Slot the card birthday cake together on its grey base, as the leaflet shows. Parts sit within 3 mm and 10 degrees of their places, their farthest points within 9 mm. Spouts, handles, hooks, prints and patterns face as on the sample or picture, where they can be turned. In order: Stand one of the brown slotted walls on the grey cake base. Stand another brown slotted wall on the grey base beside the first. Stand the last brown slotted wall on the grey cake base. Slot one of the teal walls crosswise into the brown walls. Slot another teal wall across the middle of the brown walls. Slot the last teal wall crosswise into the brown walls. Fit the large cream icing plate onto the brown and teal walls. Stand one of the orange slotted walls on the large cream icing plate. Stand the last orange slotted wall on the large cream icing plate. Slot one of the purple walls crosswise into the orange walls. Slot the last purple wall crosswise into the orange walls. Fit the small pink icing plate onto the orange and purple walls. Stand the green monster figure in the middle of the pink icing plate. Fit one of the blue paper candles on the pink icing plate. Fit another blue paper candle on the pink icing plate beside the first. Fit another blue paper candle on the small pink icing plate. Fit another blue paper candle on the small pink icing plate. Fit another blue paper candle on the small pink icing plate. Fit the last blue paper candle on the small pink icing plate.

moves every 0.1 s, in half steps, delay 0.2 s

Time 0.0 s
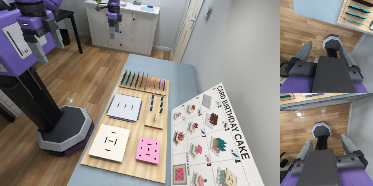C547 R425570357500600500487500401094e367528298 L469590459500600500487500401094e401521506

hold
R500494500 L500494500
R500480500e500482500 L500480500e500482500
R500462500e500464500 L500462500e500464500
R500444500e498446501 L500444500e499448498
R498438501e499442503 L498438501e497444499
R498440501e499444503 L498438501e497444499
R500444500e500446500 L500444500e500446500
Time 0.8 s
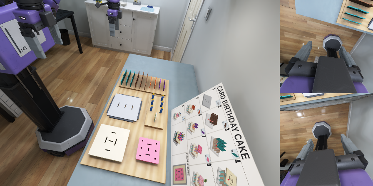C547 R425563357500600500487500401094e366521298 L469583459500600500487500401094e400513505

R500452500e501450497 L500454500e503448501
R500466500e502458495 L500468500e505456502
R500484500 L500484500
hold
hold
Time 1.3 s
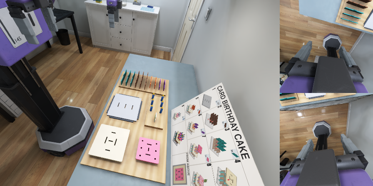C547 R425552357500600500487500401094e367511298 L469572459500600500487500401094e401503506

hold
hold
hold
B501500497
B505500488
B511500474
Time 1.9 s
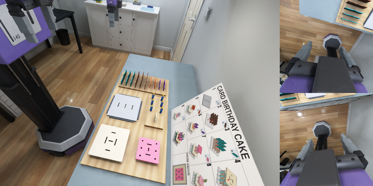C547 R425552357500600500487500401094e367511298 L469572459500600500487500401094e401503506

L503500497 B518499459
R504502494 L506502493 B524499446
B529498435
B533498428
R498500496 L500500496 B535498422
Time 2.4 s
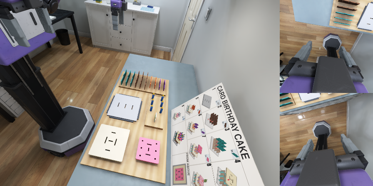C547 R424552347500600500477500403094e361511294 L479572444500600500477500403094e416503497

B535498421
B535497421
L497498499 B533498425
B530498434
B525498444
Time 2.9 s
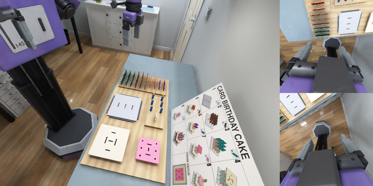C547 R419552318500600500449500414094e341511286 L500572395500600500449500414094e458503461

L498498505 B520499455
R498498505 B514499470
L499498507 B507499485
R502498506 L499498509
hold
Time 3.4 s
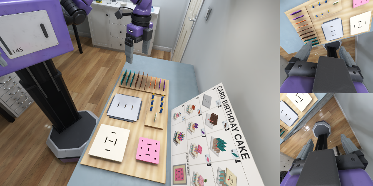C547 R413552303500600500436500423094e332511285 L505572365500600500436500423094e472503442

R500498504
hold
hold
L502508504500506500460 B500500500
L501516517500512500460
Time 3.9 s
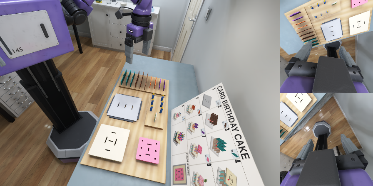C547 R413552304500600500436500423094e332511285 L505572366500600500436500423094e472503442

L503532538500522500460
L506544554500532500460
L508556564500540500465
L507562567500546500500
L507564569500548500500e520556572
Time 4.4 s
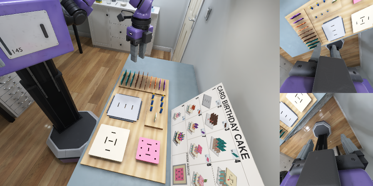C547 R413552304500600500436500423094e332511285 L505577371500600500428500431021e474506447

L506566569500548500500e518562573
L506564571500546500500e515568572
L506564571502546499500e510570570
L506564571502546499500
L508564570502548499500
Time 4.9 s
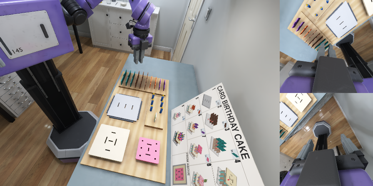C547 R413552304500600500436500423094e332511285 L507590386500600499408500460015e478517463

L508566570500548500500e495592570
L506570569500548500500e490612569
L505584568500544500500e486632565
L505600563502542499500e482624554
L506616554502532499500
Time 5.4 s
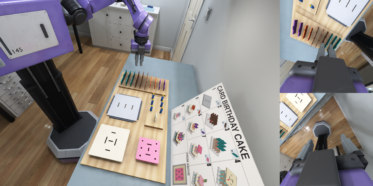C547 R413552304500600500436500423094e332511285 L509606402500600499400500498015e477542481

L504620540502526499500
L503598523
L500570511
L501536502
L498516501500500500500
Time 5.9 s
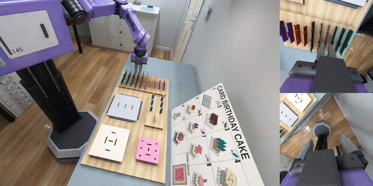C547 R413552304500600500436500423094e332511285 L510629412500600500402500519015e475554485

hold
hold
hold
R503502501502500499500
R507508506506500498500
R516518513510498498500
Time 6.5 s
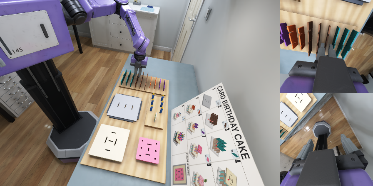C547 R413552304500600500436500423094e332511285 L509632412500600500402500519015e476553485

R525528522516498496500
R537538530523496492500
R545548539528498490500
R554556544535498485500
R563562551539498484500
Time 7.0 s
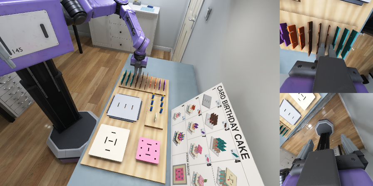C547 R418557308503599511437510423094e335514282 L509632412500600500402500519015e476553485

R572564556543498478500
R580566561545500474500
R586566563549504468500
R591566561550508464500e529576466
R593564556548512460500e525584467
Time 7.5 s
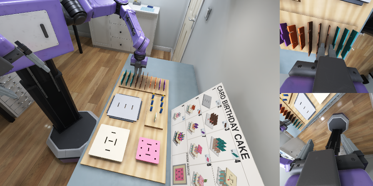C547 R432571319516591539441541430094e343523276 L509632412500600500402500519015e476553485

R595562549547516456500e522588471
R594558538545522453500e516590476
R592556526542528452500e511596480
R588556513536536452500e504602483 L500500500
R578556499532542454500e504604490
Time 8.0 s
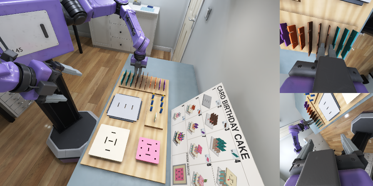C547 R452584330545563563454577456094e348541271 L510632412500600500402500519015e476554485

R567558484527546456500
R555560470522550460500 L500500500
R541564459517554464500
R526566450513558469500
R511570443509558475500e475584513
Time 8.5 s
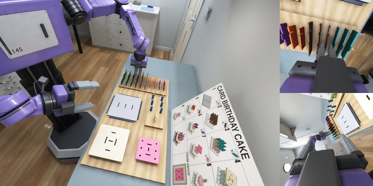C547 R468597329579530554473595486094e348562270 L510632412500600500402500519015e476553485

R498570438505558481500e472578516
R484572437503556486500e471574519
R474570439501554491500e472564521
R466568445500550496500e472556521
R464562450499544498500e474548520
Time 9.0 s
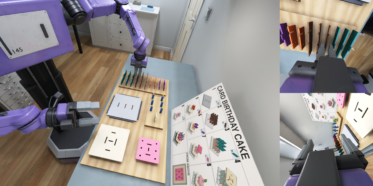C547 R469611317597514518486599499094e343579273 L510632412500600500402500519015e476553485

R462556457498538501500e477540518
R465548465498532501500e480532515
R469538474499526503500e486524513
R475528482499520503500e489518509
R485516489
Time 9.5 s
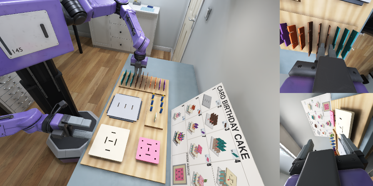C547 R461624307598513488487599502094e338587277 L510632412500600500402500519015e476553485

R493508494498506501500
hold
hold
hold
L500514500
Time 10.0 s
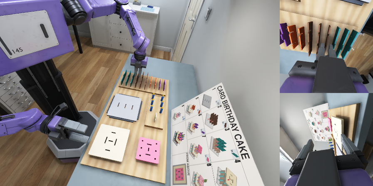C547 R459627305597514481486599502094e337588277 L510632412500600500402500519015e476553485

L500528500
L501540502
L501540502
L501530502
hold
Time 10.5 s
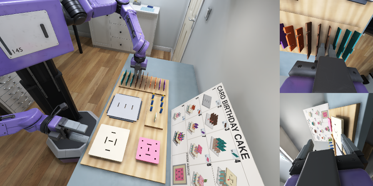C547 R459627305597514481486599502094e337588277 L510637412500600500402500519015e477551483

hold
L500500500500500500485
hold
hold
hold
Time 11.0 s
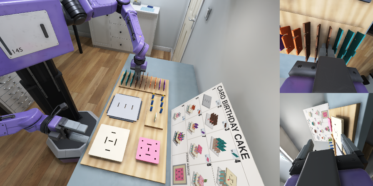C547 R459627305597514481486599502094e337588277 L510640412500600500402500519003e478550482

L500496500
L500484500
L500466500
L499446498
L497436493
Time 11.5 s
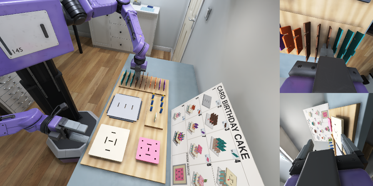C547 R459627305597514481486599502094e337588277 L510638412500600500402500519003e477551483

L486450473
L474470450
R499500498 L461490419
L451496395e553408395
L441500377e553420373
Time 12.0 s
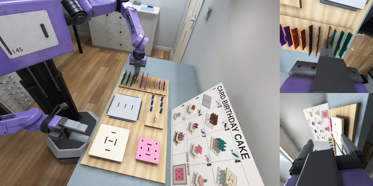C547 R459627305597514481486599502094e337588277 L506629405500600501402500519003e480545479

L435500373e544440368
L434500371e534452366
L435502373e525466365
L439516376e518482364
L442530384e511498367
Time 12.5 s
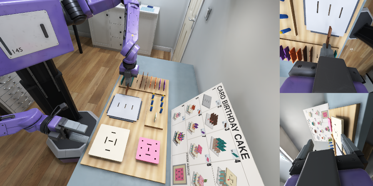C547 R459627305597514481486599502094e337588277 L493629379500600501402500519003e489530450

L453540405e506510391
L465538432e503516420
L482526464
L492514486
hold
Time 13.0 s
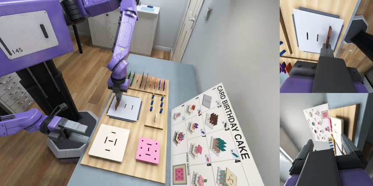C547 R459627305597514481486599502094e337588277 L484635360500600501402499519003e490531428

L500500500
hold
hold
hold
L500506500
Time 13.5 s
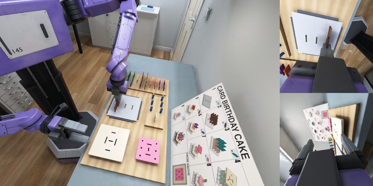C547 R459627305597514481486599502094e337588277 L484636360500600500402500519003e490532428

L500512500
L500520500
L500522500499500498500
L500522500
L500520500
L500516500
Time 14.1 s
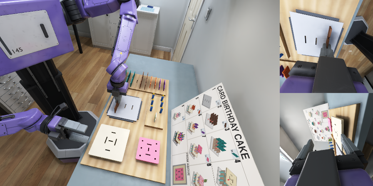C547 R459627305597514481486599502094e337588277 L484639360500600500402500519003e490533426

hold
hold
hold
L502506499
L502504499501500502512
hold
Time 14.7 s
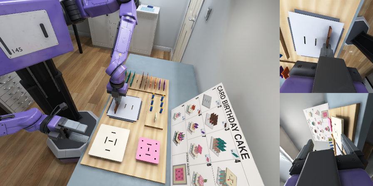C547 R458627305597514481486599502094e337588277 L483640360501600500402501519003e490533426

hold
hold
L498494501
L498482501
L500468500
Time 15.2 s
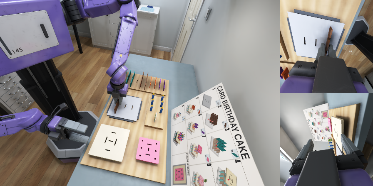C547 R459627305597514481486599502094e337588277 L484640360500600500402500519015e490534425

L503458503e498482525
L507456512
L521470534
L538484560
L557496587e502510597
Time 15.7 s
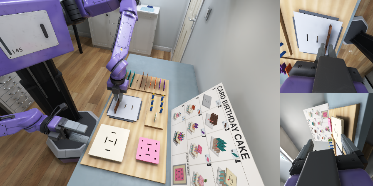C547 R459627305597514481486599502094e337588277 L485633362500600500402500519015e490530431

L569500605
L575502616500500500500
L577500619e481530623
L577500619e474538622
L576500618e467546616
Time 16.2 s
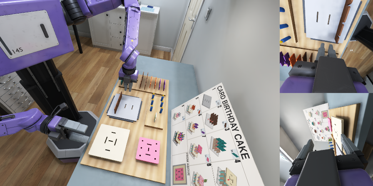C547 R459627305597514481486599502094e337588277 L499632383500600499402500519015e489533454

L575502616e462550605
L570502609e462556590
L557502587
L539500562
L523500534
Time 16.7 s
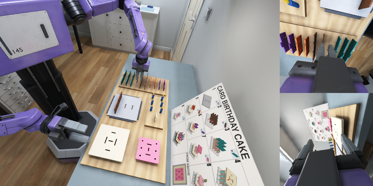C547 R459626305597514481486599502094e337588277 L514632407500600499402500519015e481545477

hold
hold
hold
hold
L500514500
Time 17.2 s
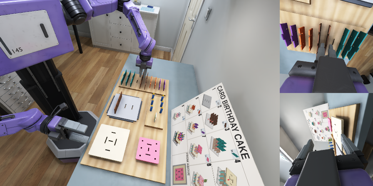C547 R459627305597514481486599502094e337588277 L517632411500600500402500519015e480547479

L500528500
L500540500
L500540500
L501530502
hold
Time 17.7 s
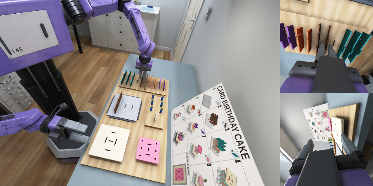C547 R459627305597514481486599502094e337588277 L517638411500600500402500519015e481546477

hold
L500500500500500500485
hold
hold
hold
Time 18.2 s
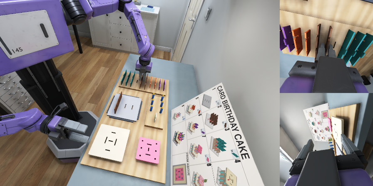C547 R459627305597514481486599502094e337588277 L517640411500600500402500519003e482546476

L500496500
L500484500
L500468500
L499452498
L497448493
L489460474
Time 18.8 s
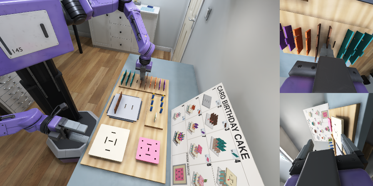C547 R459627305597514481486599502094e337588277 L517637411500600500402500519003e480546478

L478480448
L465492417e534452431
L453498394
L446500378
L441500373
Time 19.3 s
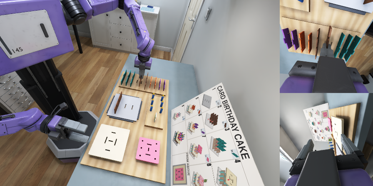C547 R459627305597514481486599502094e337588277 L514631404500600500402500519003e483541473

L441500371e528466377
L441502371e520478378
L442514375e515494376
L446528384e508504377
L458532407e503510401
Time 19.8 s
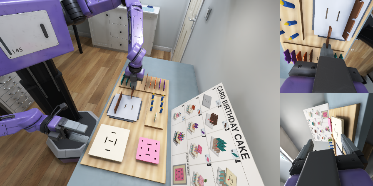C547 R459627305597514481486599502094e337588277 L501631375500600501402500519003e490531442

L472524434e501512430
L485514465
hold
L499502498
hold
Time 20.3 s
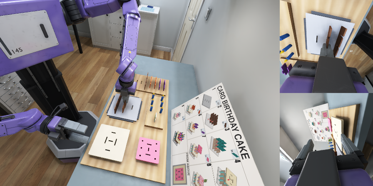C547 R459627305597514481486599502094e337588277 L494636358500600501402500519003e491533427

hold
L499504498
L500510500
L500518500
L500524500
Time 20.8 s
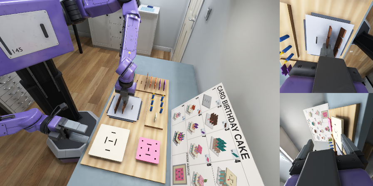C547 R459627305597514481486599502094e337588277 L493636358500600500402500519003e491534427

L500524500
L500520500
L500516500
hold
hold
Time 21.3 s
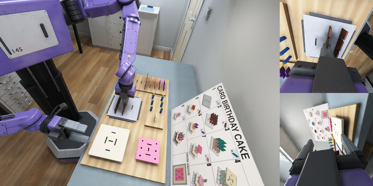C547 R459626305597514481486599502094e337588277 L493640358500600500402500519003e491535425

hold
L500506500
L500504500500500500512
L500502500
L502500499
hold
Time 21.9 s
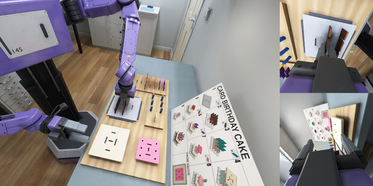C547 R459627305597514481486599502094e337588277 L493641358500600500402500519015e491535425

L500496500
L500484500
L500470500
L502458504
L505456511e497484529
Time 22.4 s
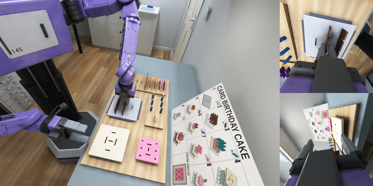C547 R459627305597514481486599502094e337588277 L494638358500600500402500519015e491534426

L519468533
L536484559
L555496588
L565500607e499514605
L571500615e494522613
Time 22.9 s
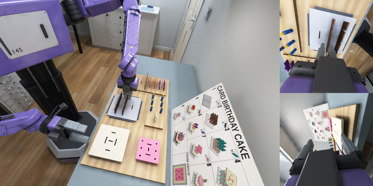C547 R459627305597514481486599502094e337588277 L499632366500600500402500519015e491532437

L571502620
L572502619
L571502620
L571500615e473540594
L566500609
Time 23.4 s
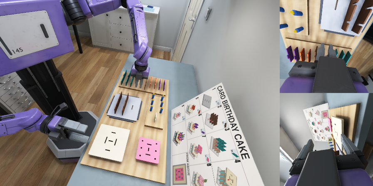C547 R459627305597514481486599502094e337588277 L514632392500600499402500519015e488537461

L553500588
L537500562
L520500533
hold
L503500503
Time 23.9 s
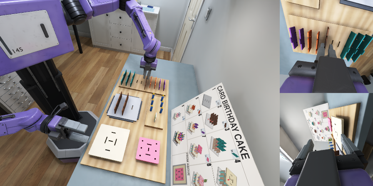C547 R459627305597514481486599502094e337588277 L525632409500600499402500519015e483544474

hold
hold
L500514500
L500528500
L500540500
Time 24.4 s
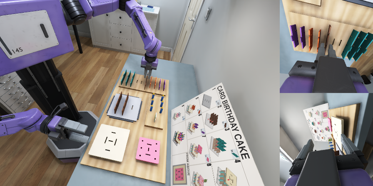C547 R459627305597514481486599502094e337588277 L525633409500600500402500519015e483544474

L500540500
L500530500
hold
hold
L498498501500500500485
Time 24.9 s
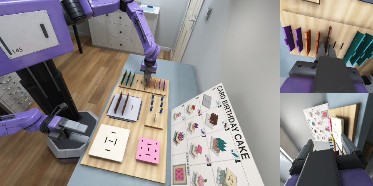C547 R459627305597514481486599502094e337588277 L525640409500600500402500519015e485544471

hold
L500500500
hold
L500498500
L500484500
L500468500
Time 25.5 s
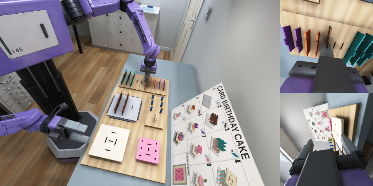C547 R459627305597514481486599502094e337588277 L525640409500600500402500519003e485544471

L499452498
L498448494
L489460474
L481478450e512478471
L467492416e527472436
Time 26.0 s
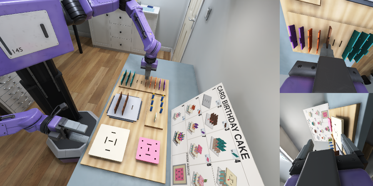C547 R459627305597514481486599502094e337588277 L525632409500600500402500519003e483542473

L458500392
L449500376
L447500370
L447500370e521476387
L447502370e515486387
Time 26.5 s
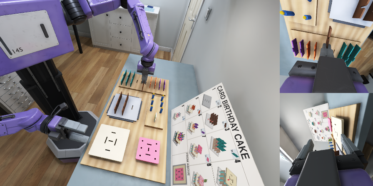C547 R459627305597514481486599502094e337588277 L518631392500600501402500519003e488536460

L449514374e511500382
L452528383e505508385
L462532405e502514408
L474524433
L487512464
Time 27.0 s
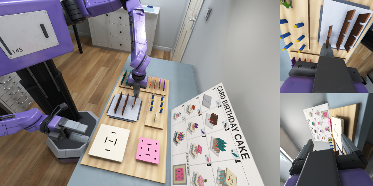C547 R459627305597514481486599502094e337588277 L507633365500600501402500519003e491533434

hold
hold
hold
hold
L500506500
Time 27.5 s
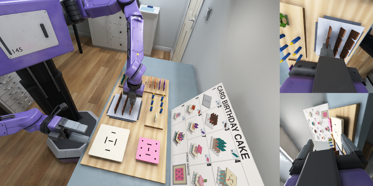C547 R459627305597514481486599502094e337588277 L503636357500600500402500519003e491535426

L500512500
L500520500
L500524500
L500524500
L500522500
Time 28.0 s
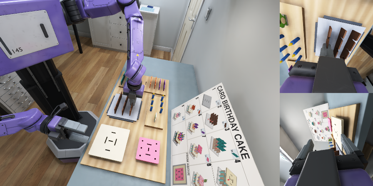C547 R459627305597514481486599502094e337588277 L503638356500600500402500519003e491536425

hold
hold
hold
L500508500
L500504500501500502512
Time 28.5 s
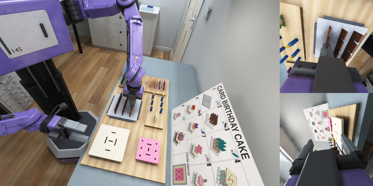C547 R458627305597514481486599502094e337588277 L503640356501600500402501519003e491537424

hold
hold
hold
L500494500
L500478500
L501460502
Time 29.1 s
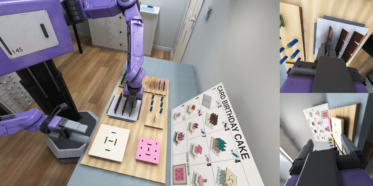C547 R459627305597514481486599502094e337588277 L503641356500600501402500519015e491537424

L501454506
L498460520
L497474549e500486556
L498488581
L497498614
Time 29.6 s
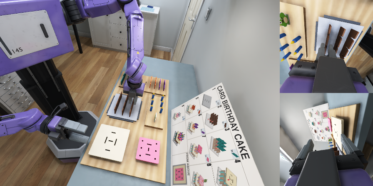C547 R459627305597514481486599502094e337588277 L503633358500600500402500519015e491533429

L496500632500500500500
L492500640e481508643
L493500642e470524650
L493500642e456544658
L493500636e442566655
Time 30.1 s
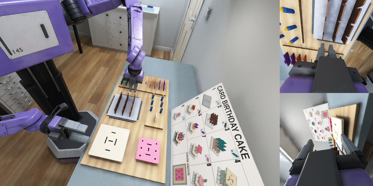C547 R459627305597514481486599502094e337588277 L503632380500600500402500519015e489532450

L493502612e439586637
L492502584e444596602
L496502547e461572562
L498502520
hold
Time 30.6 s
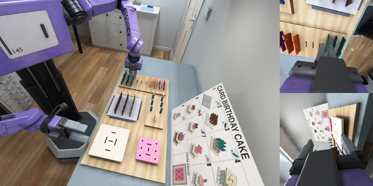C547 R459626305597514481486599502094e337588277 L501632408500600499402500519015e476551484

hold
hold
hold
hold
hold
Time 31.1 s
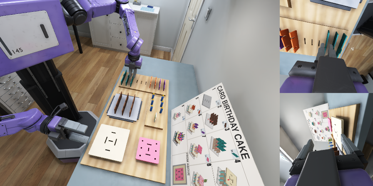C547 R459627305597514481486599502094e337589277 L501632409500600500402500519015e476551484

L500500500
hold
hold
L499518503
L500536500
L500550500
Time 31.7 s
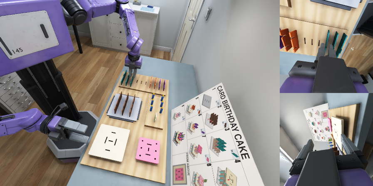C547 R459627305597514481486599502094e337589277 L501632409500600500402500519015e476551484

L500550500
L500534500
hold
L500504500
L498500501498500501485
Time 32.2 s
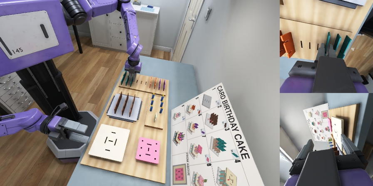C547 R459627305597514481486599502094e337589277 L501641409500600501402500519015e479547480

hold
hold
hold
L500496500
L500476500
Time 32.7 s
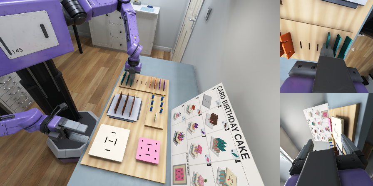C547 R459627305597514481486599502094e337589277 L501641409500600500402500519003e479547480

L500452500
L499426498e472542536
L499418498
L498434496502496499500
L500460489502490499500e507488495
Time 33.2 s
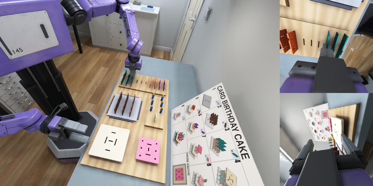C547 R459627305597514481486599502094e337589277 L501631409500600499402500519003e475554486

L497482473502478499500e526432465
L496494456500468500500e538404440
L495498441500458500500e542396421
L496500434498454501500e538406410
L495500432498450501500e532424408
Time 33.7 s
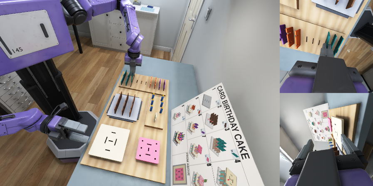C547 R459627305597514481486599502094e337588277 L501626403500600501400500502003e480542478

L494500431498450501500e528446412
L494500431498450501500
L494498431498450501500
L495498432499450498500
L495498432499450498500
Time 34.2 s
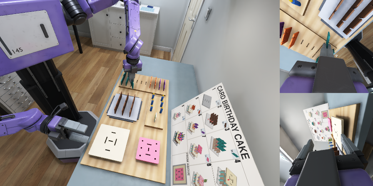C547 R459627305597514481486599502094e337588277 L500626388500600500406500466003e486529459

L495500432500452500500
L495500432498452501500e505484426
L495500432498450501500e503488429
L495498432497450499500e499490431
L495498432499450498500e495490428
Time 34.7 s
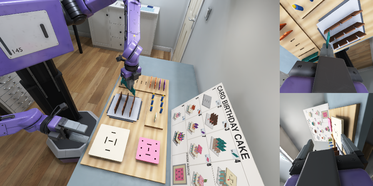C547 R459627305597514481486599502094e337588277 L498626374500600500425500434003e487523442

L493498433500452500500e494490429
L493500433500452500500
L493500433498452501500
L496502434498452501500
L495502437500452500500
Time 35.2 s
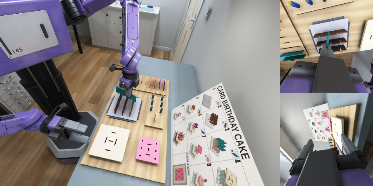C547 R459627305597514481486599502094e337588277 L497626361500600501451500413003e486522429

L496502445500460500500
L497502458499468498500
L498500475
Le500504496
hold
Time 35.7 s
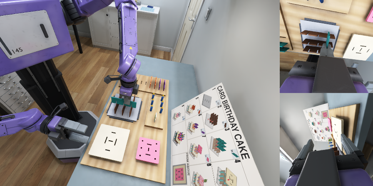C547 R459627305597514481486599502094e337588277 L496626348500600500480500402003e482521414

L501500502
hold
hold
L500506500
L500512500
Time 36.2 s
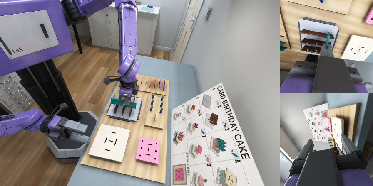C547 R459627305597514481486599502094e337588277 L496626348500600500481500402003e483522414

L500522500
L502528499
L500536500
L500542500
L501546502
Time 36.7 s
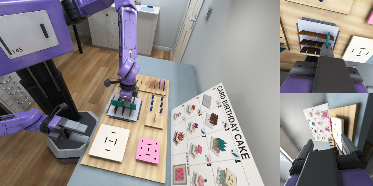C547 R459627305597514481486599502094e337588277 L496630348500600500481500402003e483523413

L503548501
L503542501500500500500
L503538501
L503524501
hold
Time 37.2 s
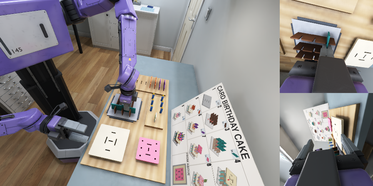C547 R458627305597514481486599502094e337588277 L496639348500600500481500402003e484528409

hold
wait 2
L501506502
L501504502502500499512
L501502502
hold
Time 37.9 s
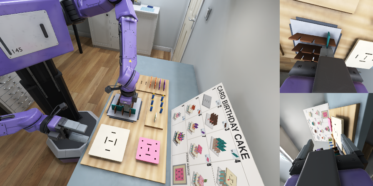C547 R458627305597514481486599502094e337588277 L496639348500600500481500402003e484529409

hold
L498496501
L500484500e502494510
L500468500e501486517
L500454500
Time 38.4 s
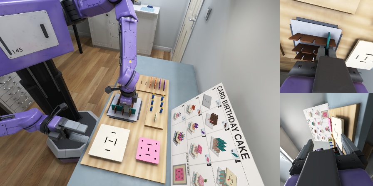C547 R459627305597514481486599502094e337588277 L496639348500600501481501402015e484528409

L500448504500502500500
L499460513500510500500
L498478527500520500500
L497494545500532500500
L498500557500540500500
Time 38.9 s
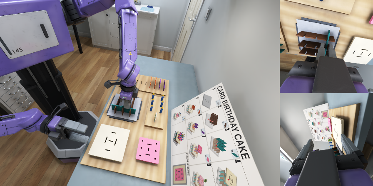C547 R459627305597514481486599502094e337588277 L496630349500600500478500402015e483523414

L498500566500546500500e516498567
L496500567500548500500
L496500567500548500500
L496500567500548500500
L496500567501548502500
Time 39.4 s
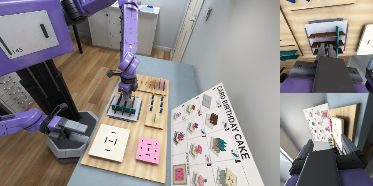C547 R459627305597514481486599502094e337588277 L496630361500600500449500414015e486522428

L496500567501548502500e505510574
L497500569502548499500e504514575
L497500569502548499500
L496500567502548499500
L496500567500548500500
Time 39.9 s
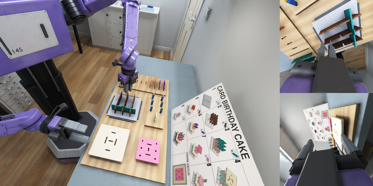C547 R459627305597514481486599502094e337588277 L495630376500600500422500437015e487524444

L496500567500548500500
L496500567500548500500e486530584
L499500568502548499500e481534584
L499502568502548499500e478540586
L499500568502548499500e471546586
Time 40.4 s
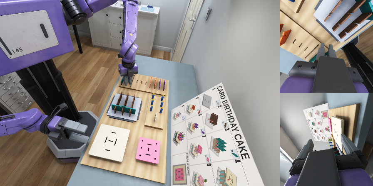C547 R459627305597514481486599502094e337588277 L494630390500600499405500469015e485529462

L496500567503548501500
L496502567503546501500
L495508561500542500500e459552572
L496512547500534500500e469524546
L497512534500524500500e481492517
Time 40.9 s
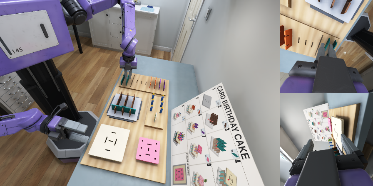C547 R459627305597514481486599502094e337588277 L494630405500600500400500505015e477541481

L499508518502514499500e493482503
L499504509
hold
hold
hold
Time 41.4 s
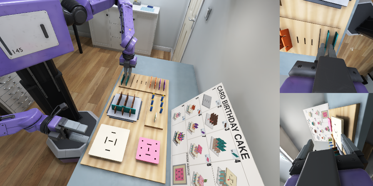C547 R459627305597514481486599502094e337589277 L494632410500600500402500519015e475540484

L500518500e508506492
L500536500e513510486
L500550500
L500550500
L500534500
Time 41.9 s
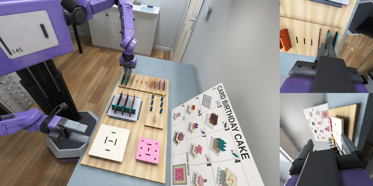C547 R459627305597514481486599502094e337589277 L494636411500600500402500519015e476541482

L500518500
L500504500500500500500
L500500500500500500485
hold
L500500500
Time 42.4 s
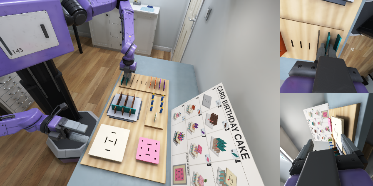C547 R459627305597514481486599502094e337589277 L494641411500600500402500519015e477544482

hold
L500496500
L499476498e498474494
L499452498e493440490
L499426498e485402480
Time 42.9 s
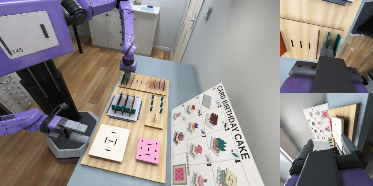C547 R459627305597514481486599502094e337589277 L494641411500600500402500519003e477543482

L500416500500498500500e476388473
L499432498501496502500e479406472
L500460489501490502500e492440471
L502484475501478502500
L506496463500468500500
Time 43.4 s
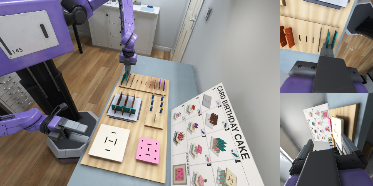C547 R459627305597514481486599502094e337589277 L494627410500600500402500518003e474527478

L507500451500458500500
L504500444500454500500
L503500440500450500500e526482433
L505500439497450499500
L505500441497450499500
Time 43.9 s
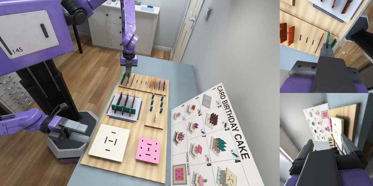C547 R459627305597514481486599502094e337588277 L495626400500600501401500487003e479520464

L506500443498452501500
L506498443500452500500
L505500441500452500500
L504500442499450498500e504488433
L504500442498450501500
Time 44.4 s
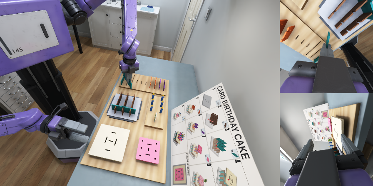C547 R459627305597514481486599502094e337588277 L496626387500600501412500452003e481515448

L504498444498450501500
L506498443498452501500
L505500441500452500500
L505500441500452500500
L505500441499450498500
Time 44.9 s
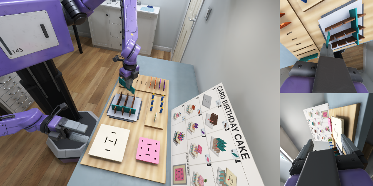C547 R459627305597514481486599502094e337589277 L497626375500600500436500423003e481514434

L506500443499452498500e493500442
L504500444499452498500
L505502446498454501500
L504502453498460501500
L504502464498468501500
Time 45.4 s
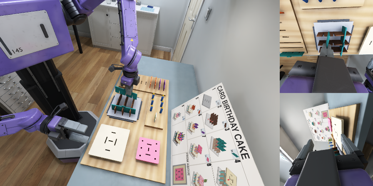C547 R459627305597514481486599502094e337588277 L498626363500600500467500406003e479513421

L501500478500482500500
hold
L499500498500498500500
hold
hold
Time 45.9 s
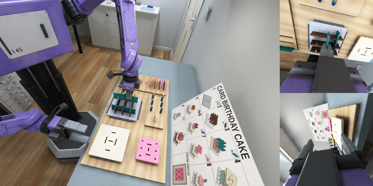C547 R459627305597514481486599502094e337588277 L498626357500600500481500402003e478514416

L500506500
L498512501
L501520502
L501528502
L501536502
L500542500
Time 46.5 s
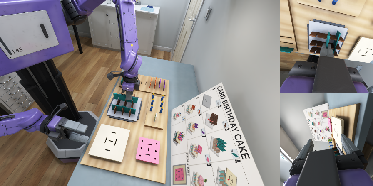C547 R459627305597514481486599502094e337588277 L498628358500600500481500402003e479515415

L503546501e510528483
L503550501e512530482
L503544501e509526485
L503544501e506524484
L503526501e502514490
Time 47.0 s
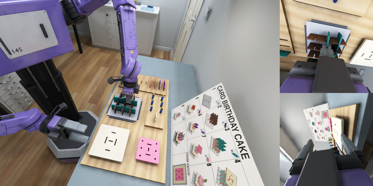C547 R458626305597514481487599502094e337588277 L498636358500600500481500402003e481520411

Le502508495
hold
hold
hold
L501506502
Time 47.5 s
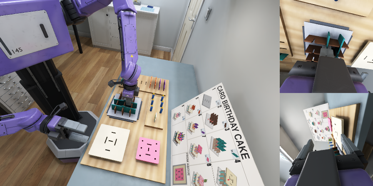C547 R458627305597514481486599502094e337588277 L498639357500600500481500402003e481522411

L501504502502500499512
L501502502
hold
hold
L500496500
L500484500
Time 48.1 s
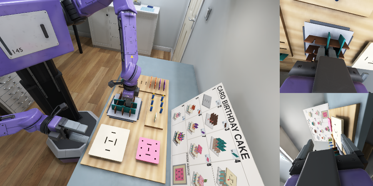C547 R459627305597514481486599502094e337589277 L498640358500600501481501402015e481522410

R500500500500500500460 L500468500
R500500500500500500460 L500454500
R500500500500500500460 L499448503500502500500
R498500501500500500475 L497460512500510500500
R500502500 L493478525500520500500
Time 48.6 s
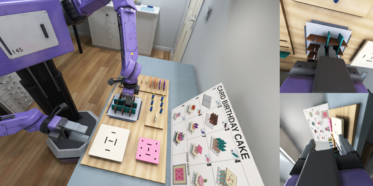C547 R459627305597514481486599502054e337588277 L498634358500600501481501402015e479517413

R501512502 L490494539500532500500e510492544
R503524501 L489500550500540500500
R504544500 L489500555500546500500
R504558500 L488500557500548500500
R504558500 L486502558500548500500
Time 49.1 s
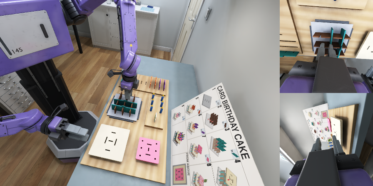C547 R459629305597514481486599502040e338590278 L497630364500600500462500407015e481515422

R503546501 L486502558500548500500
R500526500 L486500558500548500500e507502562
L486500560501548502500e506504565
L486500558500548500500e504506566
R500500500 L486500558502548499500e499506564
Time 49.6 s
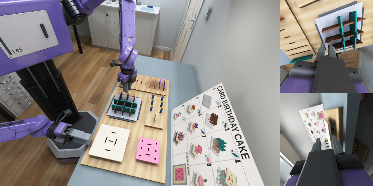C547 R460639305597514481486599502040e340593280 L494630377500600500432500427015e482514435

L488500557502548499500
L488500557502548499500
L486500558501548502500
L486500558501548502500
L486500558500548500500
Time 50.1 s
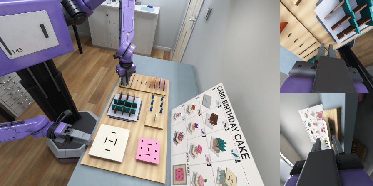C547 R460639305597514481486599502040e340594280 L491630389500600500410500456015e481515449

L486500558500548500500e485516572
L486500560502548499500e482518571
L486500558502548499500
L488504557502546499500
L488508553500544500500
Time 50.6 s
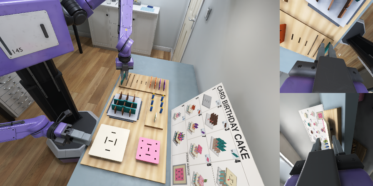C547 R460639305597514481486599502040e340593280 L488630402500600500400500491015e478519465

L489510541500534500500
L493512529500524500500
L496508515502512499500e497496499
Le499494494
hold
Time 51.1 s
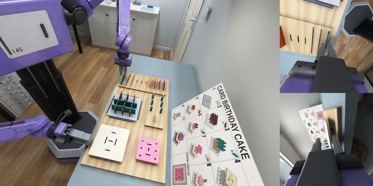C547 R460639305597514481486599502040e340593280 L486631411500600499401500516015e474520473

R500500500
hold
L501502502
L503518501e512500482
L502536499e523504466
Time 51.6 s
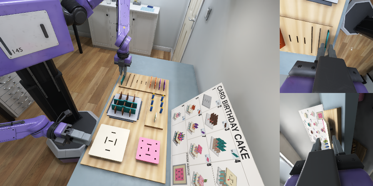C547 R460639305597514481486599502040e340593280 L486632412500600500402500519015e474519472

L500550500e530510463
L500550500
L498534501
L500516500
hold
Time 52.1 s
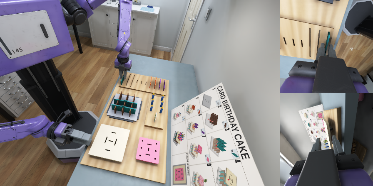C547 R460639305597514481486599502040e340593280 L486641412500600500402500518015e479522466

L500500500500500500485
hold
hold
hold
L500496500
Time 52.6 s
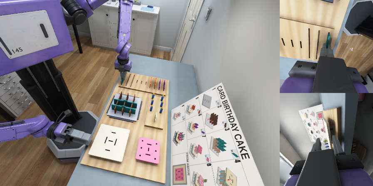C547 R460639305597514481486599502040e340593280 L486641412500600500402500519003e479522466

L500476500
L500450500
L500426500
L499418498e446434506
L500434496501496502500e459448496
L502460490501490502500
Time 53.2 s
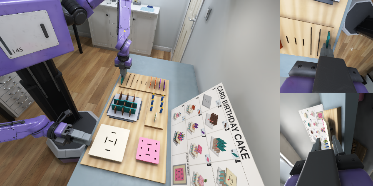C547 R460639305597514481486599502040e340593280 L486633412500600500402500519003e473514468

L506484478501480502500
L512498467500468500500
L515502459500458500500
L515500454500452500500
L515498452500452500500e517494447
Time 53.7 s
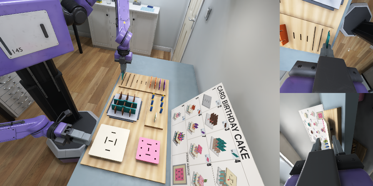C547 R460639305597514481486599502040e340593280 L487626408500600500400500505003e472509461

L516498450497452499500e515494448
L516500450497452499500e512496447
L516500452497450499500e511494443
L516500452500450500500e508494442
L516500452500450500500
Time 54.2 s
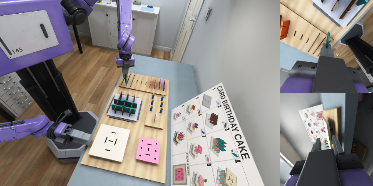C547 R460639305597514481486599502040e340593280 L491626398500600500405500469003e475507449

L514500451500452500500
L515500452500452500500
L515498452498450501500
L516500452498450501500
L516500452499450498500
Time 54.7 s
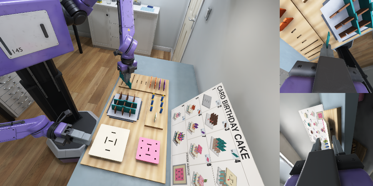C547 R460639305597514481486599502040e340593280 L494626387500600501422500437003e476506436

L516500452499452498500
L514500451500452500500e497506453
L516498450498452501500
L515502452500452500500
L515502454500452500500
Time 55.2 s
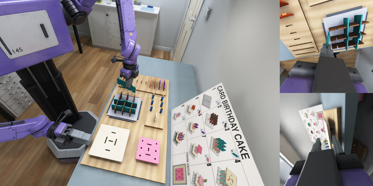C547 R460639305597514481486599502040e340594280 L497626377500600500451500413003e475507425

L512504462500460500500
L510500467500468500500
L506500482499482498500
hold
L500500500
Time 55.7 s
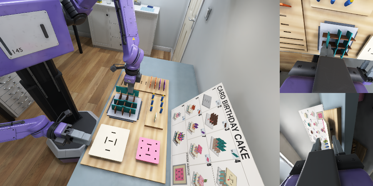C547 R460639305597514481486599502040e340594280 L500626368500600500479500402003e474508416

hold
hold
L500506500
L500512500501500502500
L500522500
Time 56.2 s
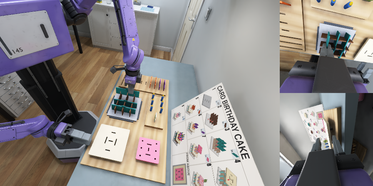C547 R460639305597514481486599502040e340594280 L500626367501600500481500402003e473508416

L500528500
L500536500
L500542500
L500548500
L501550502
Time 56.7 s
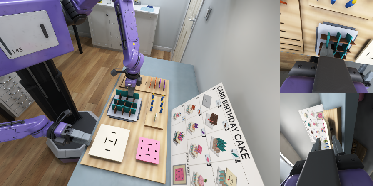C547 R459639305597514481486599502040e340594280 L500632367500600500481500402003e475512413

L501542502e514526487
L501532502
L501520502
hold
hold
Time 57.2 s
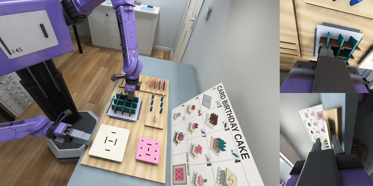C547 R459639305597514481486599502040e340593280 L500639367500600500481500402003e477516411

hold
L501508502
L501504502500500500512
L501502502
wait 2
L499494498
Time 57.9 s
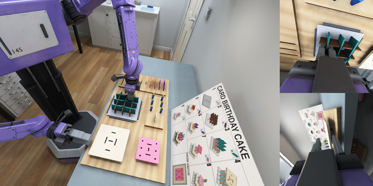C547 R460639305597514481486599502040e340594280 L500639367500600500481500402015e478516411

L499482498
L500466500
L500452500
L497448499500504500500
L492456492500512500500
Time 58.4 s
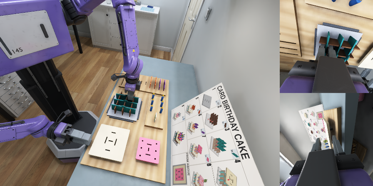C547 R460639305597514481486599502040e340593280 L500636367500600500481500402015e476513413

L489468485500522500500
L483474475500534500500
L479476470500542500485
L474472465500546500500
L475472467500544500500
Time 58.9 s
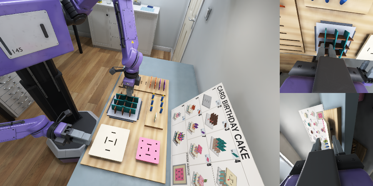C547 R460639305597514481486599502040e340593280 L498627365500600500468500405015e474509415

L480476474500536500500
L486484482500526500500
L493492490500516500500e505504507
hold
hold
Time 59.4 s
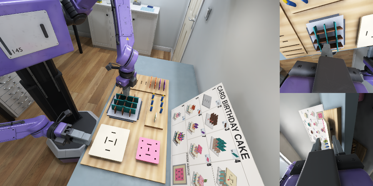C547 R460639305597514481486599502040e340593280 L494622359500600500443500418000e474509415

hold
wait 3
L499500498
hold
hold
R504502498
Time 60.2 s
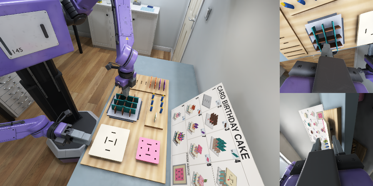C547 R460639305597514481486599502040e340594280 L494622358500600500441500419000e474509416

R510504498
R526504495
R539502494502500499500
R544500492
R540500492e527508508
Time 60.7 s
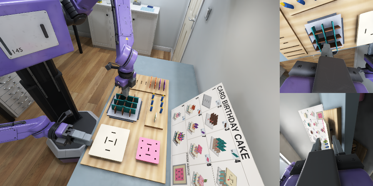C547 R462640305597514481486599502040e343594280 L493622358500600500441500419000e474509416

R526500495e516508506
R513500499
hold
R500498500500500500460
hold
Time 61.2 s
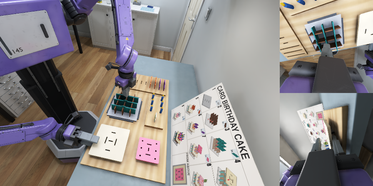C547 R469640304597514481487599503040e347596281 L493622358500600500441500419000e474509416

hold
hold
R500496500499500498500
R500478500497500493500
R501458502496500486500
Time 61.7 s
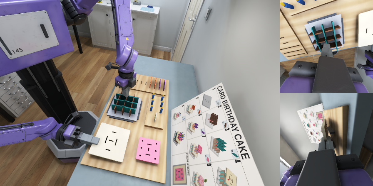C547 R469639303597514481487599503007e347596281 L493622358500600500441500419000e474509416

R502442510496500480500
R507440525497500477500
R512456558497500484500
R519476590498500490500e532536530
R524492618e547548545
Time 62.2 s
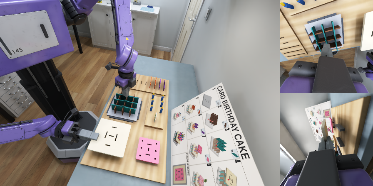C547 R470629307598501481499600501007e347596282 L493622358500600500441500419000e474509416

R528498632e557554556
R529498640e562554563
R529500640e565552570
R528500638e563548577
R527502630e558542580
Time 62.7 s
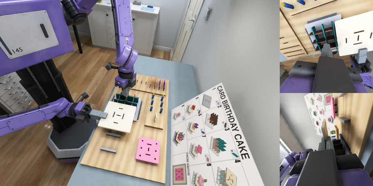C547 R476628334598500481500600500007e359607293 L493622358500600500441500419000e474509416

R521506606
R515510576
R507508543
hold
hold
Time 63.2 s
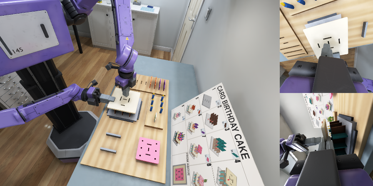C547 R480630355598500481500600500007e368613306 L494622358500600500441500419000e474509416

hold
hold
R502504499
R502508499
R502512499
R500514500
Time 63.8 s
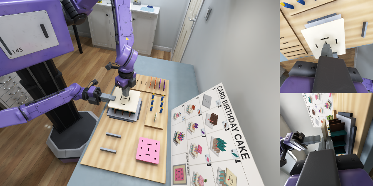C547 R480630356598500481500600500007e369614307 L493622358500600500441500419000e474509416

R501518502502500499500
R501520502
R500518500
hold
hold
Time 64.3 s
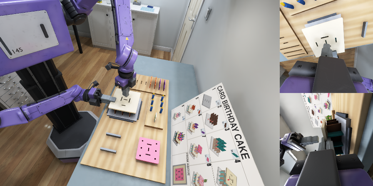C547 R481633356598498481502600500007e369614308 L493622358500600500441500419000e474509416

hold
R500504500
R500502500502500504511
R500500500
hold
hold
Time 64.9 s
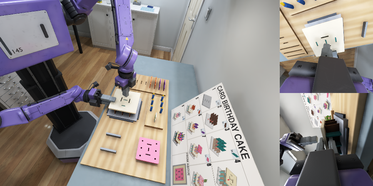C547 R481634356598500481501600501018e369614308 L494622358500600500441500419000e474509416

R496498500 L498500501
R484500503 L500510500
R467500505e474508496 L500524500
R454500509 L500540500
R451500508 L500550500
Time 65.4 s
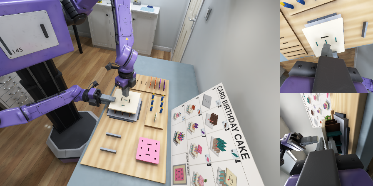C547 R478634357598500481500600501018e368614308 L494624358500600500441500419000e475510415

R466500506 L500548500
L501540502
R496500502 L501528502
L501520502
hold
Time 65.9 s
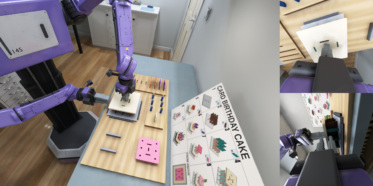C547 R472633358598500481500600501018e363615307 L494633358500600500441500419000e476514411

L500516500
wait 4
R506500498
R506502498
hold
hold
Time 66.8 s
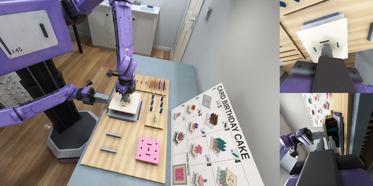C547 R471633358598500481500600501018e363615307 L494633358500600500441500419000e477515411

hold
R501500482 L500496500
R500498463 L501478502
R494496429 L506470508500504500500
R486492401e460466437 L512470517500510500500
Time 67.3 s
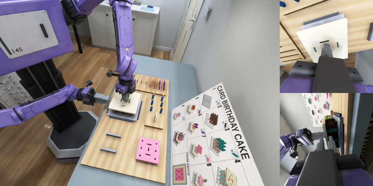C547 R472634357598500481500600501018e363615306 L494632358500600500441500419000e477515411

R481490378e449456426 L525484537500522500500
R482488366500500500526e446450425 L540492553500534500515
R493490362e455444430 L552500567500544500500
R509490363499500503500e465444439 L557502573500548500500e532520584
R537492373501500508500e491448454 L559502577500550500500e531524587
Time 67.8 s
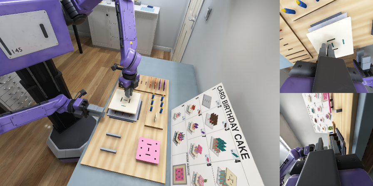C547 R469632334598500481500600501041e355608293 L498628365500600500430500428015e478512418

R565496387501500513500 L559500577500550500500e525526585
R595498412503500516500 L558498575500548500500e519526581
R615502434503500518500 L560500574502548499500e514528579
R627504452505500522500 L560502574502548499500
R630506464503500523500 L559502577502550499500
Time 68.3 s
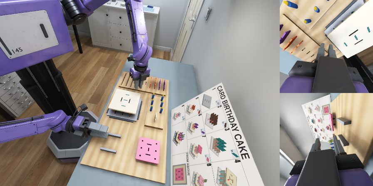C547 R483631308598509482492600502044e358596284 L512628382500600500408499461015e485518440

R621512472502500521500 L559500577500550500500
R606522479503500518500 L559500577500550500500
R573532486502500514500 L556508576500548500500
R543532493 L555518572502546499500e503544553
R516526497 L546528561502540499500
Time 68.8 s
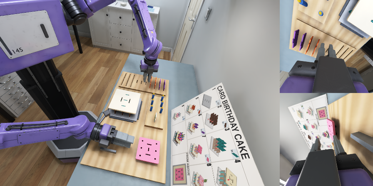C547 R506633301596521482479598504044e376592288 L524628397499600500400499494015e485524453

L535534546502530499500
L520526526499518498500
L509514511
hold
hold
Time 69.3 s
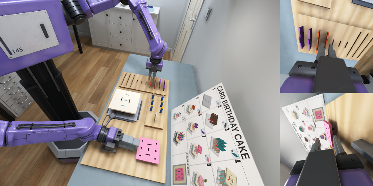C547 R510637300595524482476597504044e382592293 L532634408500600500402500518015e486532461

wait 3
R499500503
hold
R496498502
R498498501
hold
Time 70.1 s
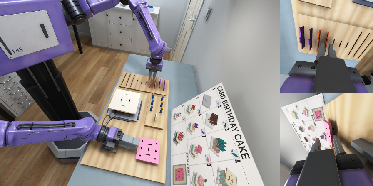C547 R510637301595524482476597504044e382592293 L533634408500600500402500518015e486533461

R500500500
hold
L500508500
L500520500
L500532500
L500538500
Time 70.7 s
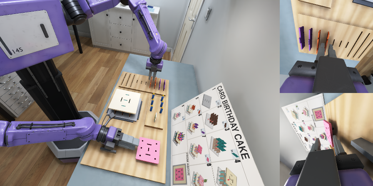C547 R509637301595524482476597504044e382592292 L532635408500600500402500518015e487533461

L500532500
L500520500
hold
hold
L498500501500500500485
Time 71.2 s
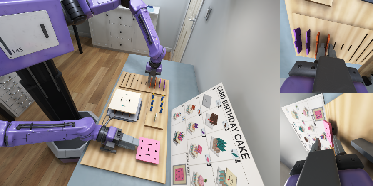C547 R509637301595524482476597504044e382592292 L533641408500600500402500518015e488535458

hold
L500500500
hold
L500488500
L500466500
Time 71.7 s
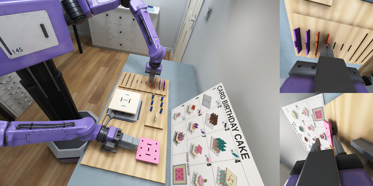C547 R509637301595524482476597504044e382592292 L532641408500600500402500518003e488535458

L497438497e485478522
L492414491e481472526
L476414475
L455436452
L434466426
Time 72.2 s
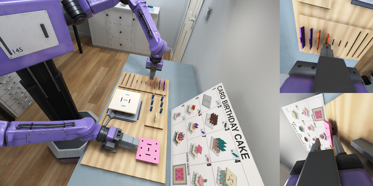C547 R510637301595524482476597504044e382592292 L532630407500600499402501518003e486532462

L417486407501502502500
L409496398e506466432
L403500396e505470426
L403500396e502474419
L403500396e499474411
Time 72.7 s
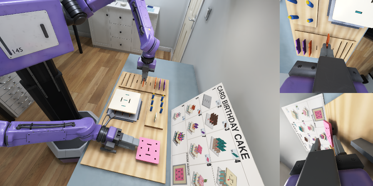C547 R509637301595524482476597504044e382592292 L515624388500600500402500519003e485522451

L403500396e495478406
L405502395e492482404
L414504406e489488409
L430502423e488492427
L452500449e492496451
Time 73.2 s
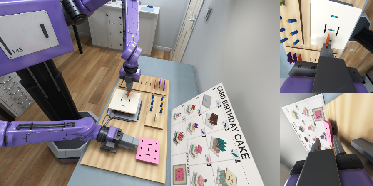C547 R509637301595524482476597504044e382592292 L496624368500600501402500519003e484518435

L476500473
hold
hold
hold
hold
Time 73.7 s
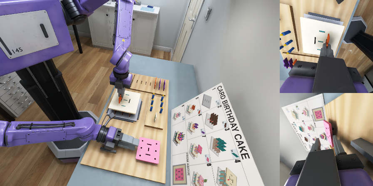C547 R509637301595524482476597504044e382592292 L488625360500600500402500519003e482517424

hold
L500504500
L500510500
L499518498
L499520498
L499520498
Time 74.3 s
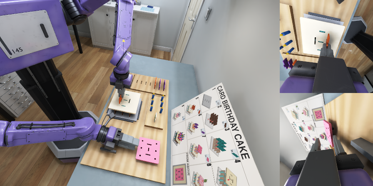C547 R509637301595524482476597504044e382592293 L488626359500600500402500519003e483517424

L500518500
L500514500497500499500
hold
hold
hold
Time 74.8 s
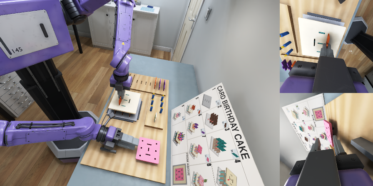C547 R509637301595524482476597504044e382592293 L488628359500600499402501519003e483518423

hold
L500508500
L500504500501500502512
hold
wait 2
L498494501
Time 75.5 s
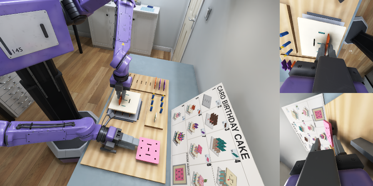C547 R509637301595524482476597504044e382592292 L488629359500600500402500519015e483518422

L498482501
L500470500
L505462502
L511464511
L532474530
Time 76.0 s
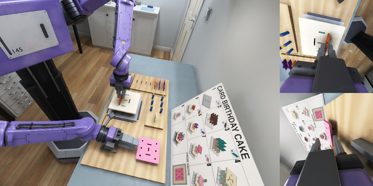C547 R509637301595524482476597504044e382592292 L488625359500600500402500519015e482516424

L554488551e512508560
L578496571e517518575
L591502585e516524584
L599502590e512526584
L600500592e508528579
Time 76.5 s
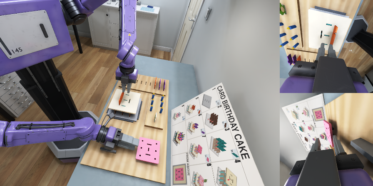C547 R509637301595524482476597504044e382592293 L496621366500600500402500519015e484517433

L600500592e505530572
L600502592e502532566
L600510592e505538557
L599524590
L593544586
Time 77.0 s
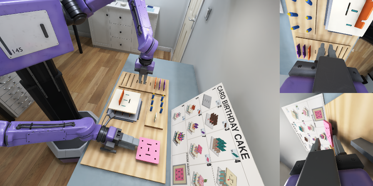C547 R509637301595524482476597504044e382592292 L517621386499600499402500519015e485523450

L586560579
L565560561
L547548543
L525528524
hold
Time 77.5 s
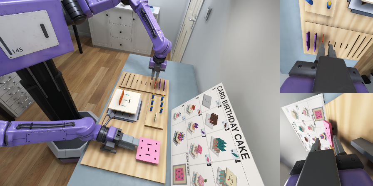C547 R510637301595524482476597504044e382592292 L538631405499600500402499519015e488534456

hold
hold
hold
hold
hold
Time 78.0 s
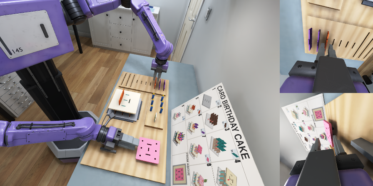C547 R509637301595524482476597504044e382592292 L540634407500600500402500519015e489535456

L499512498
L499526498
L500538500
L502538499
L500528500e506514493
Le504510498
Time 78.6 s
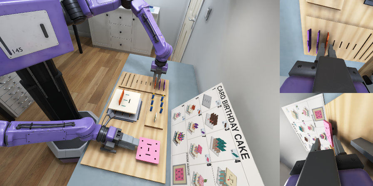C547 R509637301595524482476597504044e382592292 L540638407500600500402500519015e490537454

hold
L500498500502500499485
hold
hold
hold
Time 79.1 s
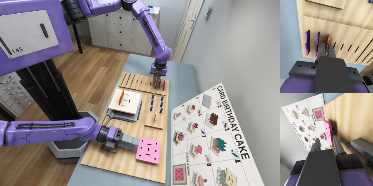C547 R509637301595524482476597504044e382592293 L540641406500600500402500519003e490538454

L500498500
L500480500
L500458500
L496428495
L488412488e481466526
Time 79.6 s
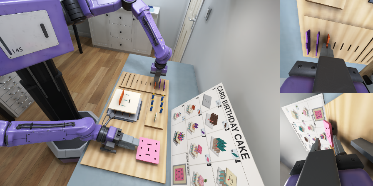C547 R510637301595524482476597504044e382592293 L540638406500600501402500519003e490536454

L470420465
L449446441
L429474415
L418490400
L411498392e502470438
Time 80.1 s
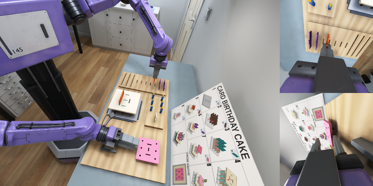C547 R509637301595524482476597504044e382592292 L535624400500600500402500519003e487530457

L408500391498500501500e501474432
L405500390e499478426
L408500391e495478417
L408502391e493482412
L414504395e491486413
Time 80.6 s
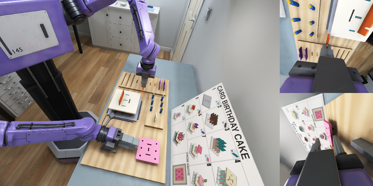C547 R509637301595524482476597504044e382592292 L514624375500600501402500519003e487522439

L428504413
L447502438
L471500467
hold
hold
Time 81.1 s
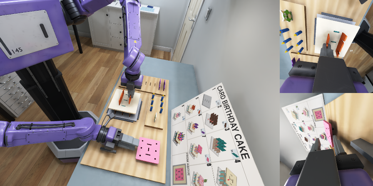C547 R509637300595524482476597504044e382592293 L500625358500600500402500519003e485520425

hold
hold
L499504498
L499510498
L499516498
L499520498
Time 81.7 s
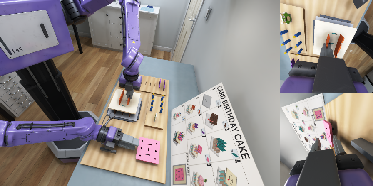C547 R509637301595524482476597504044e382592293 L499625357500600500402500519003e484520423

L500522500
L500520500
hold
hold
hold
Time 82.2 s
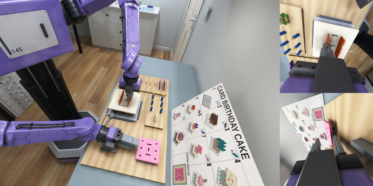C547 R509637301595524482476597504044e382592293 L499628357500600500402500519003e485522422

L500506500
L500504500500500500512
L500502500
hold
hold
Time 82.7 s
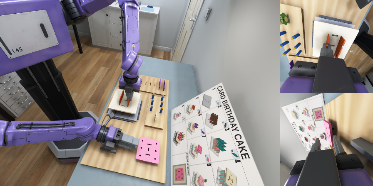C547 R509637301595524482476597504044e382592293 L499628357500600500402500519015e485522422

L500496500
L500484500
L500472500
L503462503
L509464511
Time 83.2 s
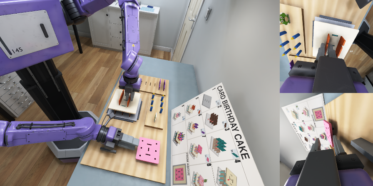C547 R509637301595524482476597504044e382592293 L499626357500600500402500519015e484520423

L528474529e504498540
L549488549
L572496572
L586500585
L594500593e512524575
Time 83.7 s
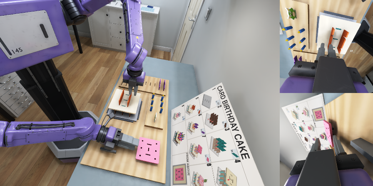C547 R509637301595524482476597504044e381592292 L506621364500600500402500519015e485520431

L595500594e512528573
L595500596e509530568
L595502596e505528559
L595512594e507534547
L593524591e509542537
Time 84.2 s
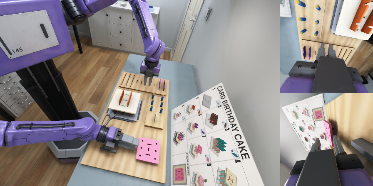C547 R509637301595524482476597504044e382592292 L524621382500600499402500519015e487524444

L587546587
L579560579
L562558563
L545546544
L525526522
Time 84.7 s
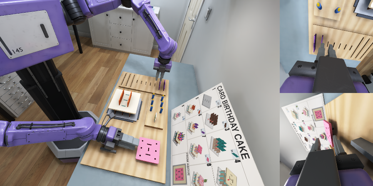C547 R509637301595524482476597504044e382592292 L545630402499600500402499519015e490535452

hold
hold
hold
hold
L500518500
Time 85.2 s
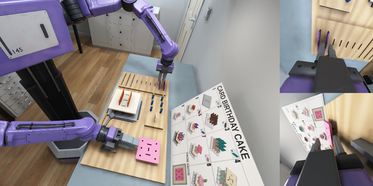C547 R509637301595524482476597504044e382592292 L548634405500600500402500519015e491538451

L500534500
L498548501
L500548500
L500534500
hold
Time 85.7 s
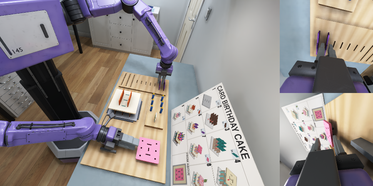C547 R509637301595524482476597504044e382592292 L548640405500600500402500519015e492541449

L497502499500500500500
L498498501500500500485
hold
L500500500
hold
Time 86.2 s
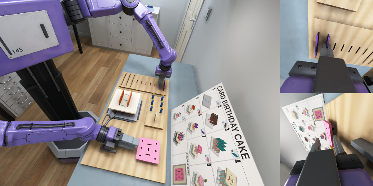C547 R509637301595524482476597504044e382592292 L548642405500600500402500519003e492542448

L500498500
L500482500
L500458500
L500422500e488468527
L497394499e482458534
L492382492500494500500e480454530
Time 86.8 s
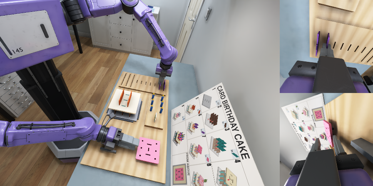C547 R510637301595524482476597504044e382592292 L548638405500600500402500519004e492540449

L483390486501488502500
L469420472501476502500
L456450458501466502500
L446478449501456502500
L442492444500452500500
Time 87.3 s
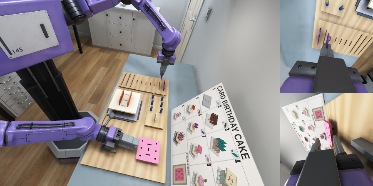C547 R509637301595524482476597504044e382592292 L544616401500600500400500507003e487529454

L439498443500450500500
L439500443500450500500e492468466
L438500442500450500500e491470465
L438500442501450502500e491470458
L439500443500452500500
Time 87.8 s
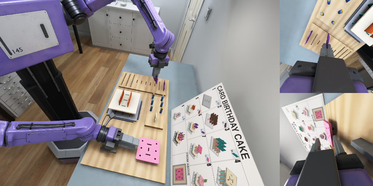C547 R509637301595524482476597504044e382592292 L531615389500600500404500471003e485521447

L439500443498452501500
L439500443498452501500
L438498442498450501500
L439498443500450500500
L441500443500450500500
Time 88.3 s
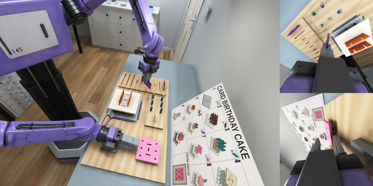C547 R509637301595524482476597504044e382592293 L517615377500600500421500439003e482513436

L439500443500450500500e476478443
L439500443498450501500e474480444
L439500443498452501500e471480443
L441500443498452501500e468480440
L441500443500452500500e465484439
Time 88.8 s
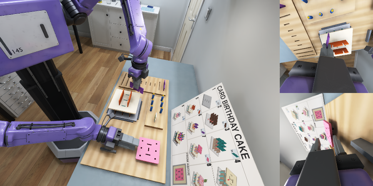C547 R509637301595524482476597504044e382592292 L504615365500600500449500414003e475508423

L442502446500454500500
L453502457500462500500
L465502469498472501500
L480500483
hold
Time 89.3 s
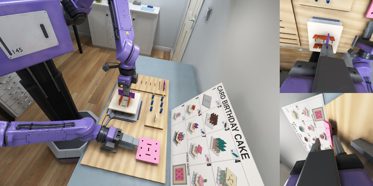C547 R509637301595524482476597504044e382592292 L493616354500600500478500402003e468505412

L499500498
hold
hold
L500508500
L502516499
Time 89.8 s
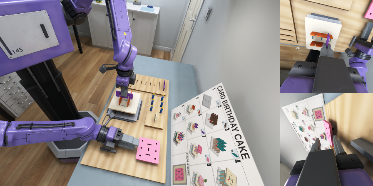C547 R509637301595524482476597504044e382592292 L492616353500600500481500402003e468505411

L502526499
L502534499
L500544500
L500548500
L500546500
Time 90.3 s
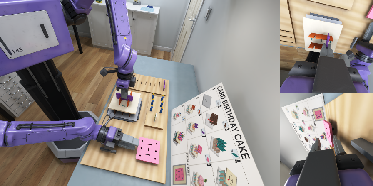C547 R509637301595524482476597504044e382592292 L492621353500600500481500402003e469508408

L502540499
L503528501
hold
L501512502
hold
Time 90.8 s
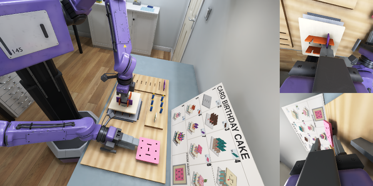C547 R509637301595524482476597504044e382592292 L492627353500600499481500402003e470510405

hold
L500508500
L500504500502500499512
hold
L500502500
hold
L499494503
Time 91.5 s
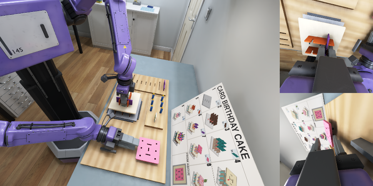C547 R510637301595524482476597504044e382592292 L493628353501600500481500402015e470511405

L501482502
L501468502
L502456499
L503452503500502500500
L514464513500510500500e508490534
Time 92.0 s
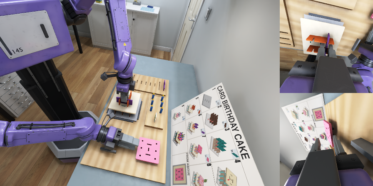C547 R510637301595524482476597504044e382592292 L493623353501600500481500402015e469508407

L528480525501520502500e524500540
L546496537501532502500
L559500547500540500500
L566502552500546500500
L567500554500548500500
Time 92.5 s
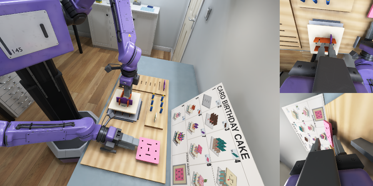C547 R509637301595524482476597504044e382592293 L499619358500600500465500406015e473508415

L565500555500548500500
L565500555500548500500
L567500554500548500500e530530561
L567500554502548499500e530534559
L567500554502548499500
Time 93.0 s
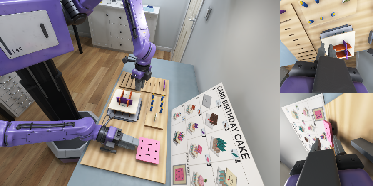C547 R509637301595524482476597504044e382592293 L514619370500600500434499425015e481513428

L567500554502548499500
L567500554500548500500
L567500554499548498500
L567500554500548500500
L567500554500548500500
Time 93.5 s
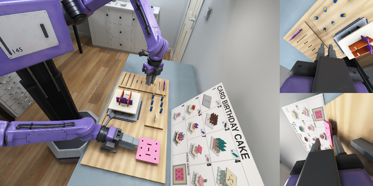C547 R509637301595524482476597504044e382592292 L528618382500600500412500453015e486520440

L567500554502548499500
L567502554501548497500e514542533
L567516554499548498500e515546526
L565532555500548500500e516552517
L564558553500546500500
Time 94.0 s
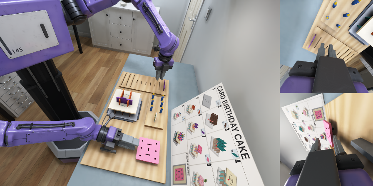C547 R509637301595524482476597504044e382592292 L543619393500600500401500487015e489529447

L560574548500542500500
L549570538499534498500
L533554527501524497500
L517528514501514497500
hold
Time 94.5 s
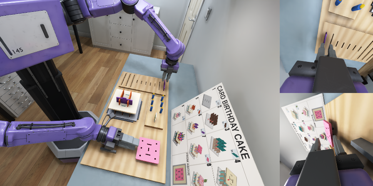C547 R510637301595524482476597504044e382592292 L555632403499600500401499516015e492541446

hold
L499500498
hold
L500504500
L500516500
L500532500
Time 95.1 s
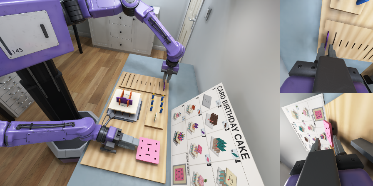C547 R509637301595524482476597504044e382592292 L555634404500600500402500519015e493542445

L499544498
L500548500
L500534500
hold
hold
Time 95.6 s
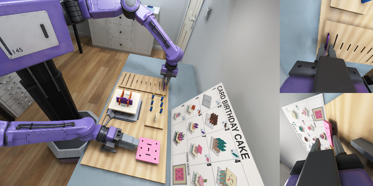C547 R509637301595524482476597504044e382592292 L555641404500600501402500519015e494546443

L500498500500500500485
hold
L500500500
hold
L500498500
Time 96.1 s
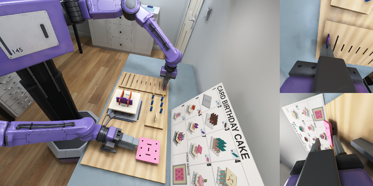C547 R509637301595524482476597504044e382592292 L555642404500600500402500519003e494546442

L500482500
L500458500
L500422500
L497394499e486452534
L491382495500494500500
L482388488500488500500
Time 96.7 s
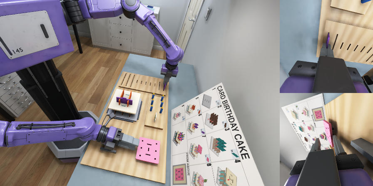C547 R510637301595524482476597504044e382592292 L556634404500600500402500519003e492540446

L466420477500476500500
L452452468501466502500
L440480460501456502500
L434492458501452502500
L434498457500450500500
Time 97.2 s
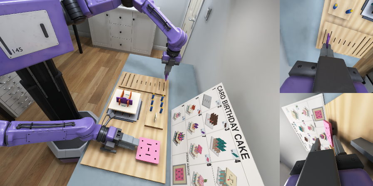C547 R509637301595524482476597504044e382592293 L551616400501600500400501507003e489532450

L432500457498450501500e487468490
L434500457498450501500e488470488
L432500457498450501500
L434500457501452502500
L433498455501452502500
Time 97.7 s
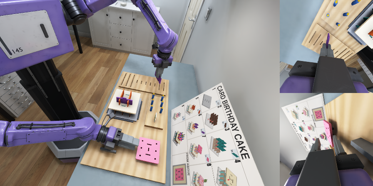C547 R509637301595524482476597504044e382592292 L537615391501600500404501471003e486524448

L433498455501450502500
L431498455500450500500
L432500457500450500500e480466463
L434500457500452500500
L434500457498452501500
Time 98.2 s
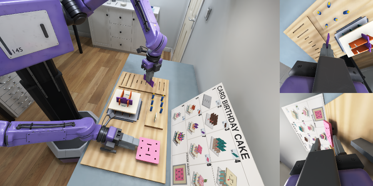C547 R509637301595524482476597504044e382592293 L521615381500600501424501435003e482514439

L434500457498450501500
L434500457498450501500
L434500457500450500500
L434500457500452500500
L437502459500454500500e468478451
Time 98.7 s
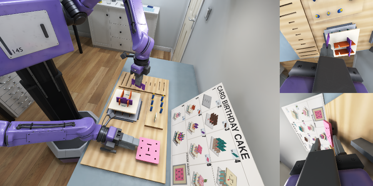C547 R509637301595524482476597504044e382592292 L506616372500600500453500412003e475507428

L447504468498462501500
L464502476498472501500
L479500487
hold
hold
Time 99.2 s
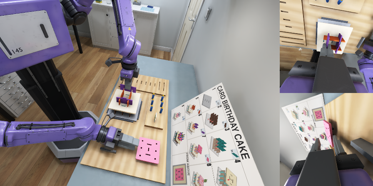C547 R509637301595524482476597504044e382592292 L495616365500600500479500402003e470503421

hold
L499508498
L501516497501500502500
L501528497
L502536499
L500544500
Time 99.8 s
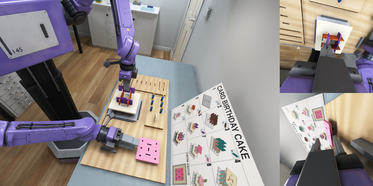C547 R509637301595524482476597504044e382592292 L494617364500600500481500402003e471504419

L500548500
L500546500
L500540500
L500526500
hold
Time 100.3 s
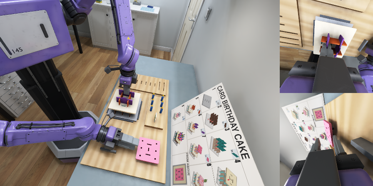C547 R509637301595524482476597504044e382592292 L494626364499600500481500402003e473508414

hold
hold
L500508500
L500504500500500500512
hold
hold
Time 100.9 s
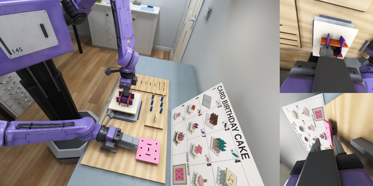C547 R509637301595524482476597504044e382592292 L494627364499600500481500402004e473509414

hold
L499494503
L501480502
L500464500
L500452500
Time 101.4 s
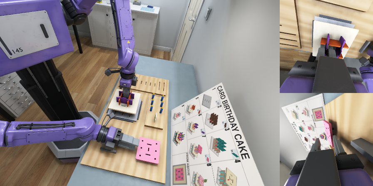C547 R509637301595524482476597504044e381592292 L494627364500600500481500402015e473508414

L499450498500504500500e491480525
L498458496502512499500e497488523
L498468490500522500500e502496519
L498472486500534500500e504500514
L496470480500542500485e505500513
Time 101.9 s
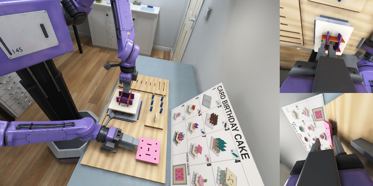C547 R509637301595524482476597504044e382592292 L494619363500600500479500402015e471505418

L495466478500546500500e506502515
L496468480500544500500e506502515
L497474484500536500500e505504511
L498480490500526500500e505502507
L498490494500514500500e503502503
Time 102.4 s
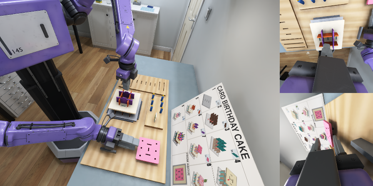C547 R509637301595524482476597504044e382592292 L494612360500600500452500412000e472505421

hold
L499500498500502500500
L500500500
hold
R500502500
R502508499
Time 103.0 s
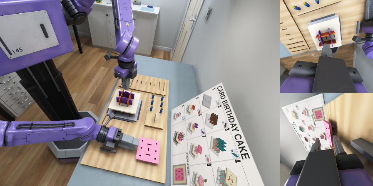C547 R509637301595524482476597504044e382592292 L493610358500600500441500419000e473505422

R506514499
R521514498
R534508492
R538504492
R534502492
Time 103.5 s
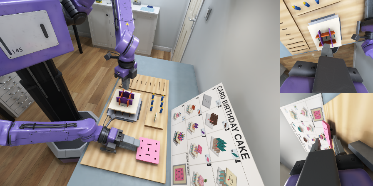C547 R511639300595524482476597504044e383593294 L493610358500600500441500419000e473505423

R521500498
R510498498
hold
R500498500500500500460
R500500500500500500460e496506502
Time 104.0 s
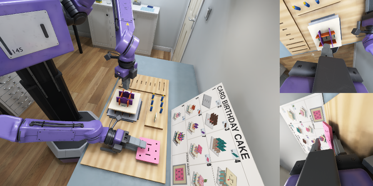C547 R517639299595524482476597504044e388593299 L493610358500600500441500419000e473505422

R500500500500500500463
hold
R498496501
R498480501499500494500
R499458503499502487500
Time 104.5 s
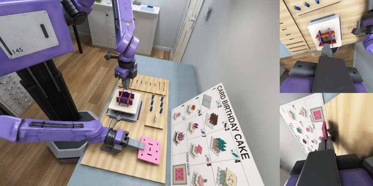C547 R517639299595524482476597504008e388593299 L494610358500600500441500419000e473505423

R494426511497502477500
R486402528495500472500
R472396556494500470500e467506475
R457406583495500472500e466512482
R446436608496500480500e469522494
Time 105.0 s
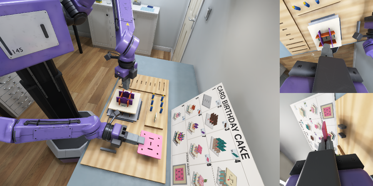C547 R515624303598510481491600502008e383593295 L494610358500600500441500419000e473505423

R438462620497500488500e477524503
R436486625e483528512
R435494628e489532520
R436500630e495534528
R436500630e498538536
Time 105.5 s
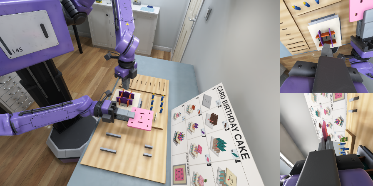C547 R502616328598501481499600500008e378598295 L494610358500600500441500419000e473505422

R435502628e500538541
R437502623e503538547
R448510603e502534545
R459518578
R478518544
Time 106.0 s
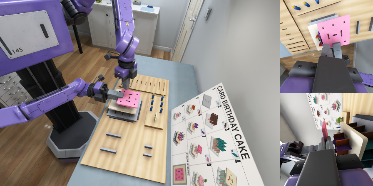C547 R489616354598501481499600500008e378606304 L493609358500600500441500419000e473505423

R489510520
hold
hold
hold
R502504499
R502508499
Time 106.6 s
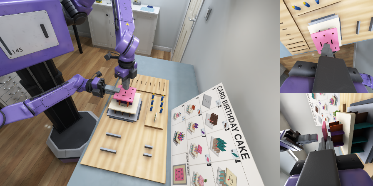C547 R486618360598501481499600500008e378608307 L493610358500600500441500419000e473505423

R502512499
R502516499
R500518500
R500520500
R500518500500500500500
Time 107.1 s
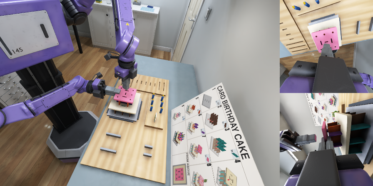C547 R486621360598500481500600500008e378608307 L493610358500600500441500419000e473505423

hold
hold
hold
R500504500
R500500500501500502511
hold
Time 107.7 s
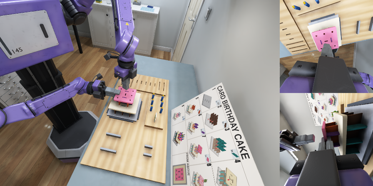C547 R486622360598499481501600500008e378608308 L493609358500600500441500419000e473505422

hold
hold
R496500500 L498500501
R484500503 L500510500
R467500505 L500524500
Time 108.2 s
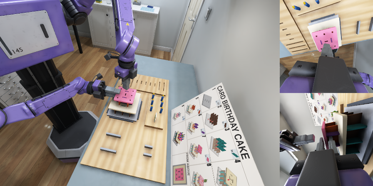C547 R486622360598500481500600500019e378608308 L493610358500600500441500419000e473505423

R454500509e471514493 L500544500
R452498510 L498556501
R466500506 L498556501
L500544500
R496500500 L502530499
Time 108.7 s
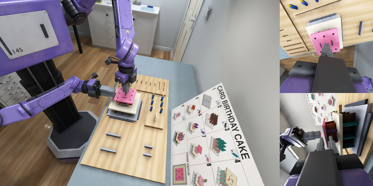C547 R478622361598500481500600500019e373610306 L493618358500600500441500419000e475508419

L500522500
L500514500
hold
hold
hold
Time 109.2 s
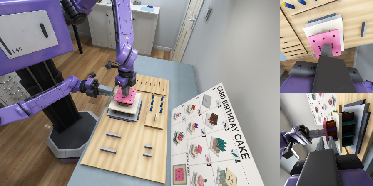C547 R477622362598499481501600500019e373611306 L493621358500600500441500419000e475510417

hold
R506502498
hold
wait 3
R494502476 L500500500
R485502454 L500486500
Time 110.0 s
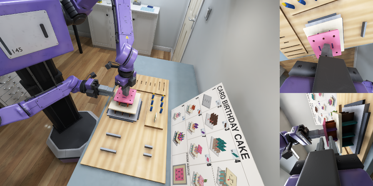C547 R477622362598499481501600500019e373611306 L493621358500600500441500419000e475510417

R476500434 L504474498500502500500
R474498435 L509468496500508500500
R479498457e470488469 L518476490500518500500
R491500478 L532488484500528500518e522524506
L546498476500538500500e530536500
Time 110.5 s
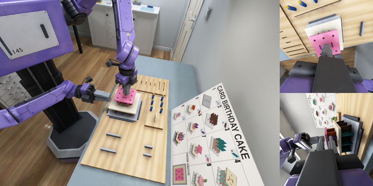C547 R473622350598500481500600500019e367607297 L495617357500600500438500421000e475508419

L557502471500544500500e533544497
L558502469500548500500
L558500467500548500500
R498498501 L556500468500548500500
L557500469499548498500
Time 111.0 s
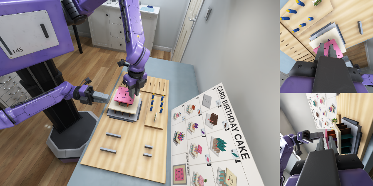C547 R473622350598500481500600500019e366607297 L505617352500600500419500442018e480515419

L558500469499548498500
L559500470499548498500
L558500469500548500500
L557500469500548500500
L556500468500548500500
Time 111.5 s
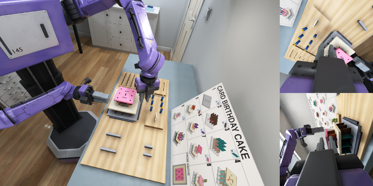C547 R473622350598500481500600500019e366607297 L518617345500600501402500478018e485527413

L556502468499546498500
L555508470499544498500
L547520473497540499500
L535542481497528499500
L521562489499518498500
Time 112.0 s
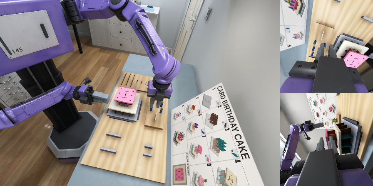C547 R473622350598500481500600500019e366607297 L530618338500600500401500512018e485539405

L511562495
L504550498
L500528500
hold
hold
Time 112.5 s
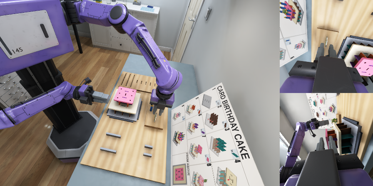C547 R473622350598500481500600500019e366607297 L533629337500600500402500520018e485548400

hold
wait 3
R496500502
hold
hold
hold
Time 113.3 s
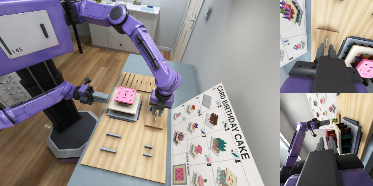C547 R473622350598500481500600500019e366607297 L533629337500600500402500520018e485548401

hold
L500518500
L500534500
L500548500
L502548499
L502534499
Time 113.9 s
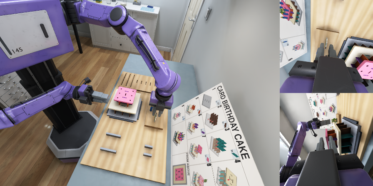C547 R473622350598500481500600500019e366607297 L533633337500600500402500520018e484551399

hold
hold
L498500501500500500482
hold
L500500500
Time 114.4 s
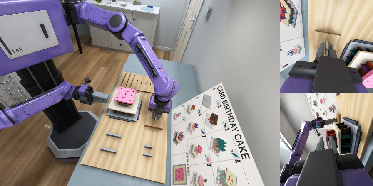C547 R473622350598500481500600500019e366607297 L533638337500600500402500520018e484554398

hold
L500498500
L500484500e505494507
L500464500e507480510
L498430501e510460519
L495400504
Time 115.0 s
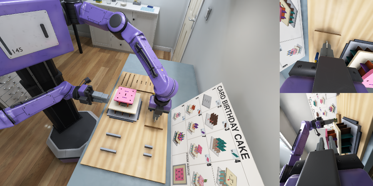C547 R473622350598500481500600500019e366607297 L533637337500600500402500520003e484553399

L477380512
L455382526
L422406542
L400434556
L382466565e494416594
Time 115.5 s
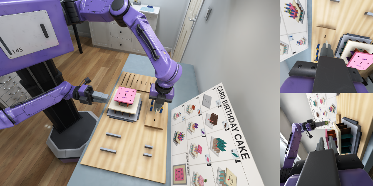C547 R473622350598500481500600500019e366607297 L530618338501600500402501519003e486539406

L377486568e491434586
L379500567e489448576
L385504562e486456565
L408504550
L433504537
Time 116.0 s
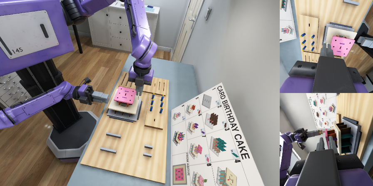C547 R473622350598500481500600500019e366607297 L507609351501600499402501520003e485521425

L465502519
hold
L496502502
hold
hold
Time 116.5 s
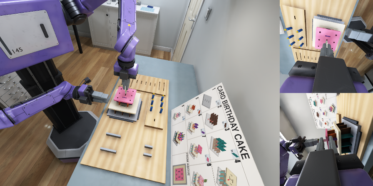C547 R473622350598500481500600500019e366607297 L494609358500600500402500520003e483516432

L500504500501500502500
L499510498
L499518498
L499522498
L500524500
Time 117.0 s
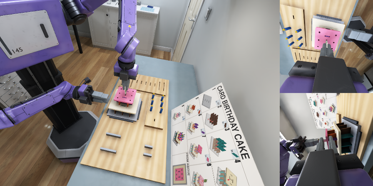C547 R473622350598500481500600500019e366607297 L493611358499600501402499519003e483516431

L501524502
L500524500
L500522500
hold
hold
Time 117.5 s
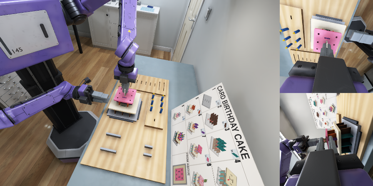C547 R473622350598500481500600500019e366607297 L493615358499600500402499519003e484518430

L500512500503498501500
hold
hold
hold
L503508501
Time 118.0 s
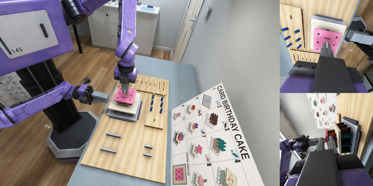C547 R473622350598500481501600500019e366607297 L493615358500600501402499519003e484518429

L503504501501500502515
hold
L500502500
hold
L498494501
L498476501
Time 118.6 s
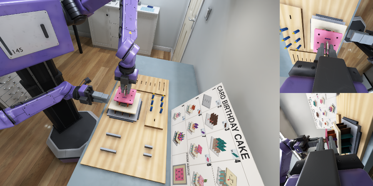C547 R473622350598500481500600500019e366607297 L493616358499600501402498519018e484518429

L502460499
L506450498e492486517
L516456497
L544472492
L576488485499500498506
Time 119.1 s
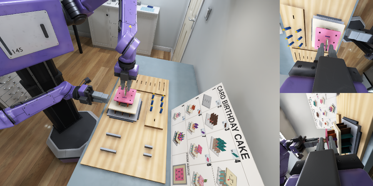C547 R473622350598500481500600500019e366607297 L494608358499600501402499519018e483516432

L607502481
L625512477
L629534476e526564454
L621558477499500498500
L593584484
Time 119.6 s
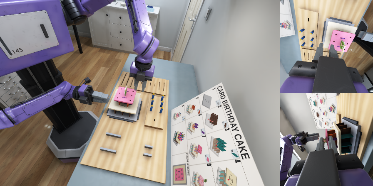C547 R473622350598500481500600500019e366607297 L516608354499600501402499519024e486523426

L565598490
L534590494
L514570496
L502540499
hold
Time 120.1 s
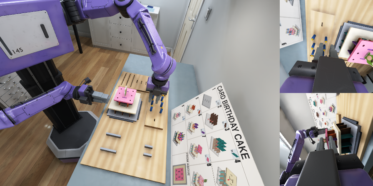C547 R473622350598500481500600500019e366607297 L529626351499600501402499519024e489537417

L500506500
L500502500
hold
hold
L500508500
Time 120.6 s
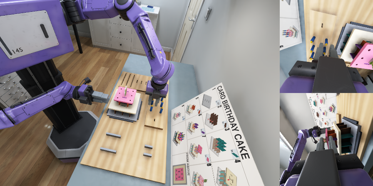C547 R473622350598500481500600500019e366607297 L529629351500600500402500519024e490538416

L500520500
L500542500
L500556500
L500554500
L500540500
L500522500
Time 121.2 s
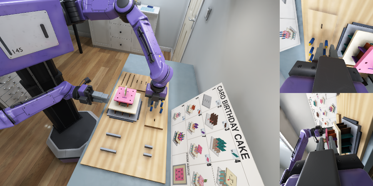C547 R473622350598500481500600500019e366607297 L529636351500600501402500519024e490543414

L498510501
Le502506506
L500500500500500500476
hold
hold
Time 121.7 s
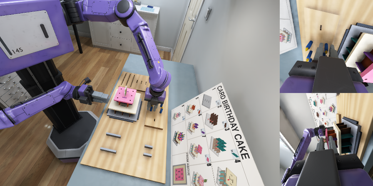C547 R473622350598500481500600500019e366608297 L529640351500600500402500519024e490545414

hold
L500496500
L500484500
L500464500
L500432500
L497400499
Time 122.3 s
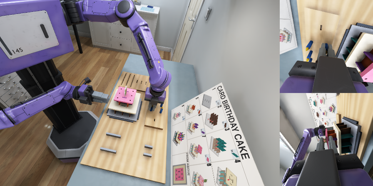C547 R473622350598500481500600500019e366608297 L529638351500600501402500519010e490544414

L489376500
L476368499e486428534
L452374501500500500500e484426539
L429386502
L405406501
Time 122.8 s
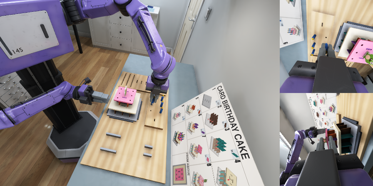C547 R473622350598500481500600500019e366607297 L527616351500600500402500519010e488529421

L385426501
L370454501
L364476502e473452523
L368494502
L381502501
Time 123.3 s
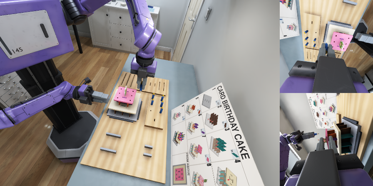C547 R473622350598500481500600500019e366607297 L508599351501600500402501519010e483517427

L411514501
L442528501501502502500
L471550499
L489564500
L498562501e515526485
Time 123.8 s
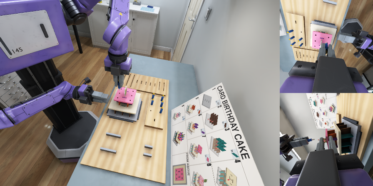C547 R473622350598500481500600500019e366607297 L485601352501600500402500519010e479511427

L498548501
L498526501
hold
L500502500
hold
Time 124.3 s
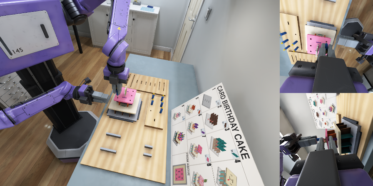C547 R473622350598500481500600500019e366607297 L484611352500600500402500519010e481515425

hold
hold
L499506498
L499514498498500501500
L500522500
L500526500
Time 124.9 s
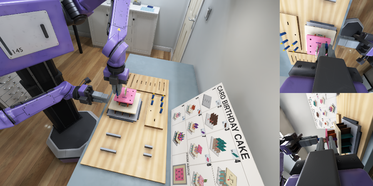C547 R473622350598500481500600500019e366607297 L484612352500600500402500519010e481515424

L498526501
L500526500
L500520500
hold
hold
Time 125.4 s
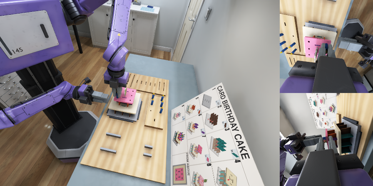C547 R473622350598500481500600500019e366607297 L484617352500600499402500519011e482517423

hold
hold
L500506500
L500504500500500500513
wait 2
L500498500
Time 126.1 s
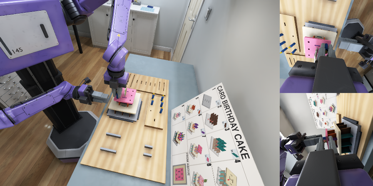C547 R473622350598500481500600500019e366608297 L484617352500600500402500519023e482517422

L500494500
L500482500
L500468500
L500448500
L503438501e492480523
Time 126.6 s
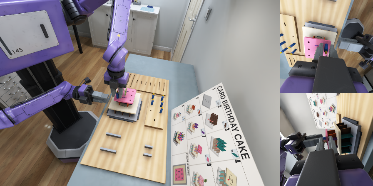C547 R473622350598500481500600500019e366607297 L484616352500600499402500519023e481516423

L515448504
L536468508
L571488518
L601498522
L620500527
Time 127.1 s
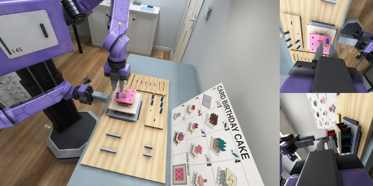C547 R473622350598500481500600500019e366607297 L487606353500600499402500520023e481514428

L628504530e525540518
L631512531502498499500e526546511
L628526530
L618550526
L602574524
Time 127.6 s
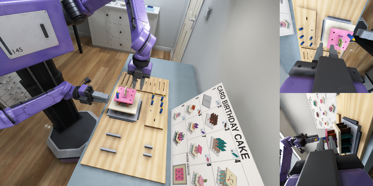C547 R473622350598500481500600500019e366607297 L513607358499600500402499519023e486522431

L572590517
L544594512
L519578503
L506556499
L499530498
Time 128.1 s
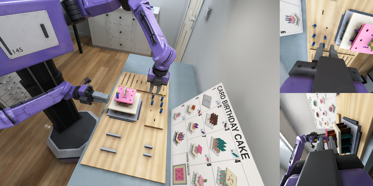C547 R473622350598500481500600500019e366607297 L531623363499600500402499519023e491534427

hold
hold
hold
hold
L499510498
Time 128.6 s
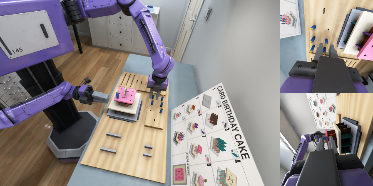C547 R473622350598500481500600500019e366607297 L531628363500600500402500519023e491536426

L499522498
L500542500e508530492
L500554500
L500554500
L501540502
L500522500
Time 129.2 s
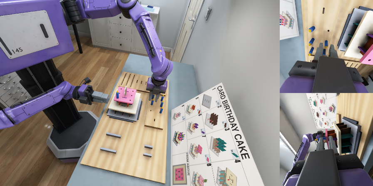C547 R473622350598500481500600500019e366607297 L531636362500600500402500519023e492541424

hold
hold
L500500500500500500476
hold
hold
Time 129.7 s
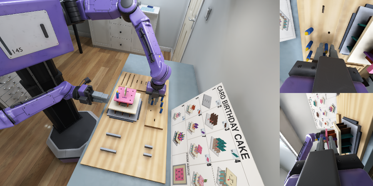C547 R473622350598500481500600500019e366607297 L531640362500600500402500519021e492542423

hold
L500498500
L500484500
L500464500
L500430500
L497398499
L489376500
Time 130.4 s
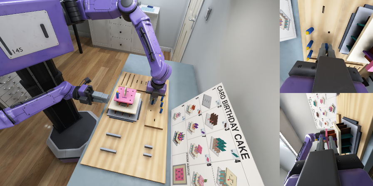C547 R473622350598500481500600500019e366607297 L531636362500600500402500519010e492539425

L476368499e483434536
L453374496e479434537
L428384494e475436539
L402406494e469434535
L384426493e468438531
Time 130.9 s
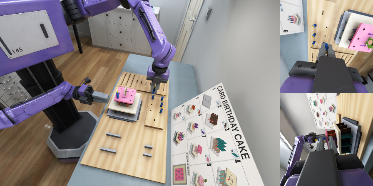C547 R473622350598500481500600500019e366607297 L527611362500600500402500519010e488525432

L369456493e469446524
L363478491e471454514
L366494492e475462507
L379502493
L408512494
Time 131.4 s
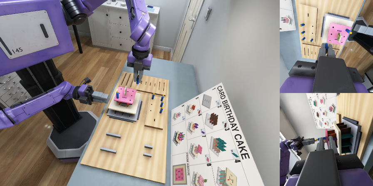C547 R473622350598500481500600500019e366607297 L501598361501600500402501519010e481513437

L439528495
L469548498
L487564501
L498562501
L500548500
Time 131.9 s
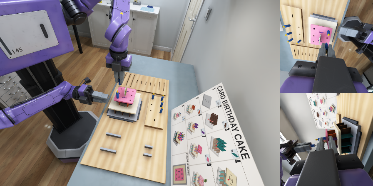C547 R473622350598500481500600500019e366607297 L486602360500600500402500519010e480511435

L500526500
L498512501
hold
hold
hold
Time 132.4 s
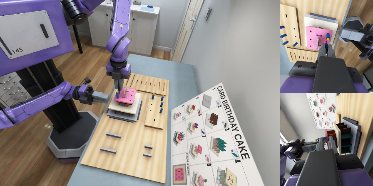C547 R473622350598500481500600500019e366607297 L485611360500600500402500519010e481514432

L500506500e505508502
L499512498
L500522500
L500526500
L500526500
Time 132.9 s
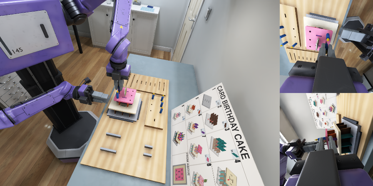C547 R473622350598500481500600500019e366607297 L485613360500600500402500519010e482515431

L500524500
L500518500
L500512500
hold
hold
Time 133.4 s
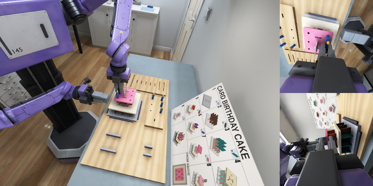C547 R473622350598500481500600500019e366607297 L485617360500600500402500519010e483516430

hold
L500506500
L500504500500500500513
L500502500
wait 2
L500496500
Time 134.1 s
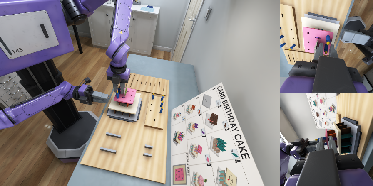C547 R473622350598500481500600500019e366607297 L485617360500600500402500519023e483516430

L500484500
L500468500
L500448500
L503438501e489482526
L518448506
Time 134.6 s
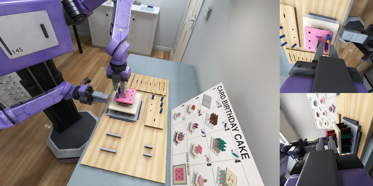C547 R473622350598500481500600500019e366607297 L485613360500600500402500519023e482514431

L540470511
L572490521501500502500
L601498529
L622500537
L628502539e522538526
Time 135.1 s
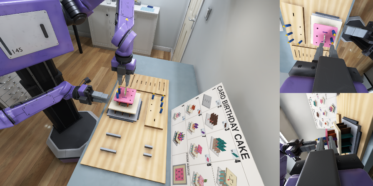C547 R473622350598500481500600500019e366607297 L493606362500600500402500519023e482514436

L630510540e523542518
L628526539e525548507
L619550534e525552493
L604574530
L574590521
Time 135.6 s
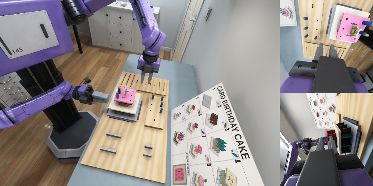C547 R473622350598500481500600500019e366607297 L523609371499600500402499519023e487524440

L545594513
L519578505
L506556499
L501530497
L499514498
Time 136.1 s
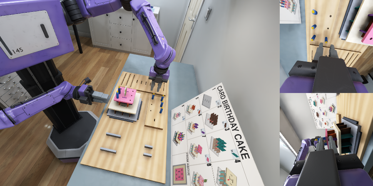C547 R473622350598500481500600500019e366607297 L533627374499600500402499519023e491534435

hold
hold
hold
L498510501
L498522501
L498542501
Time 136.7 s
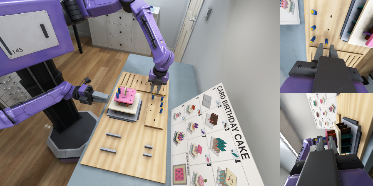C547 R473622350598500481500600500019e366607297 L533629373500600500402500519023e492535435

L500554500
L500554500e509534490
L502542499e505526496
L500522500
L500508500
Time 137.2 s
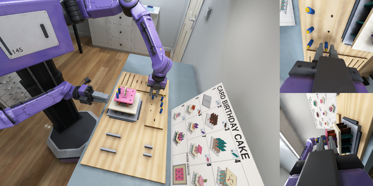C547 R473622350598500481500600500019e366607297 L533638373499600500402499519023e492539433

hold
L500500500500500500476
L500500500
hold
hold
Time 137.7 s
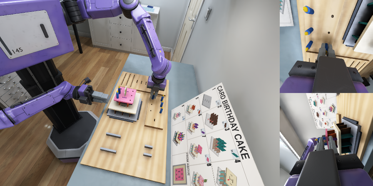C547 R473622350598500481500600500019e366607297 L533640373500600500402500519011e493541432

L500496500
L500478500
L500452500
L500416500
L496386500
L483370496e480438535
L461370495e477438538
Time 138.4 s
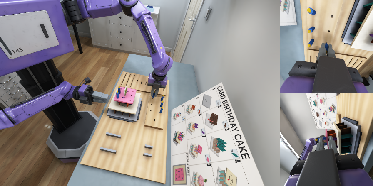C547 R473622350598500481500600500019e366607297 L534631373500600500402500519010e491534436

L429392491
L399418487
L376454483
L362478483
L358494482e477464508
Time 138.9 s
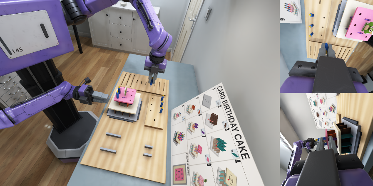C547 R473622350598500481500600500019e366607297 L524608372500600500402500519010e487524442

L360500482e480466498
L378506485501498502500e483474492
L401510488
L438526492
L467538494
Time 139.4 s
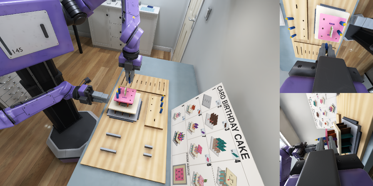C547 R473622350598500481500600500019e366607297 L493606368500600500402500518010e481514443

L488534498
hold
L500506500
hold
hold
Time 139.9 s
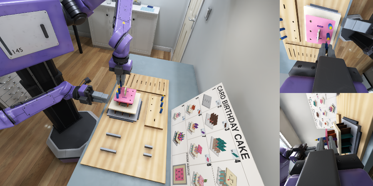C547 R473622350598500481500600500019e366607297 L487611368500600500402500518010e482515440

L500506500
L500514500
L500522500
L500524500
L499526498
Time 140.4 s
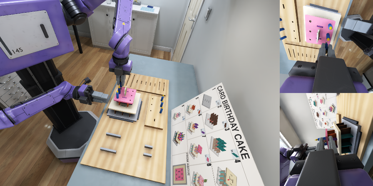C547 R473622350598500481500600500019e366607297 L487612368500600500402500518010e482515440

L500526500
L500520500
hold
hold
hold
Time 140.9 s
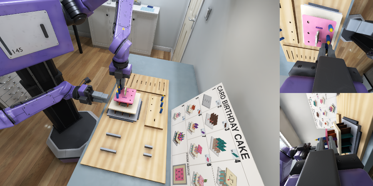C547 R473622350598500481500600500019e366607297 L487617367500600500402500518010e483516438

L500506500
L500504500500500500513
L500502500
hold
hold
L498494501
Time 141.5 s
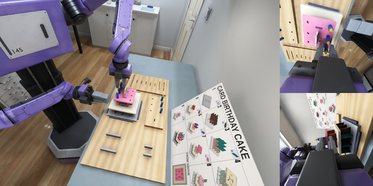C547 R473622350598500481500600500019e366608297 L487617367500600500402500518023e483516438

L498476501e499496513
L500454500e493490520
L504440498
L509442496
L530458489
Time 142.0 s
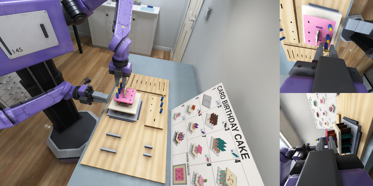C547 R473622350598500481500600500019e366607297 L487612367500600500402500518023e482515440

L559478479
L591496470
L618502461e524536459
L632502457
L635500455
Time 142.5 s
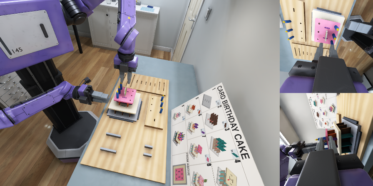C547 R473622350598500481500600500019e366607297 L498606364500600500402500518023e483516437

L633504456
L632512457499502498500
L627534457
L618558461
L593586469
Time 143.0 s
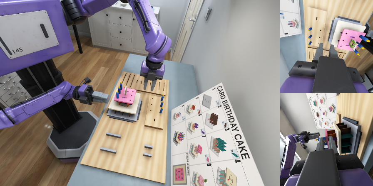C547 R473622350598500481500600500019e366607297 L526607354499600501402499518023e488528422

L565600479
L534594488
L515574494
L504544498
hold
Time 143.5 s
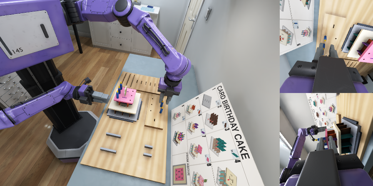C547 R473622350598500481500600500019e366607297 L542624349499600501402499519023e488546408

L500506500
hold
hold
L500510500
L500522500
L500542500e500532500
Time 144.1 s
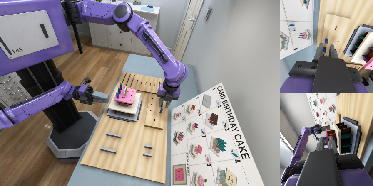C547 R473622350598500481500600500019e366607297 L543628349500600500402500519023e488548407

L500554500e499540494
L500554500
L500542500
L499524498
hold
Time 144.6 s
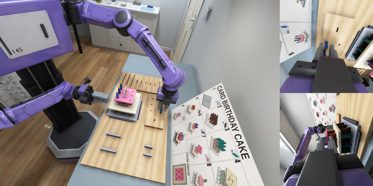C547 R473622350598500481500600500019e366607297 L543638349500600500402500519023e488555406

L500502500
L500500500498500501476
hold
hold
hold
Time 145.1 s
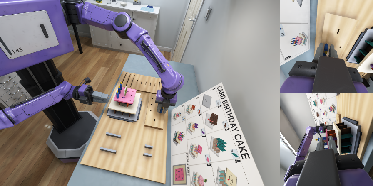C547 R473622350598500481500600500019e366607297 L543640349500600500402500519011e488556405

L500496500
L500484500
L500466500
L498434501
L494404501
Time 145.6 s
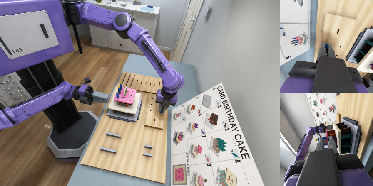C547 R473622350598500481500600500019e366607297 L543638349500600500402500519010e488554406

L477384501
L452382501
L419402500e497404554
L392428501e491412556
L373462502e489426550
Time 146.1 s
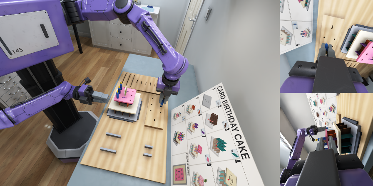C547 R473622350598500481500600500019e366607297 L536616349501600499402501519010e488536414

L366484501e484436539
L366498501e483448527
L374504501501498502500e483456516
L400504501e486468508
L428504500e490480502
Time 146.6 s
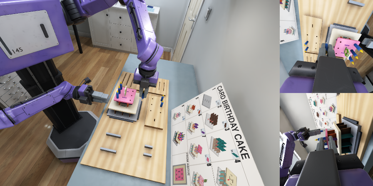C547 R473622350598500481500600500019e366607297 L512611349501600499402501519010e486524422

L461502499
hold
hold
hold
hold
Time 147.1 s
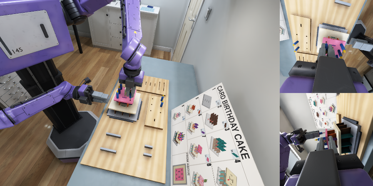C547 R473622350598500481500600500019e366607297 L500611349500600500402500518010e484520423

L500506500
L500514500
L500524500
L500528500
L499528498
L500526500
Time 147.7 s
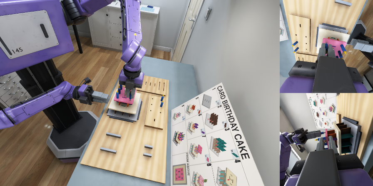C547 R473622350598500481500600500019e366607297 L500614349500600499402500518010e484521422

hold
L500512500
hold
hold
L500506500
L500504500500500500513
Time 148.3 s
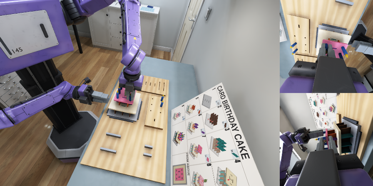C547 R473622350598500481500600500019e366607297 L500617349500600499402500518010e485522421

hold
hold
hold
L498494501
L498474501
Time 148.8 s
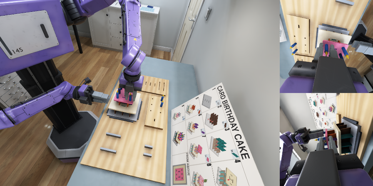C547 R473622350598500481500600500019e366607297 L500617349500600499402500518023e485522421

L500452500
L503438501
L508440503e495484519
L532458508
L560478514
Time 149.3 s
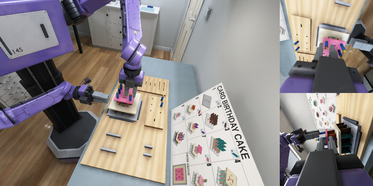C547 R473622350598500481500600500019e366607297 L500608349500600499402500518023e483518424

L594494523
L619502530
L632506535
L634514534500502500500
L629534532
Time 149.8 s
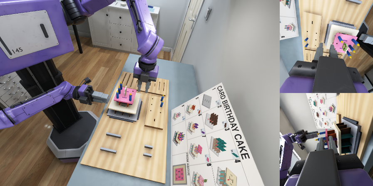C547 R473622350598500481500600500019e366607297 L519606354500600500402500518023e486523426

L619558530
L594584523e521582467
L568598517501500497500e515580470
L536594508e510568478
L514574503e506546482
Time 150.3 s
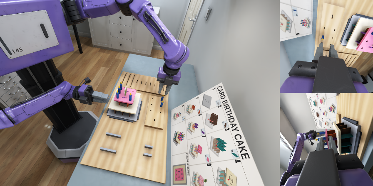C547 R473622350598500481500600500019e366607297 L543619359499600500402499519023e491538420

L502544499
hold
hold
hold
hold
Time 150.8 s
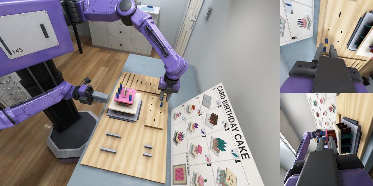C547 R473622350598500481500600500019e366607297 L545628360500600500402500519023e491544418

L500510500
L500522500
L500542500
L500554500
L500556500
L500542500
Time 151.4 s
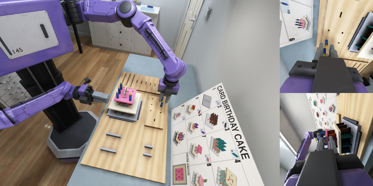C547 R473622350598500481500600500019e366607297 L545634360500600500402500519023e491548416

L500524500
hold
hold
L500498500500500500476
hold
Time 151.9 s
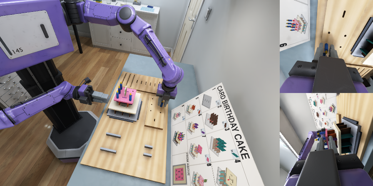C547 R473622350598500481500600500019e366607297 L545640360500600500402500519023e491551415

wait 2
L499498498
L499484498
L500466500
L498432501
L494404501
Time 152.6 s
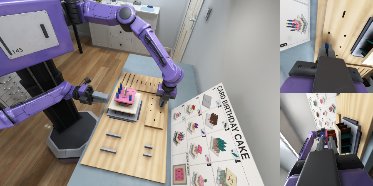C547 R473622350598500481500600500019e366607297 L545639360500600500402500519010e491551415

L475382498e497426538
L451382497
L417404494
L390432492
L372464491
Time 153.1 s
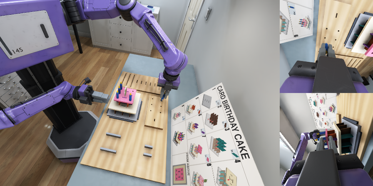C547 R473622350598500481500600500019e366607297 L540617359501600499402501519010e490534423

L363484491
L365498490e482456523
L372504491
L399504493
L429502496
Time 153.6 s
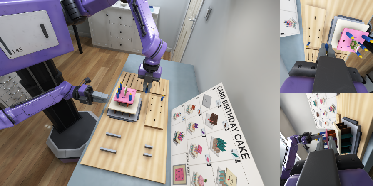C547 R473622350598500481500600500019e366607297 L513611357501600500402501519010e486521430

L460502498
hold
hold
hold
L500508500
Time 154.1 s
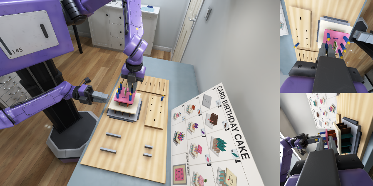C547 R473622350598500481500600500019e366607297 L501611357500600500402500519010e484519430

L498514501
L498524501
L500526500
L500528500
L500526500
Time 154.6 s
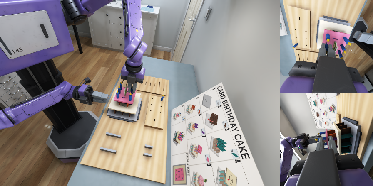C547 R473622350598500481500600500019e366607297 L501614357500600500402500519010e485520429

hold
hold
L500508500
hold
hold
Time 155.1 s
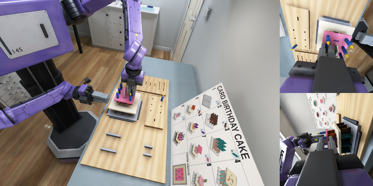C547 R473622350598500481500600500019e366607297 L501617357500600500402500519010e485521428

L500506500
L500504500500500500513
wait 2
L500498500
L500494500
L500484500
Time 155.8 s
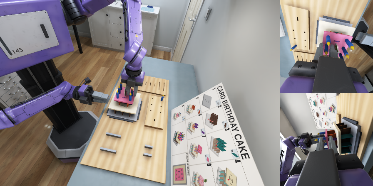C547 R473622350598500481500600500019e366607297 L501618357500600500402500519023e485521428

L500468500
L500448500e493484518
L503436501
L516446506
L533468512
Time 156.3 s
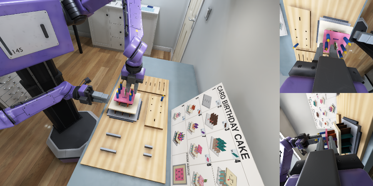C547 R473622350598500481500600500019e366607297 L501611357500600500402500519023e484519429

L565488520
L595498529
L618500537
L626504540e523542508
L626512540
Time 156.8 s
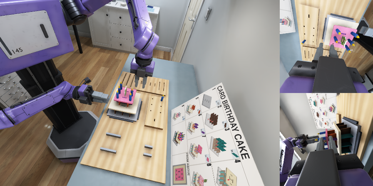C547 R473622350598500481500600500019e366607297 L513606360500600500402500519023e485519433

L623526539
L613552536
L598574532
L570592522
L545594513
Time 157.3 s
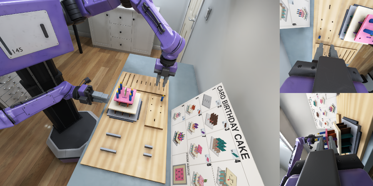C547 R473622350598500481500600500019e366607297 L539611369499600500402499519023e490529432

L519578505
L506554499
L499528498
hold
hold
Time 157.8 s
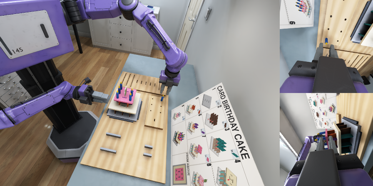C547 R473622350598500481500600500019e366607297 L547628371500600500402500519023e492541426

hold
L500500500
L500502500
L500510500
L500522500
L500540500
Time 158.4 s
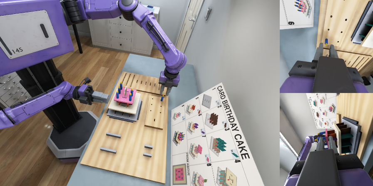C547 R473622350598500481500600500019e366607297 L547629371500600500402500519023e492541426

L500554500e505536491
L498554501
L500542500
L500522500
hold
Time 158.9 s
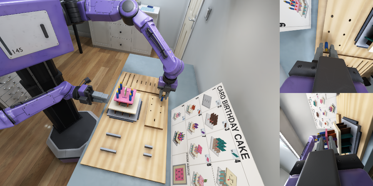C547 R473622350598500481500600500019e366607297 L547638371500600500402500519023e493546425

hold
L500500500500500500476
L500500500
hold
hold
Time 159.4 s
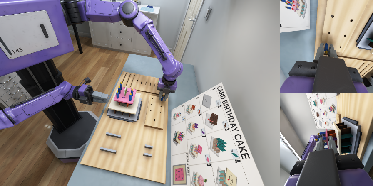C547 R473622350598500481500600500019e366607297 L547640371500600500402500519011e493548424

L500498500
L500484500
L500464500
L497430499
L493402499
L474382496
L449382493e486424543
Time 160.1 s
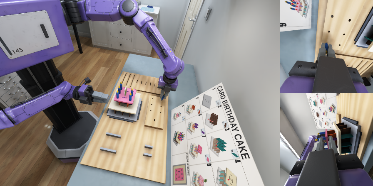C547 R473622350598500481500600500019e366607297 L547633371500600500402500519010e493542426

L415404489
L389432484
L370464481
L363486480
L363500480e481462517
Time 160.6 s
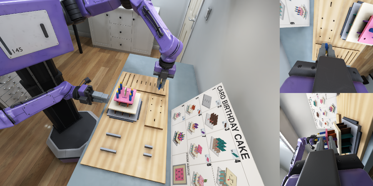C547 R473622350598500481500600500019e366607297 L532612369501600499402501519010e489526436

L371504483e484470509
L397504487
L426502490
L461502495
hold
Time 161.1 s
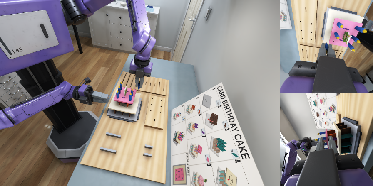C547 R473622350598500481500600500019e366607297 L506611365501600500402501519010e485519438

hold
hold
hold
L500508500
L499514498
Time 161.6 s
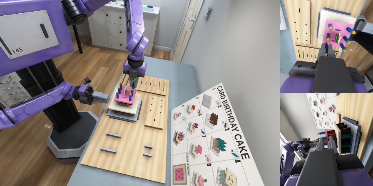C547 R473622350598500481500600500019e366607297 L503611365500600500402500519010e485519438

L500522500
L500526500
L498526501
L500526500
L500520500
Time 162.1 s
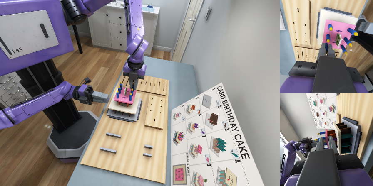C547 R473622350598500481500600500019e366607297 L503615365500600500402500519010e485520437

hold
hold
hold
L500506500
L500504500501500502513
hold
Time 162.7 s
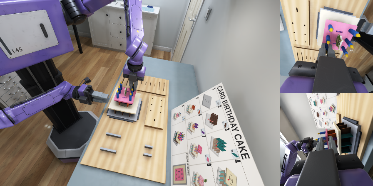C547 R473622350598500481500600500019e366607297 L503617365500600500402500519010e486521436

hold
hold
L498494501
L498484501
R497498497 L500468500
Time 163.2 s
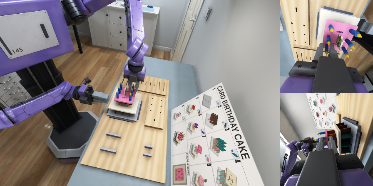C547 R473622350598500481500600500019e366607297 L503617365499600500402499519023e486521436

R481494486 L500448500e490484517
R460486472500500500532 L499434503e488480523
R431476451 L498438516
R413470439 L499450538500500500526
R413470439e414464445 L499456570
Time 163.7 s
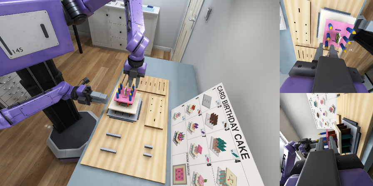C547 R470621348598500481500600500035e363607295 L503610365500600500402500519023e484518438

R429476450 L500454596
R457484470 L500450611
L500452611
L498462588
L497474560e480520565
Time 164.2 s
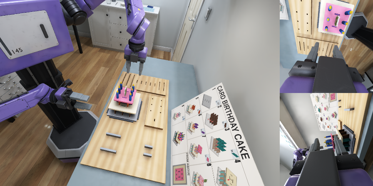C547 R454616337598500481500600500051e347599284 L503598382500600499402500519049e478517461

L498486531
hold
hold
hold
hold
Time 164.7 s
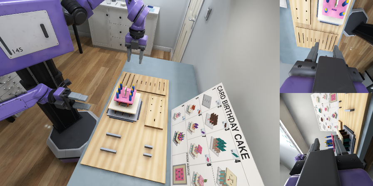C547 R454616337598500481500600500051e347599284 L502593392500600500402500519049e476520470

hold
hold
hold
hold
hold
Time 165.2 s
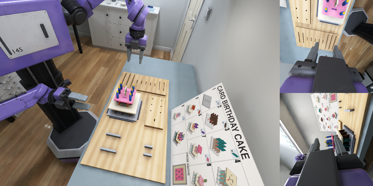C547 R454616337598500481500600500051e347599284 L502593392500600500402500519049e476520469

hold
hold
hold
hold
hold
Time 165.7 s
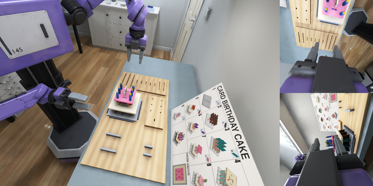C547 R454616337598500481500600500051e347599284 L502593392500600500402500519049e476520469

done
